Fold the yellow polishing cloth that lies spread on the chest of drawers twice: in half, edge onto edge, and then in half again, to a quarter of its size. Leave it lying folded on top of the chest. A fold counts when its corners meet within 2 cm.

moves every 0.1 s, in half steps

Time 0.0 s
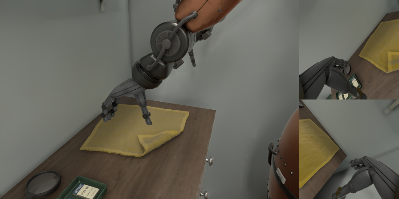C526 R534563458500600500407500536081t513490603i518589604m503590605r489590602e612467428 L489566358499600500594500465081t513510603i518411604m503411605r489410602e566470327

Lt500499500i500501500m500501500r500501500
L501502506500504500500t500489501i500512501m500512500r500512500
L504506518500510500500i500514501
L506512529500516500500t500486501i500513501m500512500r500512500
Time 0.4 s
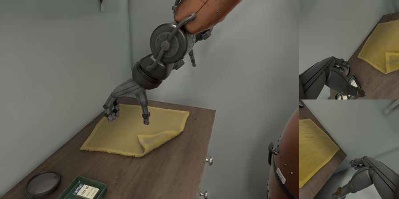C526 R534563458500600500407500536081t513490603i518589604m503590605r489590602e611467428 L490567360499600499592500462069t513502604i518421605m503419605r489419602e565470327

L510518539500524500500t500488500i500511500m500512500r500512500
L511522545500530500500t500488500i500511500m500512500r500512500
L509522547502534500500t500488500i500510500m500512500r500512500
L509520545502536500500t500499500i500500499m500501500r500506500
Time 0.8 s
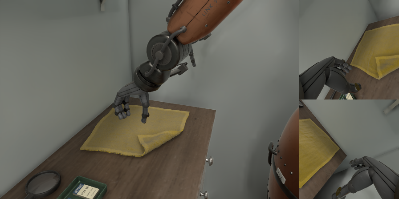C526 R534563458500600500407500536081t513490603i518589604m503590605r489590602e611467428 L492572371500600500580500441040t513487605i518435606m503434605r489434602e560475324

L509520543500536500500t500490499i500505499m500502499r500506500
L511522543500534500500t500497500i500504500m500505500
L508522541502534500500m500505500
L508522539502536500500t500499500m500505500
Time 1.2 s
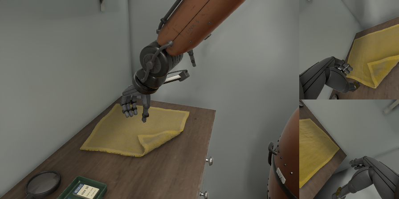C526 R534563458500600500407500536081t513490603i518589604m503590605r489590602e611467428 L494577380500600500562500422033t513483605i518439605m503438605r490438602e552482319

L507522537502534500500t501489498i500505499m500502499
L507524537500534500500t502478494i500511497m500505498
L507526537500534502500t500501500i500499500m500500501
L507530537502536502500i500496501m500499501
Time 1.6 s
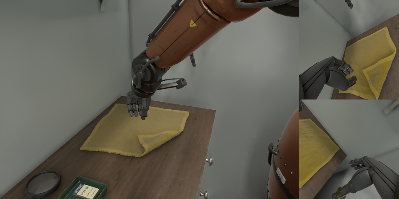C526 R534563458500600500407500536081t513490603i518589604m503590605r489590602e611467428 L495583388499600500540500408018t514473603i518444604m503441605r490438602e545493316

L507534535502534500500
L507538533500532500500
L508542531500532500500
L507544525500528500500
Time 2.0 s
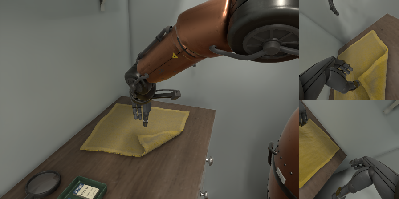C526 R534563458500600500407500536081t513490603i518589604m503590605r489590602e611467428 L497590394500600500519500402030t513482604i518440605m503439605r490438602e539506316

L503546516500520500500
L502540510500510500500
L503534504
R502498500 L502522502
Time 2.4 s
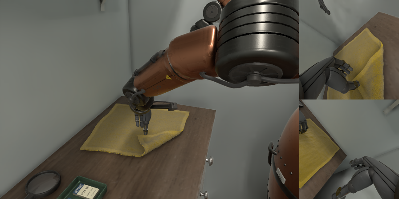C526 R534563458500600500407500536081t513490603i518589604m503590605r489590602e611467428 L497599397500600500509500400030t513482604i518439605m503439605r490438602e537516319

hold
hold
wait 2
L500502500
L501516504
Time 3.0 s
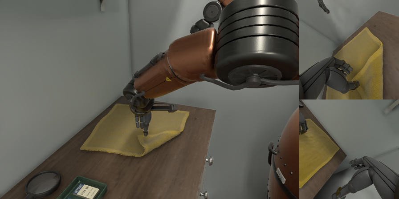C526 R534563458500600500407500536081t513490603i518589604m503590605r489590602e612467428 L497601397500600500509500400030t513482604i518439605m503439605r490438602e537517319

L500528510
L500532510
L501532506
L500524502
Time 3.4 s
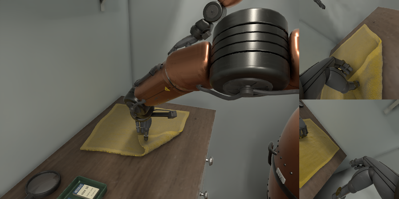C526 R534563458500600500407500536081t513490603i518589604m503590605r489590602e612467428 L497607398500600499509499400030t513482604i518439605m503439605r490438602e536522321

L500518500
hold
L502510500t500499500
L502508500
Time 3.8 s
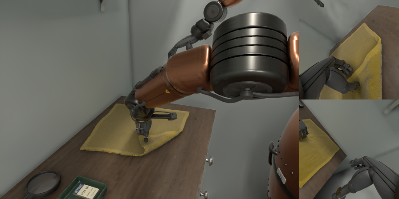C526 R535563458500600500407500536081t513490603i518589604m503590605r489590602e612467428 L497608399500600499510499400031t513483604i518440605m503439605r490438602e536522322

Lt499498501
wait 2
L501508496t500494500i500505500m500505500r500505500
L501506494
L500504492t500494500i500506500m500505500r500505500
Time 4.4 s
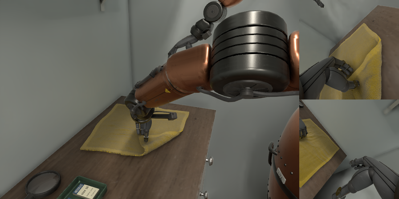C526 R534563458500600500407500536081t513490603i518589604m503590605r489590602e612467428 L497608398500600499510499400025t513480605i518443606m503442605r490442602e536522321

L500502492t500494500i500506500m500505500r500505500
L502502491t500495500i500506500m500505500r500505500
L503504493502500500500t500494500i500506500m500505500r500505500
L503504493t500494500i500506500m500505500r500505500
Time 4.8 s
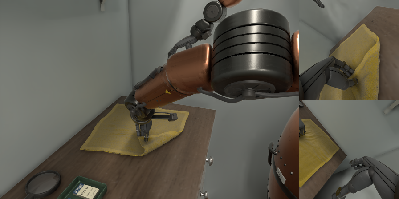C526 R534563458500600500407500536081t513490603i518589604m503590605r489590602e612467428 L498608397500600500510500400014t513475605i518449606m504448605r490448602e536521319

L502504491t500494500i500506500m500505500r500505500
L500504492t500494500i500507500m500505500r500505500
L501504494t500494499i500507499m500506499r500506500
L501504496t499493499i500508498m500506499r500506500
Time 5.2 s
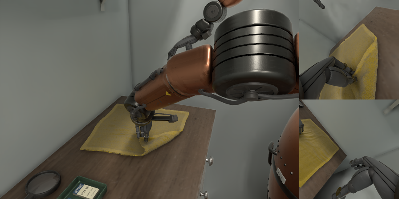C526 R534563458500600500407500536081t513490603i518589604m503590605r489590602e612467428 L498608395500600500510500400003t513469605i518454606m503453606r489453602e536521318

Lt499493500i500508498m500506500r500506500
Lt499498499i499504499m500506499r500506500
Lm500507499
Lt500487496i499508497m500505497
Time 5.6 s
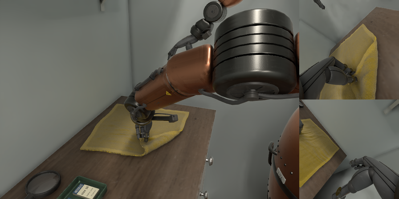C526 R534563458500600500407500536081t513490603i518589604m503590605r489590602e612467428 L498608395500600500510500400001t513469606i518455606m503455607r489460603e536521318

Lt502474491i498515494m501507496
Lt504463483i498520490m501509494
L502504498t504461480i495522489m501511493
Lm501512493
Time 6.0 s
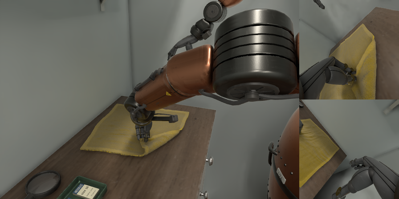C526 R534563458500600500407500536081t513490603i518589604m503590605r489590602e612467428 L498608395500600500510500400000t512467606i520456606m502456606r489461603e536521318

hold
hold
hold
hold
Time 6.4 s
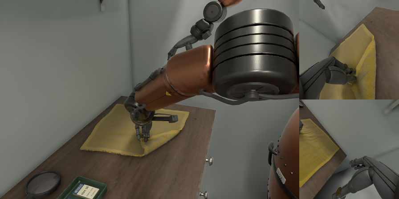C526 R534563458500600500407500536081t513490603i518589604m503590605r489590602e612467428 L498608395500600500510500400000t512467606i520456606m507455607r489461603e536521318

L500496498
L502488498
L504478497
L504470497
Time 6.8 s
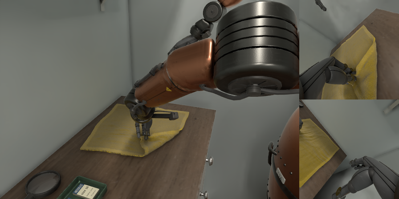C526 R534563458500600500407500536081t513490603i518589604m503590605r489590602e612467428 L498605395500600500510500400000t512467606i520456606m507455607r489461603e536519317

L505472497
L505478495
L505488497
L502494498
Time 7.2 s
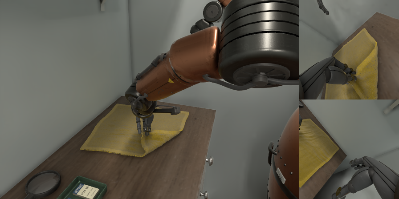C526 R534563458500600500407500536081t513490603i518589604m503590605r489590602e612467428 L499601394500600500510500400000t512467606i520456606m507455607r489461603e537515316

hold
hold
R501506494t500505501i500495501m500494500r500494500 L502494498500494500500
R503514485500498500500t500512501i500488501m500488500r500488500 L505486495500488500500
R506524476t500511501i500487501m500488500r500488500 L511480492500480500500
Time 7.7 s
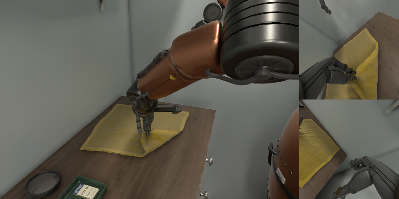C526 R534565456500600500406500535077t513494604i518583605m503584605r490584602e611467427 L499600393500600500514500401000t512467606i520456606m507455607r489461603e537512316

R507530474500498502500t500512500i500489500m500488500r500489500 L516478487500474502500
R507532472500496502500t500511500i500489500m500488500r500488500 L519480482500468502500
R507534472500496502500t500512500i500489500m500488500r500488500 L522484479502464500500
R504534471500496502500t500512500i500489500m500488500r500488500 L524488479502462500500
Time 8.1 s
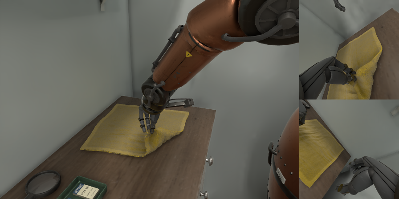C526 R536572451499600500406499533048t513509605i518569606m503569605r490569602e608468427 L503595390499600501536501407000t512467606i519456606m507455607r489461603e542499317

R505534473500496502500t500504500i500499500m500499500r500495500 L522492477500462500500
R506534476500496502500t501514498i500493499m500497499r500495500 L522496477500462500500
R504534479500496502500t500503500i500497500m500497500 L522500479500462502500
R504534479t500501500i500498500m500499500 L520502480500462502500
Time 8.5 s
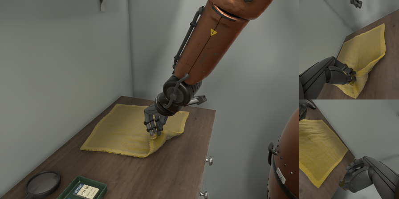C526 R536579445498600501405498530030t513520604i518561605m503564605r490562602e605471428 L507594385498600502561503421000t511467606i519457606m507454607r489461603e550488327

R504534479500496502500t501510498i500492499m500495500 L520504478500462500500
R504536479t500499500i500499500m500498500 L520506478500462500500i496522489
R504538481500496502500 L522510477500462502500
R503540485500496502500 L522512477500462502500
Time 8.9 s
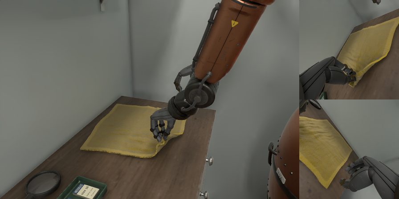C526 R537587441496600501404496528026t513521604i518559605m503560605r490561602e600475429 L512596380497600502581504441000t510467606i519457606m507454607r489461603e556483337

R503540485500496502500i500502500 L522514477500464500500
R504542487 L520518480500464500500
R502544489500496502500 L520520480500466500500
R501542494 L519520482500470502500
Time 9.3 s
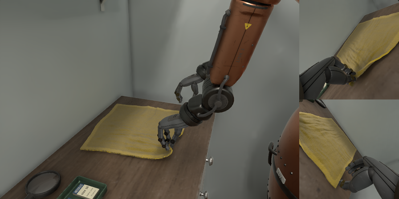C526 R538595438496600501403496526030t513518604i518560605m503560605r490561602e595481431 L515599376496600502593505462000t510467606i518457606m507454607r489461603e560483345

R501540496 L515520485500478502500
R502534498 L512518487498488500500
R500528498 L510518490
R500516500 L507510495500500500500
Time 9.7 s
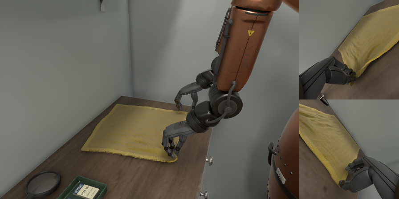C526 R538603438495600501403495524030t513518604i518561605m503560605r490561602e591487432 L518603373495600501597505476000t510467606i518457606m508454607r489461603e560486349

hold
hold
hold
hold
R500500500
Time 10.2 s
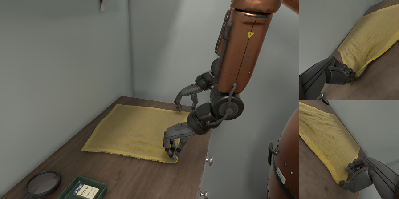C526 R538605438495600501403495524030t513518604i518561605m503560605r490561602e590488433 L519604373495600501597506475000t510467606i518457606m508454607r489461603e559486349

R504508497
R507516495
R507518495
R505518495
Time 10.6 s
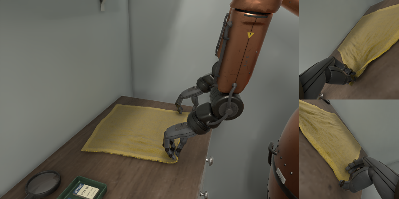C526 R538607437495600501403495524030t513518604i518561605m503560605r490561602e589490433 L519604373495600501597505475000t510467606i518457606m508454607r489461603e559486349

R502516498
R500512500
R502512500
R502510500
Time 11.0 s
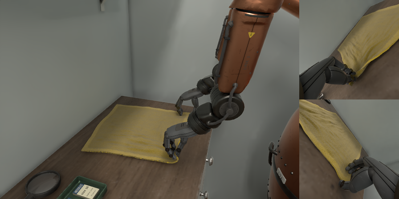C526 R539609437495600501403494525030t513518604i518560605m503560605r490561602e588491433 L519604373495600501597506475000t510467606i518457606m508454607r489461603e559486349

hold
hold
R502508500t500505500i500496500m500496500r500495500
R500508500
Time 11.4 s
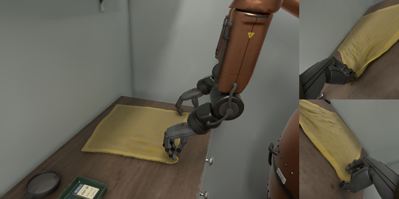C526 R539609437495600501403495525030t513518604i518560605m503560605r490560602e588491433 L519604373495600501597506475000t510467606i518457606m508454607r489461603e559486349

R498506500i500495500m500496500r500495500
R496506501t500505500i500495500m500496500r500494500
R496504501t500504500i500495500m500496500r500495500
R496506501t500504500i500495500m500496500r500494500
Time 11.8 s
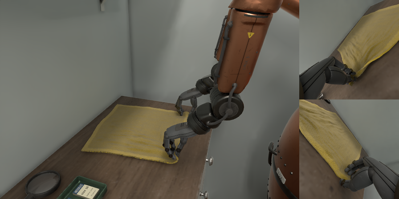C526 R537609437495600501403495524020t513522604i518554605m503554605r490552602e588491433 L519604373495600501597506475000t510467606i518457606m508454607r489461603e559486349

R496506501t500505500i500495500m500496501r500494500
R498506500i500495500m500496501r500494500
R498506500t500505500i500495500m500496501r500494500
R498506500t500505500i500494500m500495500r500494500
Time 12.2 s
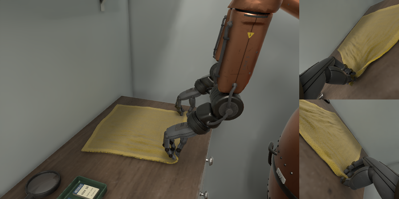C526 R536609437494600501403494525010t513526605i518548606m503549605r489545603e588491433 L519604373495600501597505475000t510467606i518457606m508454607r489461603e559486349

R498506500t500505500i500494500m500495500r500494500
R498506500t500505500i500494500m500495500r500494499
R498506500t500506500i500493499m500495500
Rt500507499i500494498m500495500
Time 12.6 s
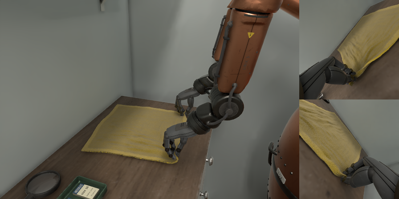C526 R535608437494600501403494525003t513528606i518543606m503544605r489539602e587492433 L519604373495600501597506475000t510467606i518457606m508454607r489461603e559486349

R500506498t500503499i500495498m500495500
Ri500498499m500494500r500499500
R502506500t501517495i499492497m500497498
Rt503529489i498487494m501495496
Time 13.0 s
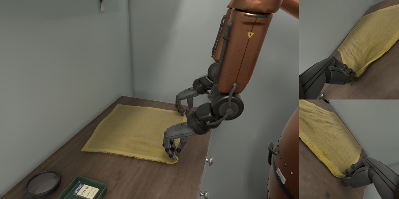C526 R535608437494600501403494524001t513527605i518540605m503541605r489538602e587492432 L519604373495600501597505475000t510467606i518457606m508454607r489461603e559486349

Rt505538481i497481490m501493494
R502506500
hold
R502504500
R502498500 L500494500
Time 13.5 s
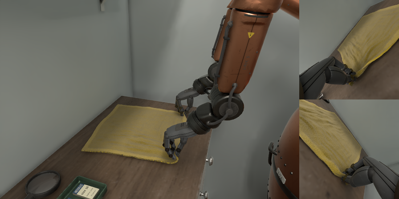C526 R535609437495600501403494525000t513530605i518541605m502541604r489538602e587492432 L519604373495600501597506475000t510467606i518457606m508454607r489461603e559486349

R502488500m502492496 L500488500
R502476500 L500478500
R502466500 L500472498
R500466500 L500472500
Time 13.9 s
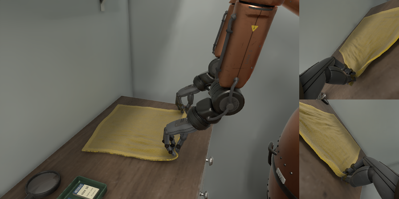C526 R535604437495600501403495524000t513531605i519541605m505542605r489538602e589488432 L519600373495600501597505475000t510467606i518457606m508454607r489461603e562482348

R500472500 L500478500
R500484500 L500488500
hold
hold
hold
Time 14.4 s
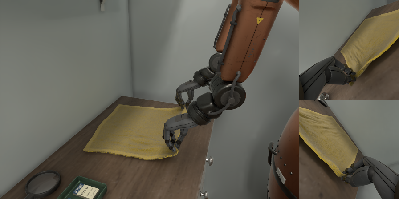C526 R535600437495600501403495524000t513531605i519541605m506542605r489538602e591485431 L519597373495600501597505475000t510467606i518457606m508454607r489461603e563480347

R504486499 L504486499
R507472496 L510472498
R511458496 L516456497
R516446497 L517444495
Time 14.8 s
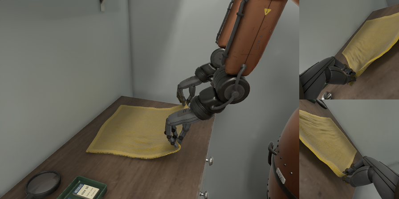C526 R536597437495600501403495524000t513531605i519541605m506542605r489538602e595481430 L520593372495600501597505475000t510467606i518457606m508454607r489461603e567476345

R519432494 L521432494
R521424494 L525424495
R523422493 L529422494
R523428493 L527426495
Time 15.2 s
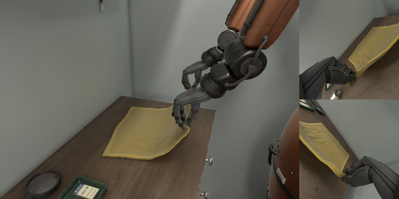C526 R541580436495600501403495525000t513531605i519541605m506542605r489538602e606469426 L526576371495600502597506475000t510467606i518457606m508454607r489461603e580464340

R521438494502498500500 L523436493498500500500
R517448495 L519448494
R513462495500500500500 L516460497
R509474496 L512472498
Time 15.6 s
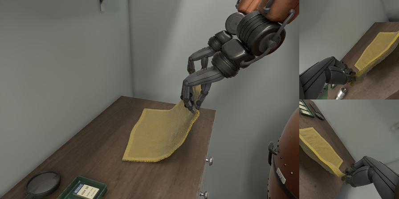C526 R544569434495600502403494524000t513531605i519541605m506542605r489538602e616462422 L530564370495600501597506475000t510467606i518457606m508454607r489461603e594458336

R504486499 L506486499
hold
hold
hold
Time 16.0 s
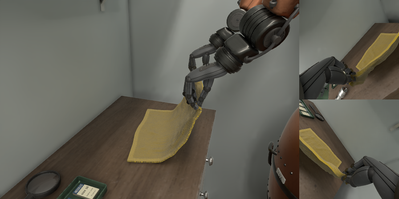C526 R545567434495600502403494524000t513531605i519541605m506542605r489538602e618461421 L531562370495600501597505475000t510467606i518457606m508454607r489461603e596457336

hold
hold
hold
R486502501 L484504503
R470506504 L468508504
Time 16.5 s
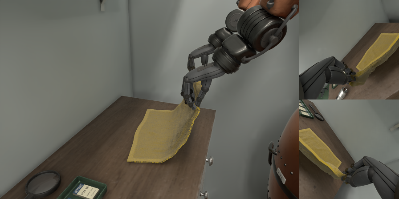C526 R544567434495600502403494524000t513531605i519541605m506542605r489538602e617462421 L530562370495600501597506475000t510467606i518457606m508454607r489461603e595457337

R453516507 L449518508500498500500
R439524510500498500500 L435528511
R429534512 L425542513502498500500
R427544513500498500500 L423552513502498500500
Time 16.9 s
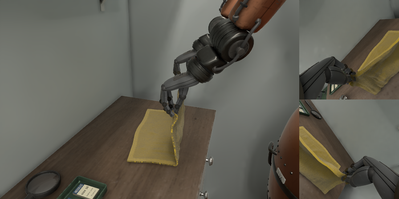C526 R530573437495600501403495523000t513531605i519541605m506542605r489538602e606468423 L514570373495600501597505477000t510467606i518457606m508454607r489461603e584463342

R429552510 L425562511500496500500
R433558511500498500500 L431566512500496500500
R439564512500496500500 L437572511
R447568509 L445576509502498500500
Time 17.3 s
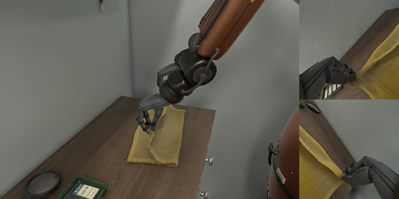C526 R516587439496600501402495521000t513531605i519541605m506542605r489538602e592481426 L500585375495600501598505479000t510467606i518457606m508454607r489461603e568476347

R456568507500498502500 L453574507
R464564505 L462570505500498502500
R475556505 L473560505500498502500e458556502
R482546504 L480550504e467546498
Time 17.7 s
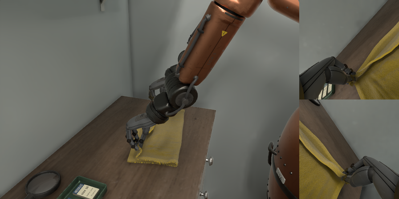C526 R508600441495600501402495520000t513531605i519541605m506542605r489538602e583494428 L492600377495600501598505480000t510467606i518457606m508454607r489461603e556490349

R488536502 L488538500e475536499
R492526502 L494528501e484526501
R498512500 L498514502e492514500
hold
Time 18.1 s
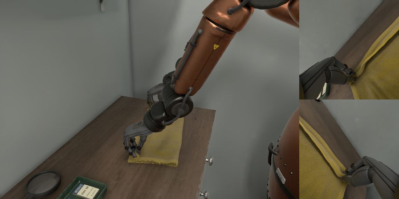C526 R507605441495600501402495520000t513531605i519541605m506542605r489538602e581500429 L491605377495600501598505480000t510467606i518457606m508454607r489461603e553496349

hold
hold
L500500500
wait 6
R500498500 L502498500
R504488499 L506486499
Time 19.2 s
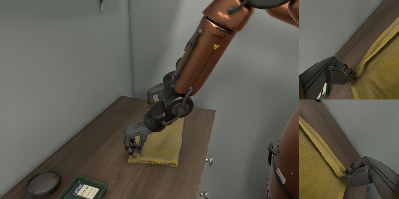C526 R507604441495600501402494520000t513531605i519541605m506542605r489538602e581500429 L491605377495600501598505480000t510467606i518457606m508454607r489461603e553496349

R508478498 L510474498
R516464497 L521460494
R522454496 L531450494
R531446492 L543440491
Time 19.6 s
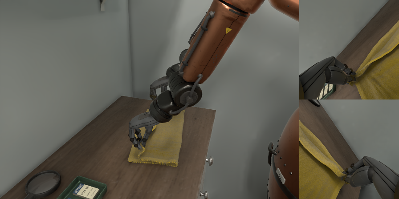C526 R510598440494600501402494520000t513531605i519541605m506542605r489538602e584493429 L495597376495600501598506480000t510467606i518457606m508454607r489461603e557488348

R539444490t504534482 L555438487
R547444489 L562440486
R551448490 L566444485
R555454489 L571448486
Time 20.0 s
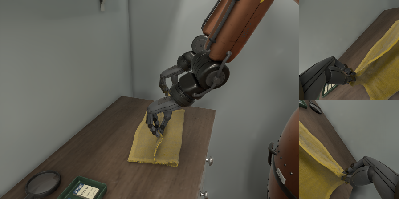C526 R521585438494600501402494520000t513531605i519541605m506542605r489538602e593481427 L509583373495600502598506480000t510467606i518457606m508454607r489461603e567475343

R557458489 L573454486
R555468489 L564462485
R547476491500498498500 L555472489
R533484493 L539482492
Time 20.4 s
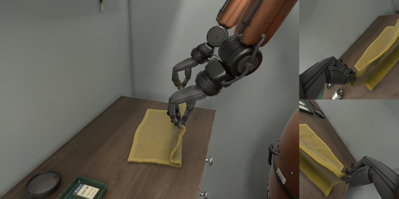C526 R532579436495600501402495520000t513531605i519541605m506542605r489538602e602472426 L523576370495600502598506480000t510467606i518457606m508454607r489461603e578465339

R522490496 L527488495
R512494498 L514494497
L505498497
hold
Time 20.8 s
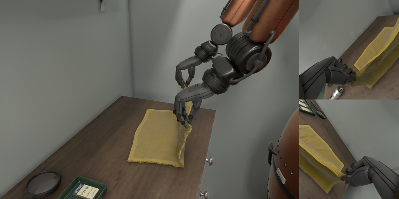C526 R534578435495600501402495520000t513531605i519541605m506542605r489538602e605470426 L525575370495600502598505480000t510467606i518457606m508454607r489461603e580464337

hold
hold
hold
hold
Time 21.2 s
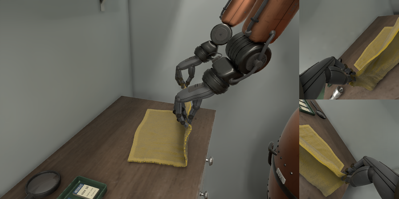C526 R534578435495600501402495520000t513531605i519541605m506542605r489538602e605470426 L525575370495600502598505480000t510467606i518457606m508454607r489461603e580464337

hold
hold
hold
hold
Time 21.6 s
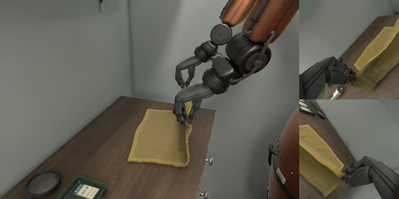C526 R534578435495600501402495520000t513531605i519542605m506542605r489538602e605470426 L525575370495600502598505480000t510467606i518457606m508454607r489461603e580464337

hold
hold
hold
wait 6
R488504500 L486504503
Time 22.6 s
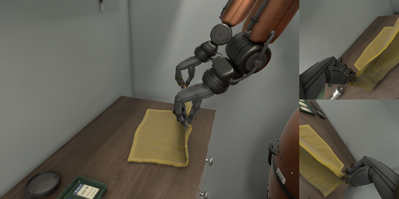C526 R533578435495600501402495520000t513531605i519542605m506542605r489538602e605470426 L525575370495600502598505480000t510467606i518457606m508454607r489461603e580464337

R474508503 L473510505
R459514508 L457520509
R449520510 L445526511
R441532510 L435538513
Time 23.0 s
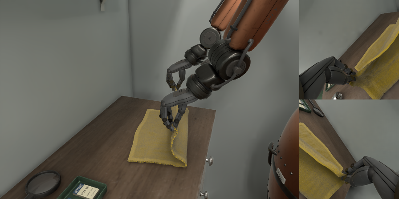C526 R524581437495600501402495520000t513531605i519542605m506542605r489538602e599475426 L515579372495600501598505480000t510467606i518457606m508454607r489461603e575468341

R438542508 L431548512
R441552510 L433558511
R447556509 L441562510
R459556508 L451560508
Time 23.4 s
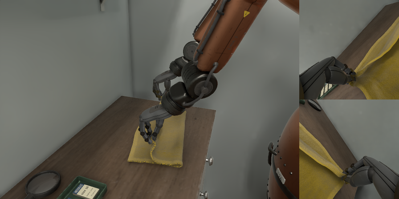C526 R512593439495600501402495520000t513531605i519542605m506542605r489538602e588487427 L501592374495600501598505480000t510467606i518457606m508454607r489461603e562480345

R469552506 L461556508
R478546502 L471548506
R486540501 L478542504
R492530502 L486532503
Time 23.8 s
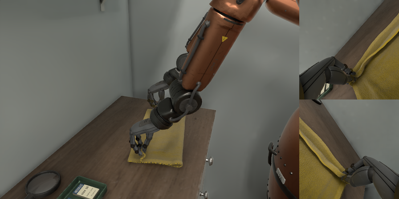C526 R507603440495600501402495520000t513531605i519542605m506542605r489538602e582497428 L495603375495600501598505480000t510467606i518457606m508454607r489461603e555491348

R494520501 L492522502
R496510501 L496510501
L500504498
hold
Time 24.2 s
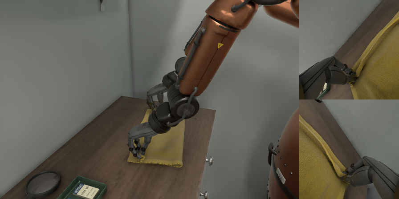C526 R507605440495600501402495520000t513531605i519542605m506542605r489538602e580500429 L494605375495600501598505480000t510467606i518457606m508454607r489461603e553494348

hold
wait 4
R498490500
R496482501
R492486502
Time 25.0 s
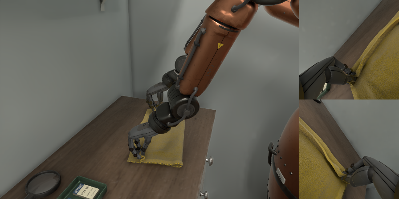C526 R506604440495600501402495520000t513531605i519542605m506542605r489538602e581499428 L494605375495600501598505480000t510467606i518457606m508454607r489461603e553494348

R488498502
R490510502
R494514501
R498510500
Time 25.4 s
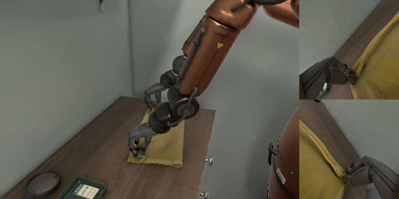C526 R504604441495600501402495520000t513531605i519542605m506542605r489538602e580501428 L494605375495600501598505480000t510467606i518457606m508454607r489461603e553494348

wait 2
Rt504533483 Lt507463481i497521489
Rt502523489i498489494m498497497r499506501 Lt506474488i498512494m496508495r499495500
Rt500503498i499505500m499509500r499514501 Lt504496497i499496499m497497498r499487501
Rt499488500i500516500m498514500r499520501 Lt504513499i500484500m498488499r500480500
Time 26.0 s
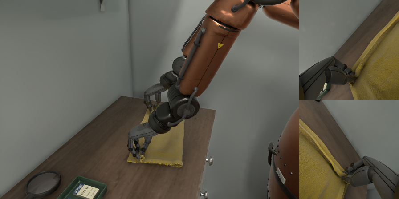C526 R504605441495600501402495520000t513532605i520542606m505543605r489541602e580501428 L494605375495600501598505480000t508467605i516456606m505453607r489459602e553494348

Rt499485500i498515500m499513500r500515500 Lt505516499i502484500m499489499r500486500
Rt500483500i498517498m499514500r501507499 Lt504518499i502483499m499487499r501493499
Rt500493500i499508499m500508500r501506499 Li501493500m499494500r501494499
Ri500503500m500504500 Lt500503500i500498500
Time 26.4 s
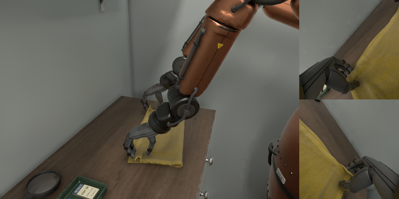C526 R504605441495600501402495520032t512517604i517561604m503561605r489558602e580501428 L494605375495600501598505480032t513483604i518438605m503439605r489443602e553494348

Rt500501500 Lr500496500
L500498500t499498501
Rt500501500 Li500501500
hold
R498500498 Lt500499500
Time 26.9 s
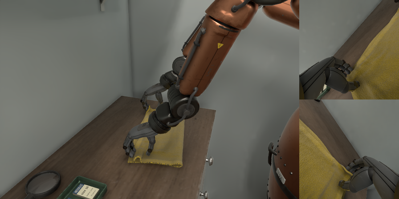C526 R504605441495600501402495520031t513518604i518561605m503561605r489561602e580501428 L494605375495600501598505480031t513483604i518439605m503439605r489439602e553494348

R488500500 L496500501
R475498505 L490500502
R461494508 L484500503
R454490503 L478500504
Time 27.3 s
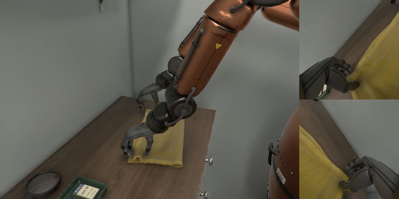C526 R500605441495600501402495520031t513518604i518561605m503561605r489561602e578504428 L492605376495600501598505480030t513482604i518440605m503439605r489439602e553495348

R469472478 L473498505
R493458446 L469498506500502498500
R515454424500500500500 L468490504495512497500
R528466417500500498500 L472482504493520495500
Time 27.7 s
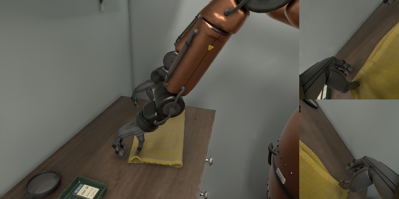C526 R495599434495600501402495520031t513518604i518561605m503561605r489561602e577499418 L486605377496600500598504478030t513482604i518440605m503439605r489439602e552498350

R531476422500498498500 L480476502493528493500
R529484431 L488474500492534491500
R526488438 L496474499492536491500
R525490440500500498500 L502474498495536493500
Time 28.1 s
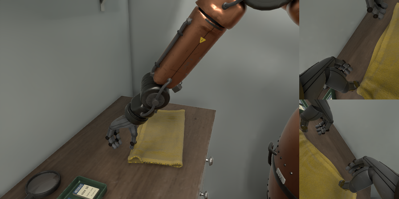C526 R502594418496600501402496519031t513518604i518561605m503561605r489561602e578490406 L483600377501600495590497457030t513482604i518440605m503439605r489439602e551496345

R524494444 L505476495496536493500
R522494447500498498500 L505478495496536493500
R522496449 L509480494499536494500
R523496451 L511480494501538496500
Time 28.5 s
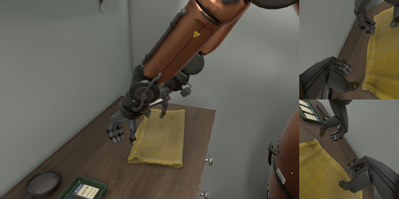C526 R506592406497600501402497518031t513518604i518561605m503561605r489561602e580486397 L484595376504599490575491435030t513482604i518440605m503439605r489439602e548494335

R521498451500500498500 L513484491501536496500
R521498451 L513488491503536495500
R521500451500498498500 L515492491505536497500e487508456
R521500451 L516494489506538499500e489510455
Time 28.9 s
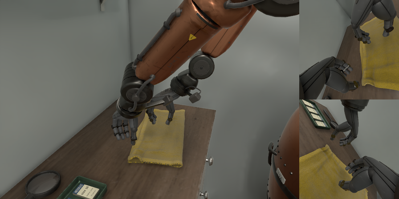C526 R511592396498600500402498518031t513518604i518561605m503561605r489561602e582484388 L486593374505599490555489417030t513482604i518440605m503439605r489439602e545495325

R523502451 L518498490508538498500
R522504449 L516506489508536498500
R522504447500500498500 L512512489508536500500
R522506447 L513516491511534502500
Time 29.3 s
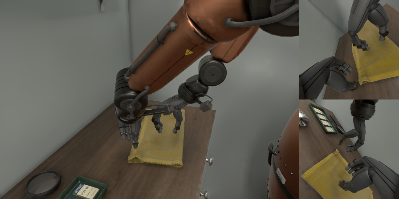C526 R516593383499600500401499517031t513518604i518561605m503561605r489561602e585484378 L490594372503600495526494404030t513482604i518440605m503439605r489439602e542499315

R522510447 L511518492513534504500
R522514447500498500500 L507520495513532504500
R521520451 L505520497511526502500
R518524458500500498500 L504520497507520503500
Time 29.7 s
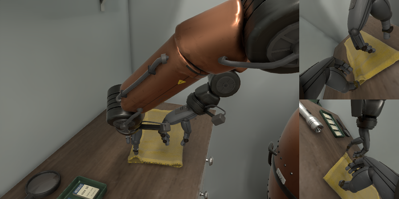C526 R520596372499600500401499516031t513518604i518561605m503561605r489561602e587485368 L492598371501600503503503400030t513482604i518440605m503439605r489439602e539508308

R515526471 L502516500504512501500
R509524482 L502512500
R505516493
L500502500
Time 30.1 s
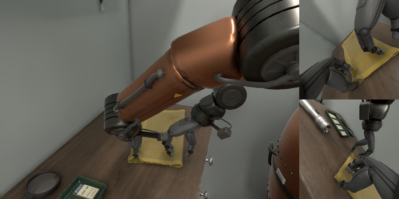C526 R522601368500600500401500517031t513518604i518561605m503561605r489561602e586489364 L492601371501600505498505400030t513482604i518440605m503439605r489439602e538511307

hold
R500498500
R500500500 L500502502
R498512502 L505512505
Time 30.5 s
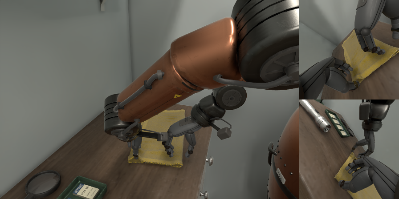C526 R522601368500600500401500517031t513518604i518561605m503561605r489561602e586489364 L492601371501600505498505400030t513482604i518440605m503439605r489439602e538511308

R499526504 L509524506
R497530505 L507530507
R497528505 L505530505
R500526502 L505526503
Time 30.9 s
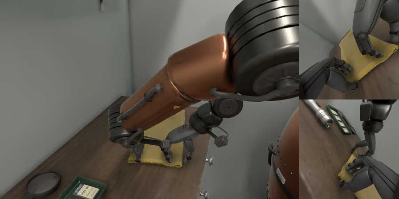C526 R522607369500600500401500517031t513518604i518561605m503561605r489561602e583493365 L493607372501600505498505400030t513482604i518440605m503439605r489439602e537515308

R500520500 L502522502
R502516500m500500501 L502516500
R502512500 L502512500i500499500
Ri500501501
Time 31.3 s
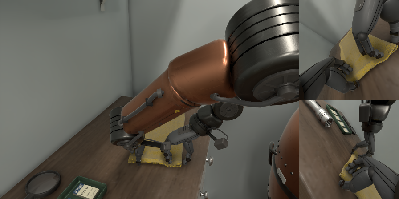C526 R521608369498600500401498517029t513518604i518559605m503560604r489561602e582495365 L493608372500600506498506400029t513482604i518441605m503440604r489439602e537517308

Ri500502501 Li500498500
R504512501m500502502
hold
Ri500503501 Li500497501m500498501
L502510498506500499500m500498502
Rm500502501 L501510496512500500500
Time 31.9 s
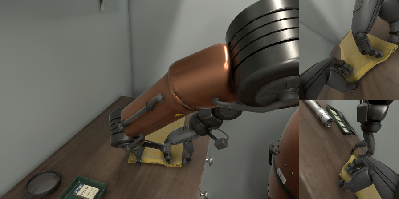C526 R522608369498600500401498517029t513518604i518560605m503560605r489561602e582494365 L494608372500600510498510400029t513482604i518440605m503440605r489439602e537518307

Rm500503501
Ri500503500 Li500498501m501498501
hold
Ri500504500 L500512502502500498500t500502501
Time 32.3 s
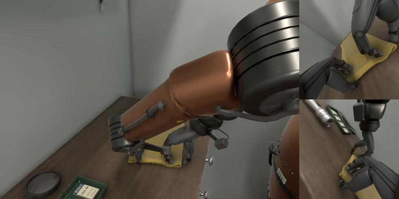C526 R522608369498600500401498517030t513518604i518560605m503560605r489561602e582494365 L494608372500599512498512401030t513481604i518438606m504439606r489439602e537519304

Li500499500
Rm501503502 Lm500499500
Rt500505500i500498501m500497501r500496500 Lt500496501i500507500m499505500r500505500
R500510500i500497501m500496501 L502512502t500496500m499506499
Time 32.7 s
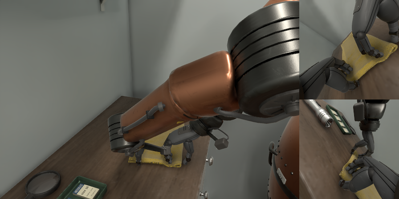C526 R522608369498600500401498517027t513520604i518560605m503560605r489560602e582494365 L494608372500599512499512401028t513481605i518441606m503441606r489441602e537519304

R500510500i500496500m500495500r500495500 L503510504t500495500i500508500r500505500
Rt500504500i500495500m500495500r500495500 L503510505t500493499i500509499m500506499r500505500
R502510502t500504500i500494500m500495500r500495500 L501508506i500509499m500505500r500505500
R502508502i500495500m500495500r500495500 L503508505t500494499i500508499m500505500r500505500
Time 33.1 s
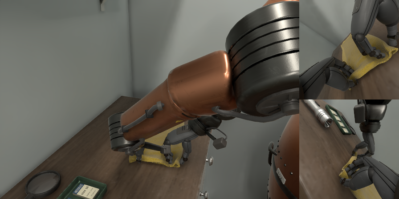C526 R521608369498600500401498517017t513525604i518555606m503554605r489554602e582495365 L494608373501599513498513401015t513476604i518449606m503447605r489447602e537519305

Rt500504500i500494500m500496500r500495500 L503506504t500496500i500507499m500504500r500505500
R504510501t500504500i500494500m500495500r500495500 L503508504t500496500i500507499m500504500r500505500
R504510501t500504500i500494500r500495500 L503508504t500496500i500507499m500504500r500505500
R504510501t500505500i500498499m500495500r500495500 L503508504t500495500i500503500m500504501r500505500
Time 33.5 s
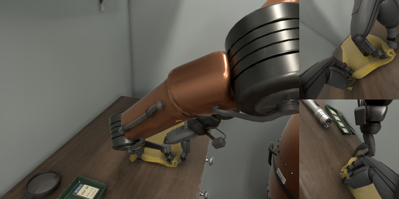C526 R520608369498600500401498517012t513527605i518552606m503551605r489549602e582495365 L494608374500599513499513401009t513474605i518453606m503452605r489452602e537519305

R504510499t500506500m500495500r500495500 L503508504t500493500i500500499m500504501r500506500
R502510500t500506500i500499499m500495500r500495500 L503508504t500497499m500504500r500506500
Rt500507500m500499500r500495500 L503508504m500505500r500506500
Rt499508499r500494500 L503508505m500506500r500505499
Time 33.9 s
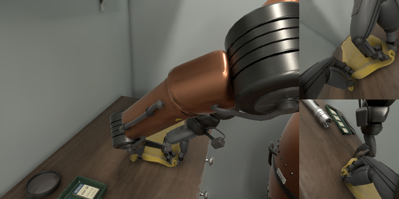C526 R520608369499600500401499517007t513531606i517551605m503549606r489543602e582495365 L494608375500599513499513401008t513475605i518454605m503456605r489459603e537519306

R502510502t499509499r500494500 Lt500494499m501500500r500501499
Rm500499500r500501500 L500508502t501482495i499505498m501502498
Rt501517493i500492497m500495498 Lt503471489i499512495m501504496
Rt503530486i499484494m501490496r501502499 L500508502t504464482i499517492m501508495
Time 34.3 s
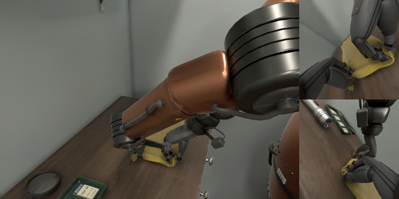C526 R520608369499600500401499517003t512534606i518551605m503549605r489542602e582495365 L494608376500599513499513401004t513472605i517454605m504456604r489460602e537519306

Rt505537480i499480492m501487495 Lt504467483m500508496
Rm501488495
hold
hold
R504504499 L498502500t504469484
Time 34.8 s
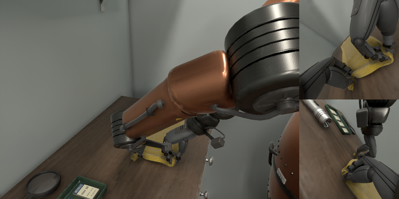C526 R520608369499600500401499517002t512536605i516551605m504549605r490542602e582495365 L494608376501599513498513401002t513470604i516454605m502456604r489460602e536519306

R504498499 L498496500
R502486500 L498484500m502509496
R502474500 L500474502t504469484i501517492
R502472500 L500470502
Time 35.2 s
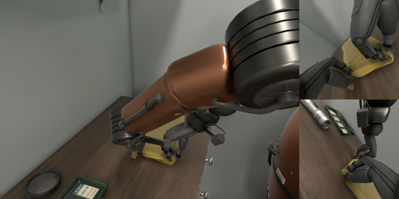C526 R520606369500600500401500517002t512536605i516551606m504549606r490543602e583492365 L494606376501599512498512401002t513469604i516454605m503456605r489460602e537517306

R502476500 L500474500r500501500
R502486500 L500484500
hold
hold
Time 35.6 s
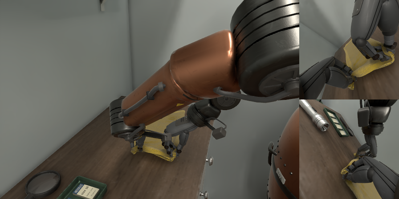C526 R520602369500600500401500517002t512536605i516551606m504549606r490543602e585490365 L494602376501599512498512401002t514469604i516454605m504456605r489460602e538514306

hold
R499486496 L500486498
R499470494500500502500 L499472494498500500500
R500454492501500504500 L500456492
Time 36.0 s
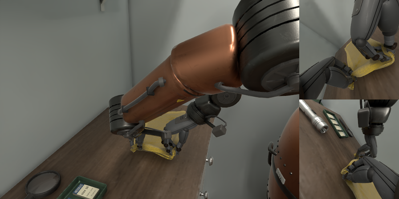C526 R520599368499600500401499517002t512536605i516551606m504549606r490543602e587488364 L494599375501599512498512401002t514469604i516454605m504456605r489460602e538512306

R502444487501500506500 L502444487498500500500
R499434484501500506500 L501434485498500500500
R496428482502500508500 L498428482496500501500
R499434484 L501436484
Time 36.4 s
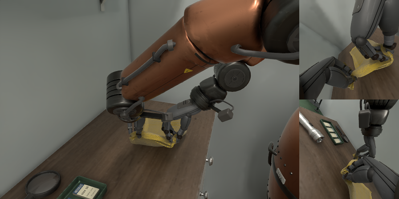C526 R519585365494600501402494516001t512536605i516551606m504549606r490543602e595481360 L494585372500599510498510401002t514469604i516453605m504456605r489460602e542502304

R499444486501500504500 L501446485498502500500
R498458488 L500460488
R496472491 L498472492
R499486494 L499486496
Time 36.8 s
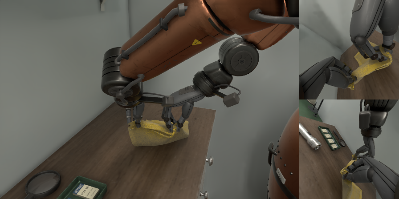C526 R519576363493600501402493516001t512536605i516551606m504549606r490543602e601477357 L494576369500600509497509400002t514469604i516453605m504456605r489461602e545496302

hold
hold
hold
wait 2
R503500514500498502500 L505500513500498500500
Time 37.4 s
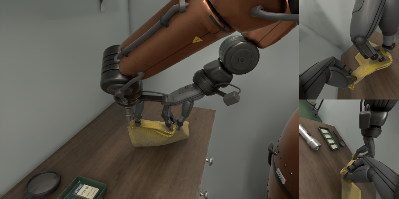C526 R519575362493600501402493516001t512536605i516551606m504549606r490543602e602477357 L494576369500600510498510400002t514469604i516453605m504456605r489461602e545496302

R506502531 L508502529
R512506549500498502500 L511508547498498500500
R514510562501498504500 L514512558
R517516576501498504500 L516518570498496500500
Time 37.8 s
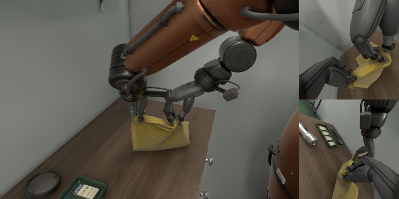C526 R521577372491600502402490515001t512536605i516551606m504549606r490543602e598474367 L496577378500600509499509400002t514469604i516453605m504456605r489461602e544496308

R518520582499498504500 L518522578498496498500
R519526586499496506500 L521528584498496498500
R519532586501496506500 L520536580496496501500
R520540580501496506500 L518544572496496501500
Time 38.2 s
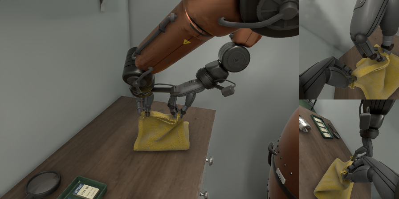C526 R524581388487599502402487513001t512536605i516551606m504549606r490543602e592473387 L499583393500600507502507400002t514469604i516453605m504456605r489461602e542500320

R518546572501496506500 L517548566498496500500
R514550558 L511552553498496500500
R511552547501498504500 L509554543500496500500
R506548531 L506548529
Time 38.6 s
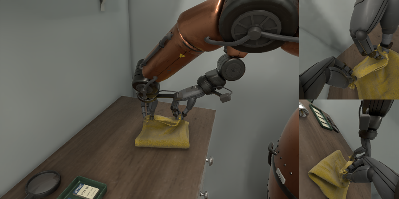C526 R528593403483599502402483510001t512536605i516551606m504549606r490542602e585480400 L503595407500600505504505400002t514469604i516453605m504456605r489461602e541508331

R504544522i500480491 L504540518500498500500
R503534514 L502532510
R502524508 L501524506
R501512504i494485493 L503512504
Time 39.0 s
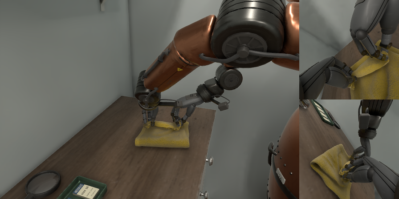C526 R528601407483598502402482510000t513538605i524546604m504550606r490542602e581486403 L503602410500600505505505400001t514469604i516453605m504456605r489461602e540514334

R500504500
L502500500
Rt506532482i496484493
hold
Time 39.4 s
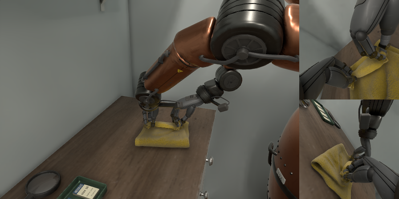C526 R528601406482598502402482510000t510538604i519548605m503551606r490542602e580487403 L503603411500600505505505400001t514469604i516453605m504456605r489461602e540514334

hold
Rm501485493
Rt509532482
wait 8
R502498500 L500498498
R501486494 L499486494
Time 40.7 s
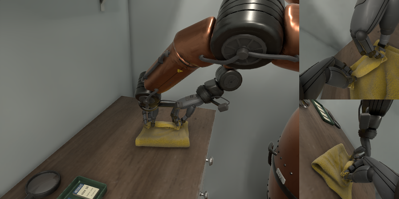C526 R529601406483598502402482510000t507538604i515548605m502552607r490543602e580487403 L503602410500600505505505400001t514469604i516453605m504456605r489461602e540514334

R499472486 L499472486
R499460474 L499458474
R498450460 L498448460
R497446444 L497442444e510446459
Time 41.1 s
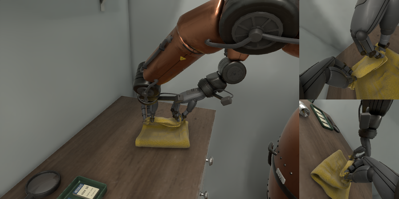C526 R528592400483598502402482510000t507538604i515548605m502552607r490543602e585480399 L503593404500600505505505400001t514469604i516453605m504456605r489461602e541507328

R495448432 L495442434
R496458431 L493452434
R496468440 L494466440
R497478454 L495478454
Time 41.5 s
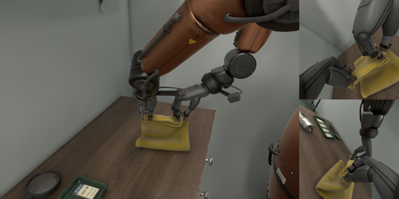C526 R527584386483598502402482510000t507538604i515548605m502552607r490543602e591474387 L501584390500600505506505400001t514469604i516453605m504456605r489461602e543497318

R498488468 L498486468
R499494484 L501492484
hold
L500500500
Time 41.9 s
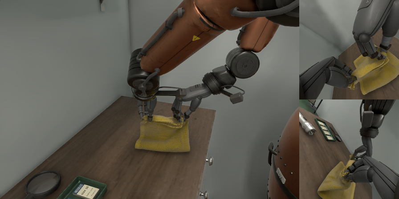C526 R527583383483598502402482510000t507538604i515548605m502552607r490543602e593473383 L501583387500600505505505400001t514469604i516453605m504456605r489461602e544495314

R500500500
hold
hold
hold
R501504516 L503504516
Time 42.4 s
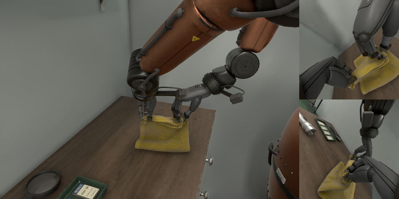C526 R526583383483598502402482510000t507538604i515548605m502552607r490543602e593473383 L501583387500600505505505400001t514469604i516453605m504456605r489461602e544495314

R502510532 L505510534
R504518552e484510542 L505522554
R505526564e478516551 L505532564
R504540562e469528551 L506544562
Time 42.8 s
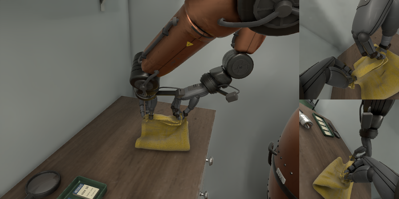C526 R527587393483598502402482510000t507538604i515548605m502552607r490543602e589475391 L502587397500600505505505400001t514469604i516453605m504456605r489461602e542500322

R505552554e464538544 L506554552
R504554538e464542532 L503558536
R501548524e469540520 L503552524
R501538514e476534511 L503540516
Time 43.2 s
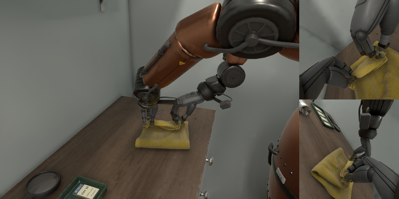C526 R528596401483598502402483510000t507538604i515548605m502552607r490543602e582484399 L503598405500600505505505400001t514469604i516453605m504456605r489461602e540509330

R502528508e483526507 L502528510
R501514504e491514504 L501514504
Re496506501
hold
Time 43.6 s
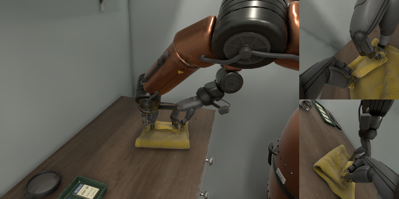C526 R528601403483598502402482510000t507538604i515548605m502552607r490543602e580487400 L503603407500600505505505400001t514469604i516453605m504456605r489461602e539513331

hold
Rt509531483 Lt503470485r500499501
Rt508520490i502490496m502491495r500504501 Lt502479491i501510495m499503497r500494501
Rt506498498i502503499m501501497r500510500 Lt500498498i501497499m499492499r500488501
Rt505481501i502512501m501508498r500513500 Lt499512500i501487500m499487500r499482501
Rt505479501i500514501m500509499r500516500 Lt498515500i500487500m500487500r500487500
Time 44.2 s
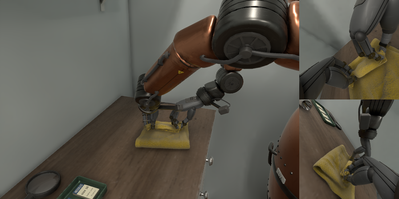C526 R528601403483598502402482510006t510534604i517551604m503554605r490551602e580487400 L503603407500600505505505400008t514470603i517449605m503449604r489450603e539513331

Rt504478500i500512501m500509500r500510500 Lt498516501i500488501m500487501r501493499
Rt501491500i500508500 Lt499508501i500495501m500494501r501494499
Rt500498500i500501500m500501500 Lt500502500i500499500m500498500
Ri500498500 Lm500501500
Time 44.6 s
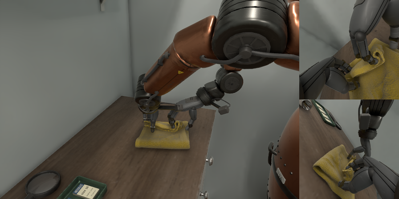C526 R528601403483598502402482510034t513516605i518564605m503562605r490561602e580487400 L503603407500600505505505400033t512484605i517438606m503438605r490440602e539513331

Lt500498500i500501500
Rm500499500
hold
L500498502
R502500508 L500498512
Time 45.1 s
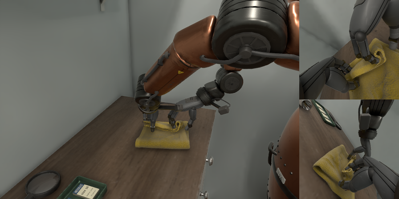C526 R528601403483598502402482510031t513517605i517561605m503561605r490561602e580487400 L503603407500600505505505400030t512482604i517439606m503439605r490439602e539513331

R504500518 L503500526
R504498530 L504500542
R504498538 L505496554
R504498548 L507474558500496502500
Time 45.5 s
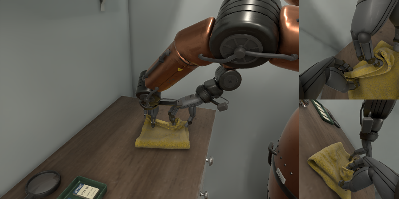C526 R528601407483598502402482510031t513517605i517561605m503561605r490561602e580487405 L504603414500600505505505400030t512482604i517439606m503439605r490439602e541515338

R504492552 L507448547499492504500
R505470546 L505422515500486508500
R504448532 L502406479500482512500
R504432511 L502406447501480514500
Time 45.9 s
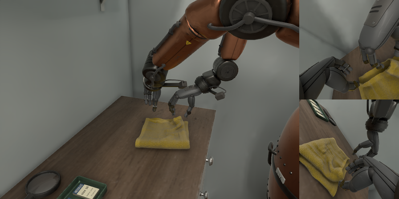C526 R529596418483598502402482510031t513517605i517561605m503561605r490561602e585482412 L504588419494600505515506401030t512482604i517439606m503439605r490439602e546501341

R504428497 L502420428498480513500
R502430491 L502440416498480513500
R505436493 L501458412500480510500
R508446500 L500476418500484508500
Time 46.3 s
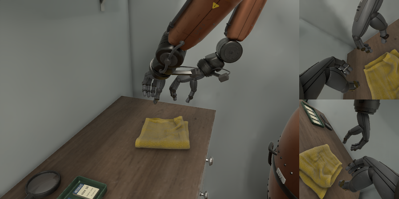C526 R530581417482598502402482510031t513517605i517561605m503561605r490561602e596471412 L504574402484599503529508405030t512482604i517439606m503439605r490439602e553483328

R510458508 L500486431499490506500
R509476515 L500494449
R507488517 L499496465
R504496511 L500498482500500500500
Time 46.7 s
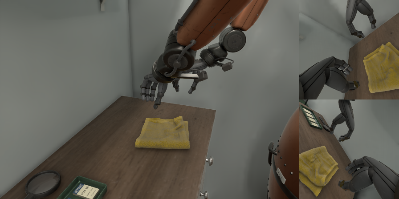C526 R532575420483598502402482510031t513517605i517561605m503561605r490561602e602467414 L504572390481598502533509406030t512482604i517439606m503439605r490439602e555480319

L501500494
hold
hold
R500508492500500498500 L499506515498504498500
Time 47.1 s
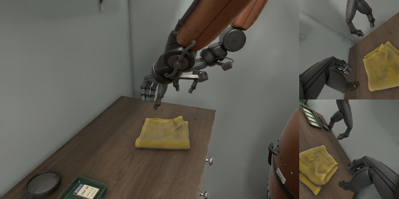C526 R532575420483598502402483510031t513517605i517561605m503561605r490561602e602467414 L504572390481598502533508406030t512482604i517439606m503439605r490439602e555480318

R503516483499500494500 L496516531495508495500
R502528479498500490500 L493526548492516491500
R500536480499500486500 L491534559491522487500
R500544480499500484500 L492546561489526486500
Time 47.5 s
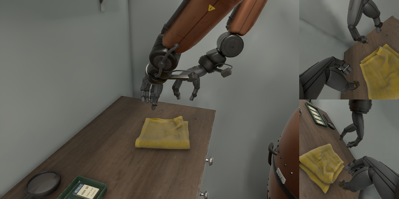C526 R532581416491600501401491510031t513517605i517561605m503561605r490561602e598470411 L503579400488599498521501402030t512482604i517439606m503439605r490439602e551486328

R500546482498500482500 L491552557489528486500
R499548486498500482500 L493558548489526486500e476576564
R498548490499500484500 L494562540489524488500
R499542496498500488500 L497560527492520489500
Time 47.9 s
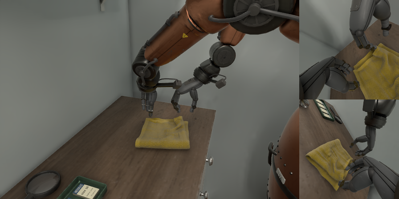C526 R533591413502600500401502510031t513517605i517561605m503561605r490561602e591476409 L502590409496600492503492400030t512482604i517439606m503439605r490439602e546502341

R502536498498500490500 L497556515495514493500
R502528498 L499544506497508496500
R500520498 L500530502
R500510500 L500514500
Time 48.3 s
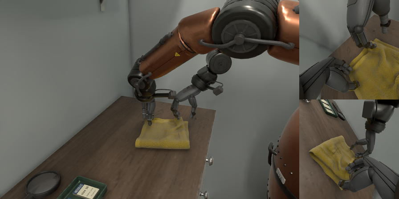C526 R533598413507600499401507510031t513517605i517561605m503561605r490561602e586480409 L501600411500599489495489401030t512482604i517439606m503439605r490439602e544513345

L500504500
hold
hold
R502502500 L502500500
R502510500 L500506500
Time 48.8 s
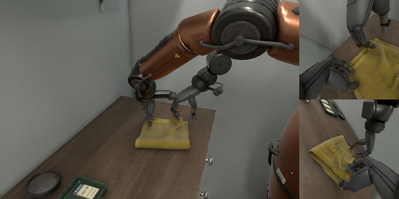C526 R533598413507600499401507510031t513517605i517561605m503561605r490561602e586481409 L501601411499599489496489401030t512482604i517439606m503439605r490439602e544513345

R502520500 L500512500
R502524500 L500516500
R504524501 L502514500
R506520501 L502512500
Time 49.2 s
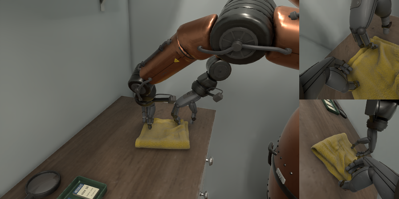C526 R533603413507600499401507510031t513517605i517561605m503561605r490561602e583484410 L501604411499599489496489401030t512482604i517439606m503439605r490439602e543515345

R508516500 L502512500
R508512500 L502510500
R506510501
L502502500
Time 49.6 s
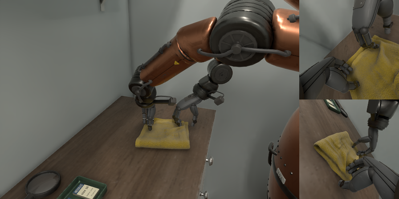C526 R534606413506600499401506510031t513517605i517561606m503561605r490561602e582486410 L501605411499599489496489401030t512482604i517439605m503440605r490439602e543516346

hold
R502500502i500499500
Rm501500500
Lt501500500i501500500
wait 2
R504500499i500498500m500499500 L502502502m501499501
L503500504
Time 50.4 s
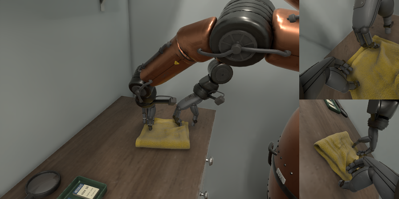C526 R535605413506600499401506510031t513517605i518561606m504561605r490561602e582486410 L502605412499599489496489401029t513482604i518440605m503440605r490439602e543516346

R506500501i500498499 L501500506
R509500502m499500500 L502502508i500499500m500498501
R509502504 L502502508
R507502503 L502500508
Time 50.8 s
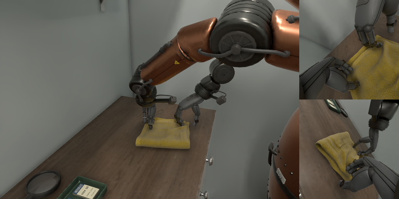C526 R536605413506600499401506510031t513517605i518560605m503561605r490561602e582485411 L502605413499599489496489401029t513482605i518440605m504440605r490439602e543517347

R504500501 L502502508i499498500
R504500501 Lt499500500
Ri500499500m500499500 Lm499497500
hold
Li500498500
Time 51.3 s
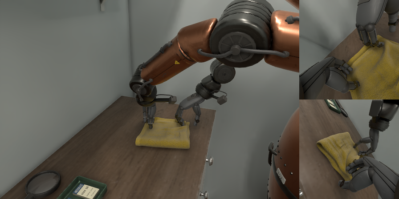C526 R537605413506600499401506510031t513517605i518560605m503561605r490561602e583485411 L502605414499599489496489401030t513482605i517440605m503440605r490439602e544517347

hold
Ri500499501
L500500502i500498501
R500490502500500502500 L500496500502500500500
R500478502501500504500 L500490500
R501460504502500508500 L500484498504500499500
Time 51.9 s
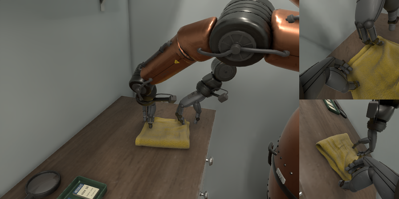C526 R537602414505600500401505510030t513517605i518560606m503560605r490561602e584484411 L502604414500600490495490401031t512482604i517438606m503438605r490439602e544517347

R500446510501500514500i500501500 L501476496506500501500
R500434520502500518500 L500468492510500500500i500501500m500501500
R498430529502500520500 L500466490512500500500
R494438534502500518500m500501500 L498470490510500500500
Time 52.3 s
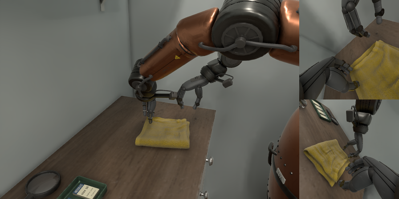C526 R536588419491600501401491510031t513517605i518561606m503560605r490561602e593475414 L502597412500600498495498400031t512482605i517439606m503438605r490439602e542512341

R495452536501500514500 L498474490506500499500m500501500
R496466531 L498482492
R496478523 L499486494502500500500
R498488511
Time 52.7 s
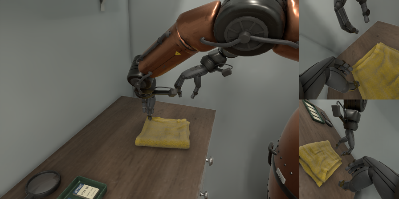C526 R535582425487599501401486510031t513517605i518561606m503561605r490561602e599471419 L502594411500600500495500400031t512482605i517439606m503439605r490439602e542510338

hold
hold
hold
L501504514494502501500
L501510526488504500500
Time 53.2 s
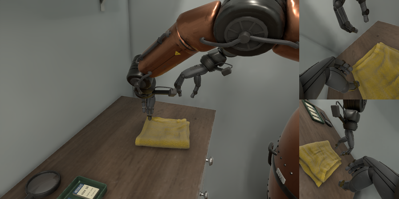C526 R535582425487599501401487510031t513517605i518561606m503561605r490561602e600471420 L501594412500600499495499400031t512482605i517439606m503439605r490439602e542510339

L502520530482506502500
L501528524480508502500
L502530518486506501500
L500530512
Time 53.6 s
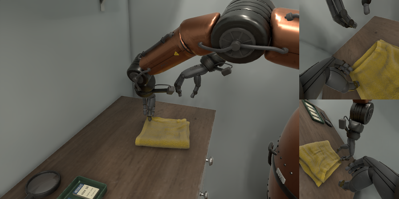C526 R535582425487599501401487510031t513517605i518561606m503561605r490561602e600471420 L502600417499599486490486401031t512482605i517439606m503439605r490439602e545517351

L500524508
L502520508
L502514508
L502510508
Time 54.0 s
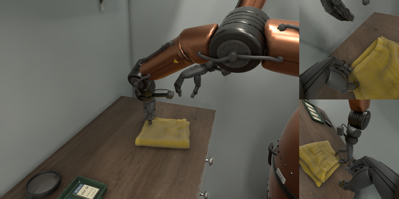C526 R535582425487599501401487510031t513517605i518561606m503561605r490561602e600471420 L502604419499599486490486401030t512482605i517439606m503439605r490439602e546522353

L501504504
hold
hold
L500502500
L500504500m501499500
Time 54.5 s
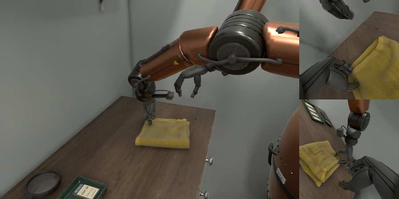C526 R535582425487599501401487510031t513517605i518561606m503561605r490561602e600471420 L502605420499599486490486401030t512482605i517439606m503440605r490439602e546523353

L502506498
L502506498
hold
L500506500t501499500
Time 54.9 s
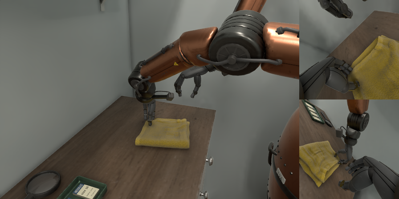C526 R535582425487599501401487510031t513517605i518561606m503561605r490561602e600471420 L502605419499599486490486401030t512482605i517439606m504440605r490439602e546523353

Lm500498501
Li500501499
L502504498m499498501
hold
Li501500500m499497501
L500492500
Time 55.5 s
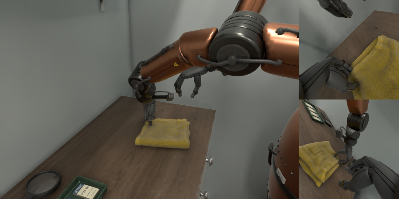C526 R535582425487599501401487510031t513517605i518561606m503561605r490561602e600471420 L502606419499599486490486401030t513482605i518440605m503440605r490439602e546523353

L500480498m500497502
L501460496
L502436491
L502422481i499500500m500501499
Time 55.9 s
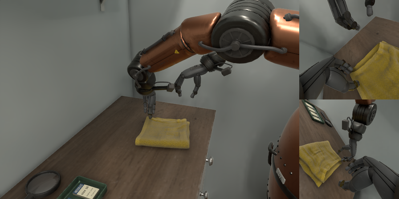C526 R535582425487599501401487510031t513517605i518561606m503561605r490561602e600471420 L502598419499599486490486401030t513482605i518440605m503437607r490439602e546517352

L501416465m500502499
L500424451
L500438439
L500454437
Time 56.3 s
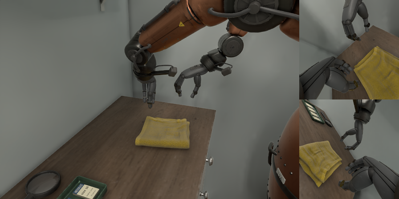C526 R535582425487599501401487510031t513517605i518561606m503561605r490561602e600471420 L502581407499599486490486401030t513482605i517440605m503439606r490439602e547501342

L501470443t500501500
L501482453
L499490465
L500494478
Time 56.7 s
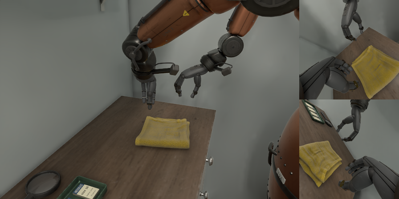C526 R535582425487599501401487510031t513517605i518561606m503561605r490561602e600471420 L502577398499599486490486401030t513482605i517440605m503439606r490439602e547495334

hold
hold
hold
L501506516496500501500t500512500i500488501m500488500r500488500
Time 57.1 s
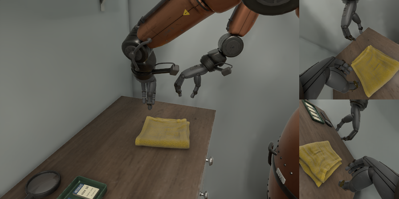C526 R535582425487599501401487510031t513517605i518561606m503561605r490561602e600471420 L502577397499599486490486401031t513483605i517439605m503439606r490439602e547494333

L501512536492500502500t500515500i500485501m500485500r500487500
L502524559486500503500i500487500r500487500
R500500502 L502534571482500502500
L502548573480500502500
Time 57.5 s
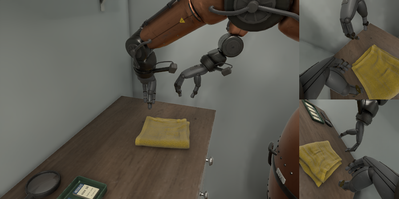C526 R535582425487599501401487510031t513517605i518561606m503561605r490561602e600471420 L502583410498597475490475404059t513497605i517425605m503424606r489424602e548502347

L500556563480498504500
L501558547482500504500
L502556532488500502500
L499546516494500501500
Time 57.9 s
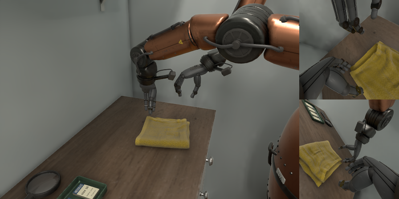C526 R535582425487599501401487510031t513517605i518561606m503561605r490561602e600471420 L503594419496594465491465407060t513497605i517425605m503424606r489424602e551520361

L499532506
L500516500
hold
hold
hold
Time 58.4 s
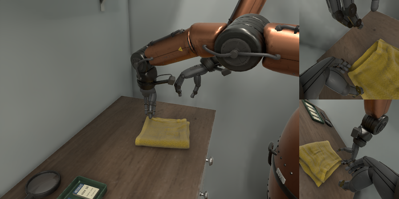C526 R535582425487599501401487510031t513517605i518561606m503561605r490561602e600471420 L502598419496593464491464407060t513497605i517425605m503424606r489424602e552525363

L500500500
L502504502
L505508503
L505510503
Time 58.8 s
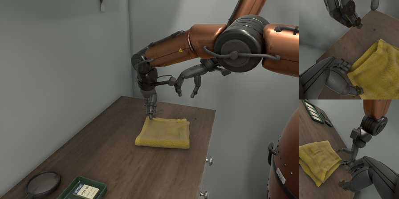C526 R535582425487599501401487510031t513517605i518561606m503561605r490561602e600471420 L503600420496593464491464407060t513497605i517425605m503424606r489424602e552525363

L503510504
L502508502
L502506500
L500504500
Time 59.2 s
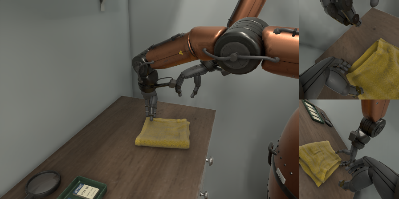C526 R535582425487599501401487510031t513517605i518561606m503561605r490561602e600471420 L503601420496593464491464407060t513497605i517425605m503424606r489424602e552526363

L500504500
hold
L500502500
hold
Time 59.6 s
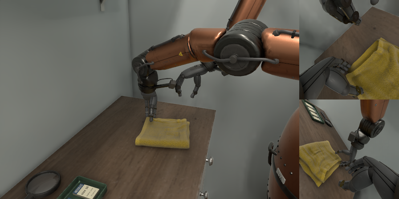C526 R535582425487599501401487510031t513517605i518561606m503561605r490561602e600471420 L503602420496593464491464407060t513497605i517425605m503424606r489424602e552527364

hold
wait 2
L502500500
hold
L500502500
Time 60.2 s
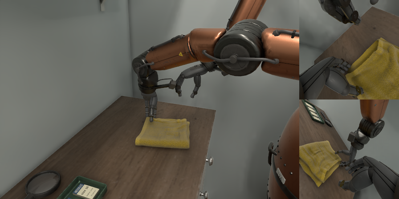C526 R535582425487599501401487510031t513517605i518561606m503561605r490561602e600471420 L503602420496593464491464407060t513497605i517425605m503424606r489424602e552527364

hold
hold
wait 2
L500500500
L500502500
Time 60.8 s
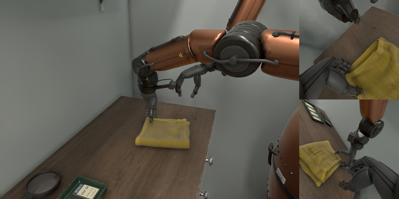C526 R535582425487599501401487510031t513517605i518561606m503561605r490561602e600471420 L503603420496593464491464407060t513497605i517425605m503424606r489424602e552528364

L502504498
hold
L500500500
hold
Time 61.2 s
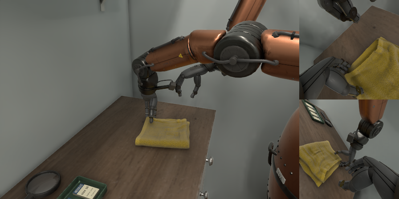C526 R535582425487599501401487510031t513517605i518561606m503561605r490561602e600471420 L503603420496593464491464407060t513497605i517425605m503424606r489424602e552528364

hold
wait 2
L500500500
L500502500
hold
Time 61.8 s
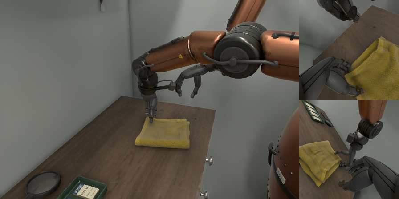C526 R535582425487599501401487510031t513517605i518561606m503561605r490561602e600471420 L503604420496593464491464407060t513497605i517425605m503424606r489424602e552529364

hold
hold
L502502498
L502504498
L499506496
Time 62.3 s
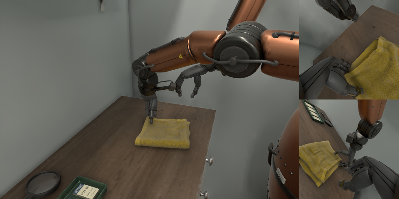C526 R535582425487599501401487510031t513517605i518561606m503561605r490561602e600471420 L503604420496593464491464407060t513497605i517425605m503424605r489424602e552529364

Lm500500499
L501504496
hold
L499502496
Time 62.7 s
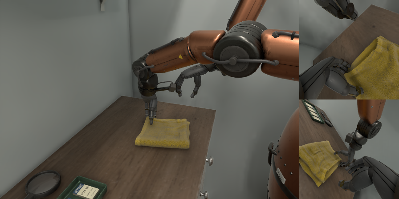C526 R535582425487599501401487510031t513517605i518561606m503561605r490561602e600471420 L503604420496593465491464407060t513497604i517425605m503425604r489424602e552528363

L497502496m501499501
L495504497
L493502497
L493504497i501499500
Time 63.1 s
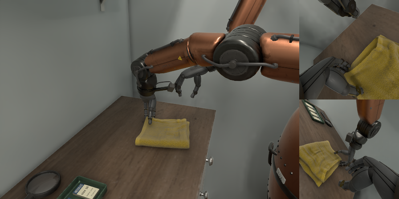C526 R535582425487599501401487510031t513517605i518561606m503561605r490561602e600471420 L502604420496593465491464407060t513497605i517425605m504425605r489424602e552530363

L493504497m499499501
L493504497
L495504497
Lm499498501
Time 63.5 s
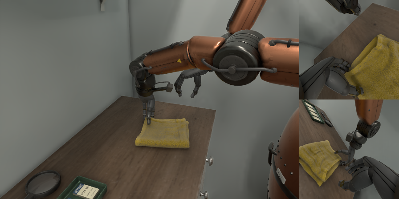C526 R535582425487599501401487510031t513517605i518561606m503561605r490561602e600471420 L501604420496594465491465407060t513497604i518424605m504426605r489424602e552533364

Li499500500
Lm499497500
hold
L500504498m498496500
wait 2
L500498500500500500500
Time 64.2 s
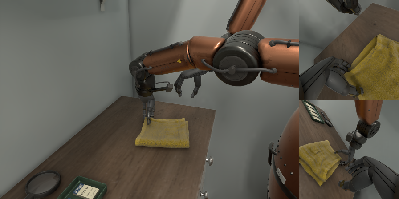C526 R535582425487599501401487510031t513517605i518561606m503561605r490561602e600471420 L501604420496593465491464407060t513497604i517424605m503425605r489424602e552533364

L500488500
L500474498498498500500m500497500
L502452498m501499500
L501434494500500500500m501502500
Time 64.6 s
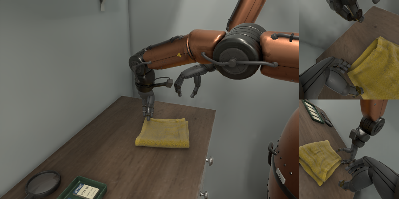C526 R535582425487599501401487510031t513517605i518561606m503561605r490561602e600471420 L501599419496593464492464407062t513497605i517424605m502422605r489424602e552528363

L500422480508500498500
L498418462514500497500
L497428444520500498500
L500448437522500498500
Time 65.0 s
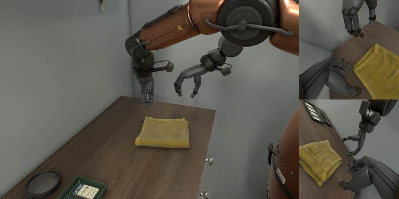C526 R535582425487599501401487510031t513517605i518561606m503561605r490561602e600471420 L500583412497596473491473404061t513497605i517424605m503424605r489424602e549507352

L500464439518500496500
L500476447510500498500
L498484460504500499500
L499490474
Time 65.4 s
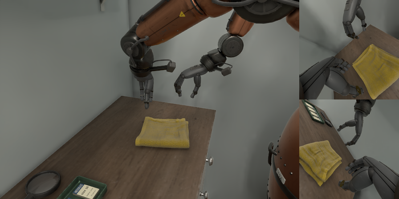C526 R535582425487599501401487510031t513517605i518561606m503561605r490561602e600471420 L500578402498598481491481402061t513497605i517424605m503424605r490424602e547497339

L501496485
hold
hold
L500498500
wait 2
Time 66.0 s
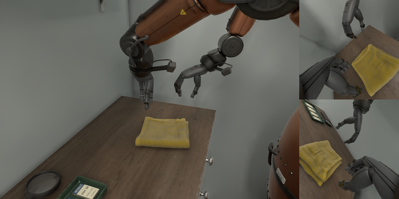C526 R535582425487599501401487510031t513517605i518561606m503561605r490561602e600471420 L500577399498598482491481402061t513497605i517424605m503424605r490424602e547496337

R507498503 L499504515498500502500t500488500i500512500m500512500r500512500
R511498506 L498512533495498507500
R516496509 L500524551492498512500t500489500i500511500m500512500r500512500
R521494512 L501530565489500516500t500490500i500507500m500508500
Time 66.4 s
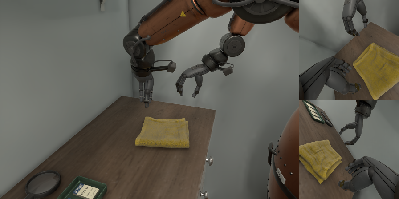C526 R536582426487599501401487510031t513517605i518561606m503561605r490561602e601470421 L499579404495598479493479403041t513488605i517434605m503434606r490434602e548499343

R525494513 L502540569486498521500t500492500i500505500m500506500r500505500
R527494513 L501548567486498523500t500497500i500505500m500505500r500505500
R525494513 L500556559486498521500i500501500m500501500
R523494512 L500560549487498519500t500493498i500505499m500503499
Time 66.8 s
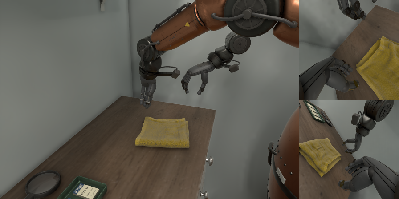C526 R542580429486599501401486510031t513517605i518561606m503561605r490561602e605469424 L499589419480593468498467406027t513481605i517441605m503441606r490441602e554508360

R520496510 L500560533493500514500t500498500i500502500m500501500
R518496509 L499554516t500493498i500505499m500503499
R514496507 L499542504t500502500i500499500m501500500
R509496506 L500530500
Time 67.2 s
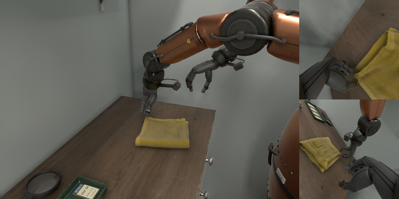C526 R546579431486599501401486510031t513517605i518561606m503561605r490561602e608468426 L499601424474590465500464407019t513476603i517445605m503443605r490442602e555518366

L500514500t500503501m500499500
R502500500 L500504500
hold
hold
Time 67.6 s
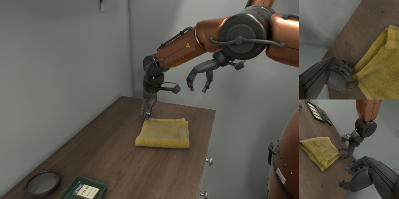C526 R547579431487599501401487510031t513517605i518561606m503561605r490561602e609468426 L499603424474590465500464407024t513479604i517442605m503442605r490442602e555520366

L501502496
L500506490
L499504486
L499502486
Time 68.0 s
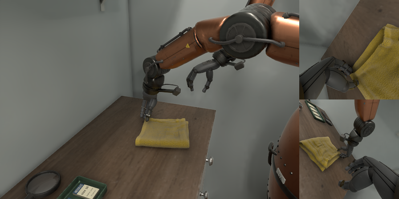C526 R547579431487599501401487510031t513517605i518561606m503561605r490561602e609468426 L499604423474590465500464407024t513479604i517442605m503442605r490442602e555519365

L500500488
L500498490
hold
hold
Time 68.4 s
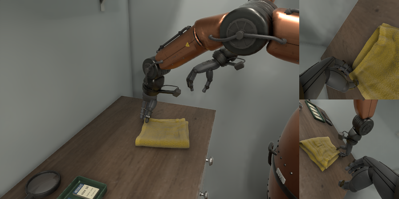C526 R547579431487599501401487510031t513517605i518561606m503561605r490561602e609468426 L498604420474590465500464407024t513479604i517442605m503442605r490442602e554517364

hold
L500498502510502500500
L501498506522504498500
L502498510526506497500
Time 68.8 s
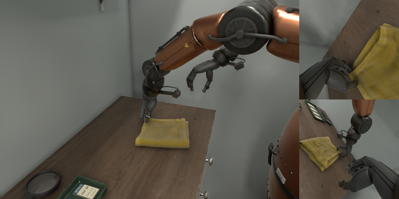C526 R547579431487599501401487510031t513517605i518561606m503561605r490561602e609468426 L499604421474593473499471404024t513479604i517442605m503442605r490442602e552516361

L502498512526506497500
L502500512522506500500
L502502512516504499500
L503502514510502500500
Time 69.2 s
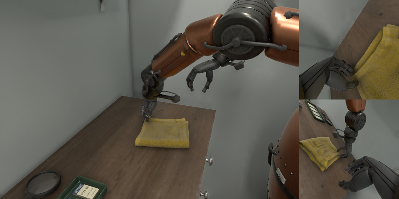C526 R547579431487599501401487510031t513517605i518561606m503561605r490561602e609468426 L499604424475596489494487401024t513479604i517442605m503442605r490442602e548516354

L503502514506502499500
L502504512
L502504510502500500500
hold
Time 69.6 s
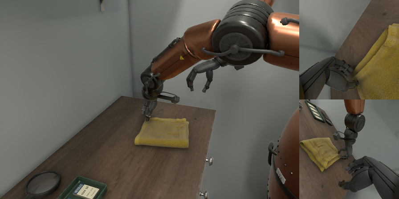C526 R547579431487599501401487510031t513517605i518561606m503561605r490561602e609468426 L499605427475597492494490401024t513479604i517442605m503442605r490442602e547519355

hold
hold
L500500498t500495500i500504500m500504500r500505500
L499500494
L501500494t500495500m500504500r500505500
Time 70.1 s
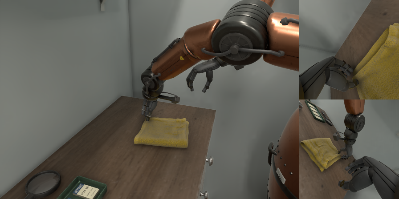C526 R547579431487599501401487510031t513517605i518561606m503561605r490561602e609468426 L499605427475597492494490401020t513477605i517445605m503445605r490445602e547518354

L501500494t500495500i500504500m500505500r500506500
L499498494t500495500i500504500r500505500
L499498494t500495500m500505500r500506500
L499498496t500495500i500504500m500505500r500506500
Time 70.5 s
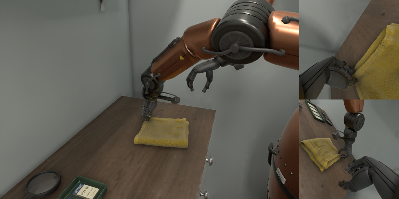C526 R547579431487599501401487510031t513517605i518561606m503561605r490561602e609468426 L499605425475597492494490401010t513472605i517449605m503450605r490451602e547518353

L501496496t500495500i500504500m500505500r500506500
L502494498t500495500i500504500m500505500r500506500
L500492500t500494500i500505500m500505500r500506500
L501492504t500494500i500505500m500505500r500505500
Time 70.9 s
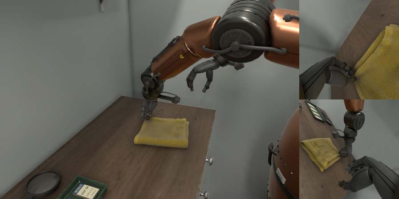C526 R547579431487599501401487510031t513517605i518561606m503561605r490561602e609468426 L499604425475597492494490401001t513468605i517453605m503456605r489458603e547517353

L501490504t500493499i500505500m500505500
L500492502t500491499i500507499m500506500
L500494502t500494498i500508498
L500496502t500493498i500505499m500502499
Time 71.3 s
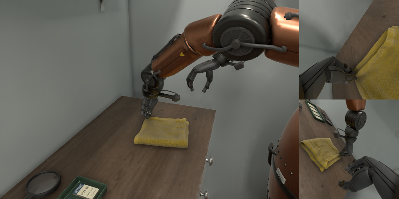C526 R547579431487599501401487510031t513517605i518561606m503561605r490561602e609468426 L499603426475597492494490401000t512467606i518455606m503460607r489462603e547516353

Lt502480493i499512495m501506496
Lt504467486i498518492m502509495
Lt506461480i497522489m502510494
hold
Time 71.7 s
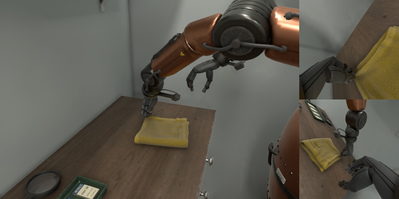C526 R547579431487599501401487510031t513517605i518561606m503561605r490561602e609468426 L499602426475597492494490401000t512462605i518456606m502463605r489462603e547516353

Lm502508495
Lt506468482
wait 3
L500492500498500500500
L502486500494500501500
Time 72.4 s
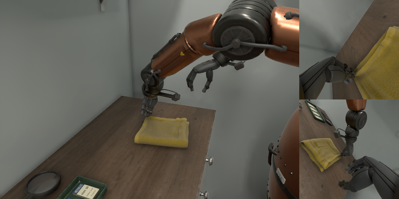C526 R547579431487599501401487510031t513517605i518561606m503561605r490561602e609468426 L499602426475596491494489401000t512459604i519455606m503464604r489462603e547515354

L502480502492500502500
L503480505492500500500
L504486507492498500500
L504492509492498502500
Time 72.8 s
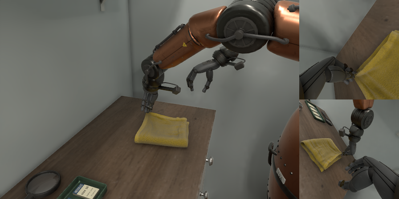C526 R547579431487599501401487510031t513517605i518561606m503561605r490561602e609468426 L500598426475596486494484402000t512459604i519455606m503464604r489462603e550513357

L502496510492498502500
L502500510494498501500
hold
hold
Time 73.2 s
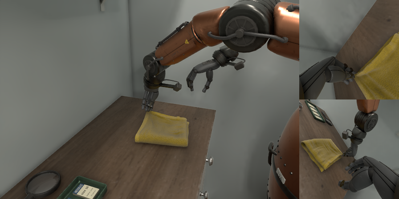C526 R547579431487599501401487510031t513517605i518561606m503561605r490561602e609468426 L500598428474595481496480402000t512459604i519455606m503464604r489462603e552514360

hold
L500500500
hold
hold
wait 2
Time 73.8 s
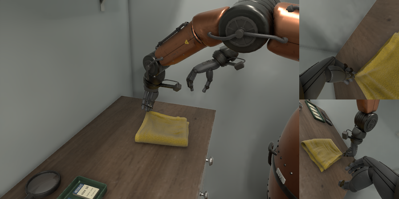C526 R547579431487599501401487510031t513517605i518561606m503561605r490561602e609468426 L500598428474595481496480402000t512459604i519455606m503464604r489462603e552514360

L500504500
L498510502
L497514505
L497516505
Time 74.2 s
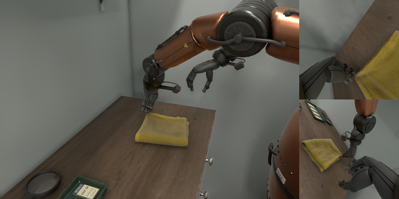C526 R547579431487599501401487510031t513517605i518561606m503561605r490561602e609468426 L500600429474595481496480402000t512459604i519455606m503464604r489462603e552516361

L498516502
L498514502
L498508502500500500500
L498506502
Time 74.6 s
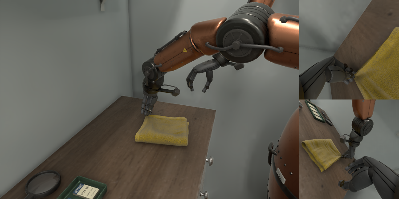C526 R547579431487599501401487510031t513517605i518561606m503561605r490561602e609468426 L499603429474595481496480402000t512459604i519455606m503464604r489462603e552520362

L500504500
hold
L500498500
hold
hold
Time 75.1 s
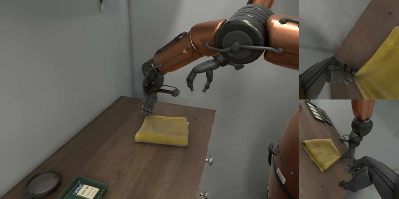C526 R547579431487599501401487510031t513517605i518561606m503561605r490561602e609468426 L499604430474595481496480402000t512459604i519455606m503464604r489462603e552520362

L500500502i496522490
L501500504t503483491i498512494m500498499r499493501
L501500506t501507499i499494499m499480503r498481501
L502498508t501524501i499479500m499472502r498474500
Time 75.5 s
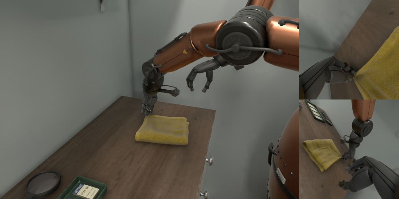C526 R547579431487599501401487510031t513517605i518561606m503561605r490561602e609468426 L499604431474595481496480402000t512458602i520453606m503456605r488451604e552521363

L502496508t501532501i497477499m500476502r501477499
L502496508t502535500i497478498m501487499r501487499
L502494508t500516500i499491499m501492499r502493499
L501490506t500505500i500498500
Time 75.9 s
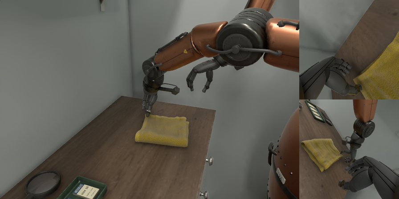C526 R547579431487599501401487510031t513517605i518561606m503561605r490561602e609468426 L499603432474595481496480402047t513492604i517430605m503435605r489433602e553522364

L499486504
L501484504t500498500i500502500
L500478502
L502470498
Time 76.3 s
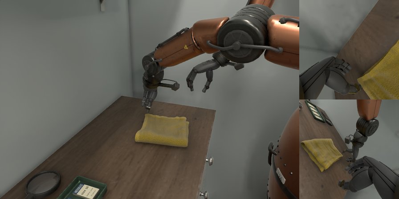C526 R547579431487599501401487510031t513517605i518561606m503561605r490561602e609468426 L499599433474595481496480402045t513490605i517432605m503432605r490431602e553520364

L502460489502500498500
L502452481501500496500
L502446467502500491500
L504444456502500487500
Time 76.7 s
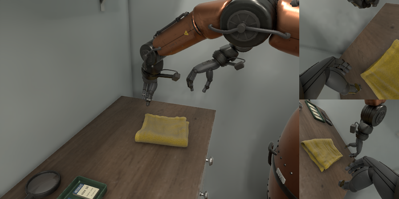C526 R547579431487599501401487510031t513517605i518561606m503561605r490561602e609468426 L500590429477596482495481402045t513490605i517432605m503432605r490431602e552511359

L504446448501500485500
L504452448501500485500
L503460453502500487500e495464462
L502470461500500490500
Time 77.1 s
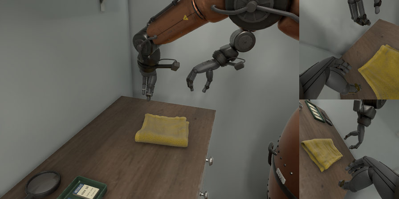C526 R547579431487599501401487510031t513517605i518561606m503561605r490561602e609468426 L501579417488598484493483402045t513490605i517432605m503432605r490431602e550502350

L500482471498500492500
L500490482499502494500
hold
L502498498
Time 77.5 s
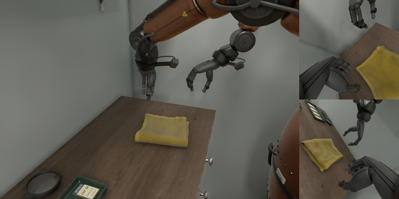C526 R547579431487599501401487510031t513517605i518561606m503561605r490561602e609468426 L501577414491598483492482402045t513490605i517432605m503432605r490431602e549500347

hold
L500498500
L498500502
L493510516496498503500
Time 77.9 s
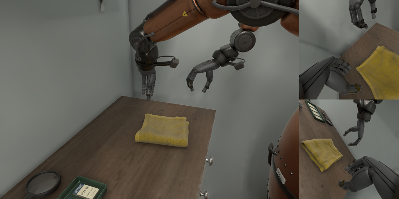C526 R547579431487599501401487510031t513517605i518561606m503561605r490561602e609468426 L501577414491598483492482402045t513490605i517432605m503432605r490431602e549500347

L487522529489498508500
L484544542483496516500
L483562546478496523500
L487566535482496520500
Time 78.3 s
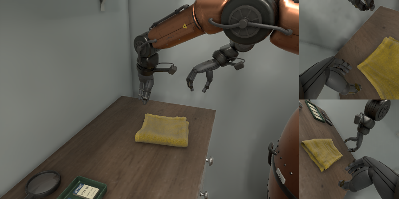C526 R547579431487599501401487510031t513517605i518561606m503561605r490561602e609468426 L497587423480593470497469405045t513490605i517432605m503432605r490431602e553510359

L492564522488498513500
L496552509495498507500
L499538504
L500518502
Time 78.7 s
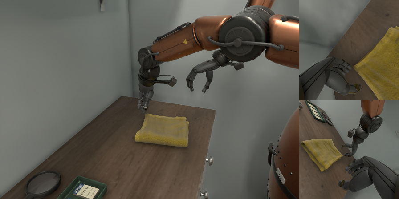C526 R547579431487599501401487510031t513517605i518561606m503561605r490561602e609468426 L496597425476591466500465406045t513490605i517432605m503432605r490431602e554521365

hold
hold
L500498498
hold
hold
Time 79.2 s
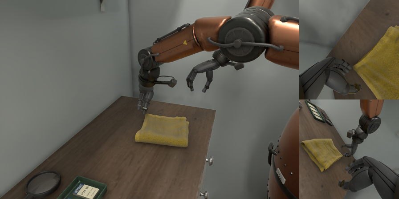C526 R547579431487599501401487510031t513517605i518561606m503561605r490561602e609468426 L496597425476591467500466406045t513490605i517432605m503432605r490431602e554521365

L502508500
L502514500
L502516498
L502514498
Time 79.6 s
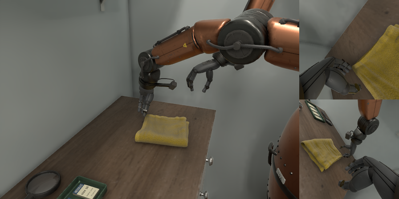C526 R547579431487599501401487510031t513517605i518561606m503561605r490561602e609468426 L496600424476591467500466406045t513490605i517432605m503432605r490431602e554522365

L504514497
L504512497
L504510497
L504510499
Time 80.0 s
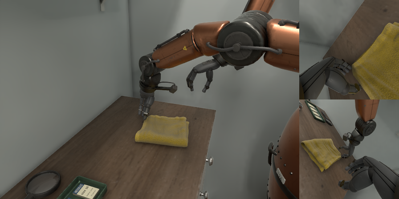C526 R547579431487599501401487510031t513517605i518561606m503561605r490561602e609468426 L497603424476591467500466406045t513490605i517432605m503432605r490431602e554523365

L504508499
hold
L502500498
hold
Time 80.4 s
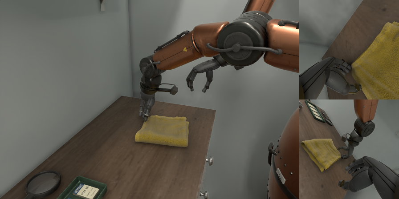C526 R547579431487599501401487510031t513517605i518561606m503561605r490561602e609468426 L497604424476591467500466406045t513490605i517432605m503432605r490431602e554523365

L500500500
hold
hold
L502484500
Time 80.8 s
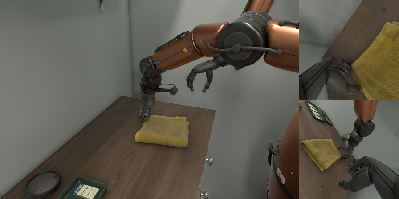C526 R547579431487599501401487510031t513517605i518561606m503561605r490561602e609468426 L497604424476591467500466406045t513490605i517432605m503432605r490431602e554523365

L502466500
L502442498
L501426494503502495500
L503418483510504490500
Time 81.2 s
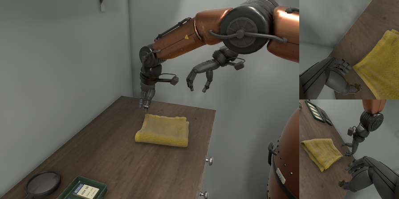C526 R547579431487599501401487510031t513517605i518561606m503561605r490561602e609468426 L497593423477592468499467406045t513490605i517432605m503432605r490431602e554515363

L503422473517504484500
L505436462517504484500
L508456458514504487500
L509472464509502492500
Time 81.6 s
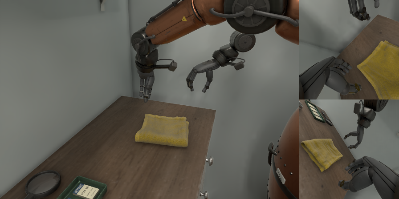C526 R547579431487599501401487510031t513517605i518561606m503561605r490561602e609468426 L499580416486597479493478403045t513490605i517432605m503432605r490431602e550503351

L507484474
L505492485
hold
hold
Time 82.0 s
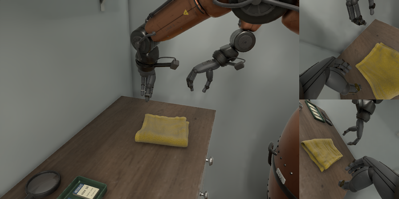C526 R547579431487599501401487510031t513517605i518561606m503561605r490561602e609468426 L500578413488597480493479402045t513490605i517432605m503432605r490431602e550499347

hold
L500500500
hold
hold
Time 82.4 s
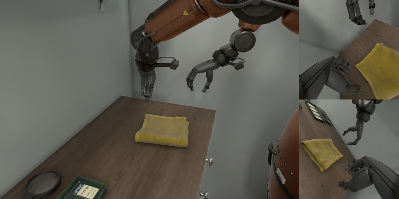C526 R547579431487599501401487510031t513517605i518561606m503561605r490561602e609468426 L500578413488597480493479402045t513490605i517432605m503432605r490431602e550499347

hold
hold
hold
hold
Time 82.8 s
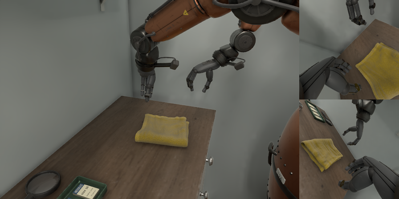C526 R547579431487599501401487510031t513517605i518561606m503561605r490561602e609468426 L500578413488597480493479402045t513490605i517432605m503432605r490431602e550499347

done
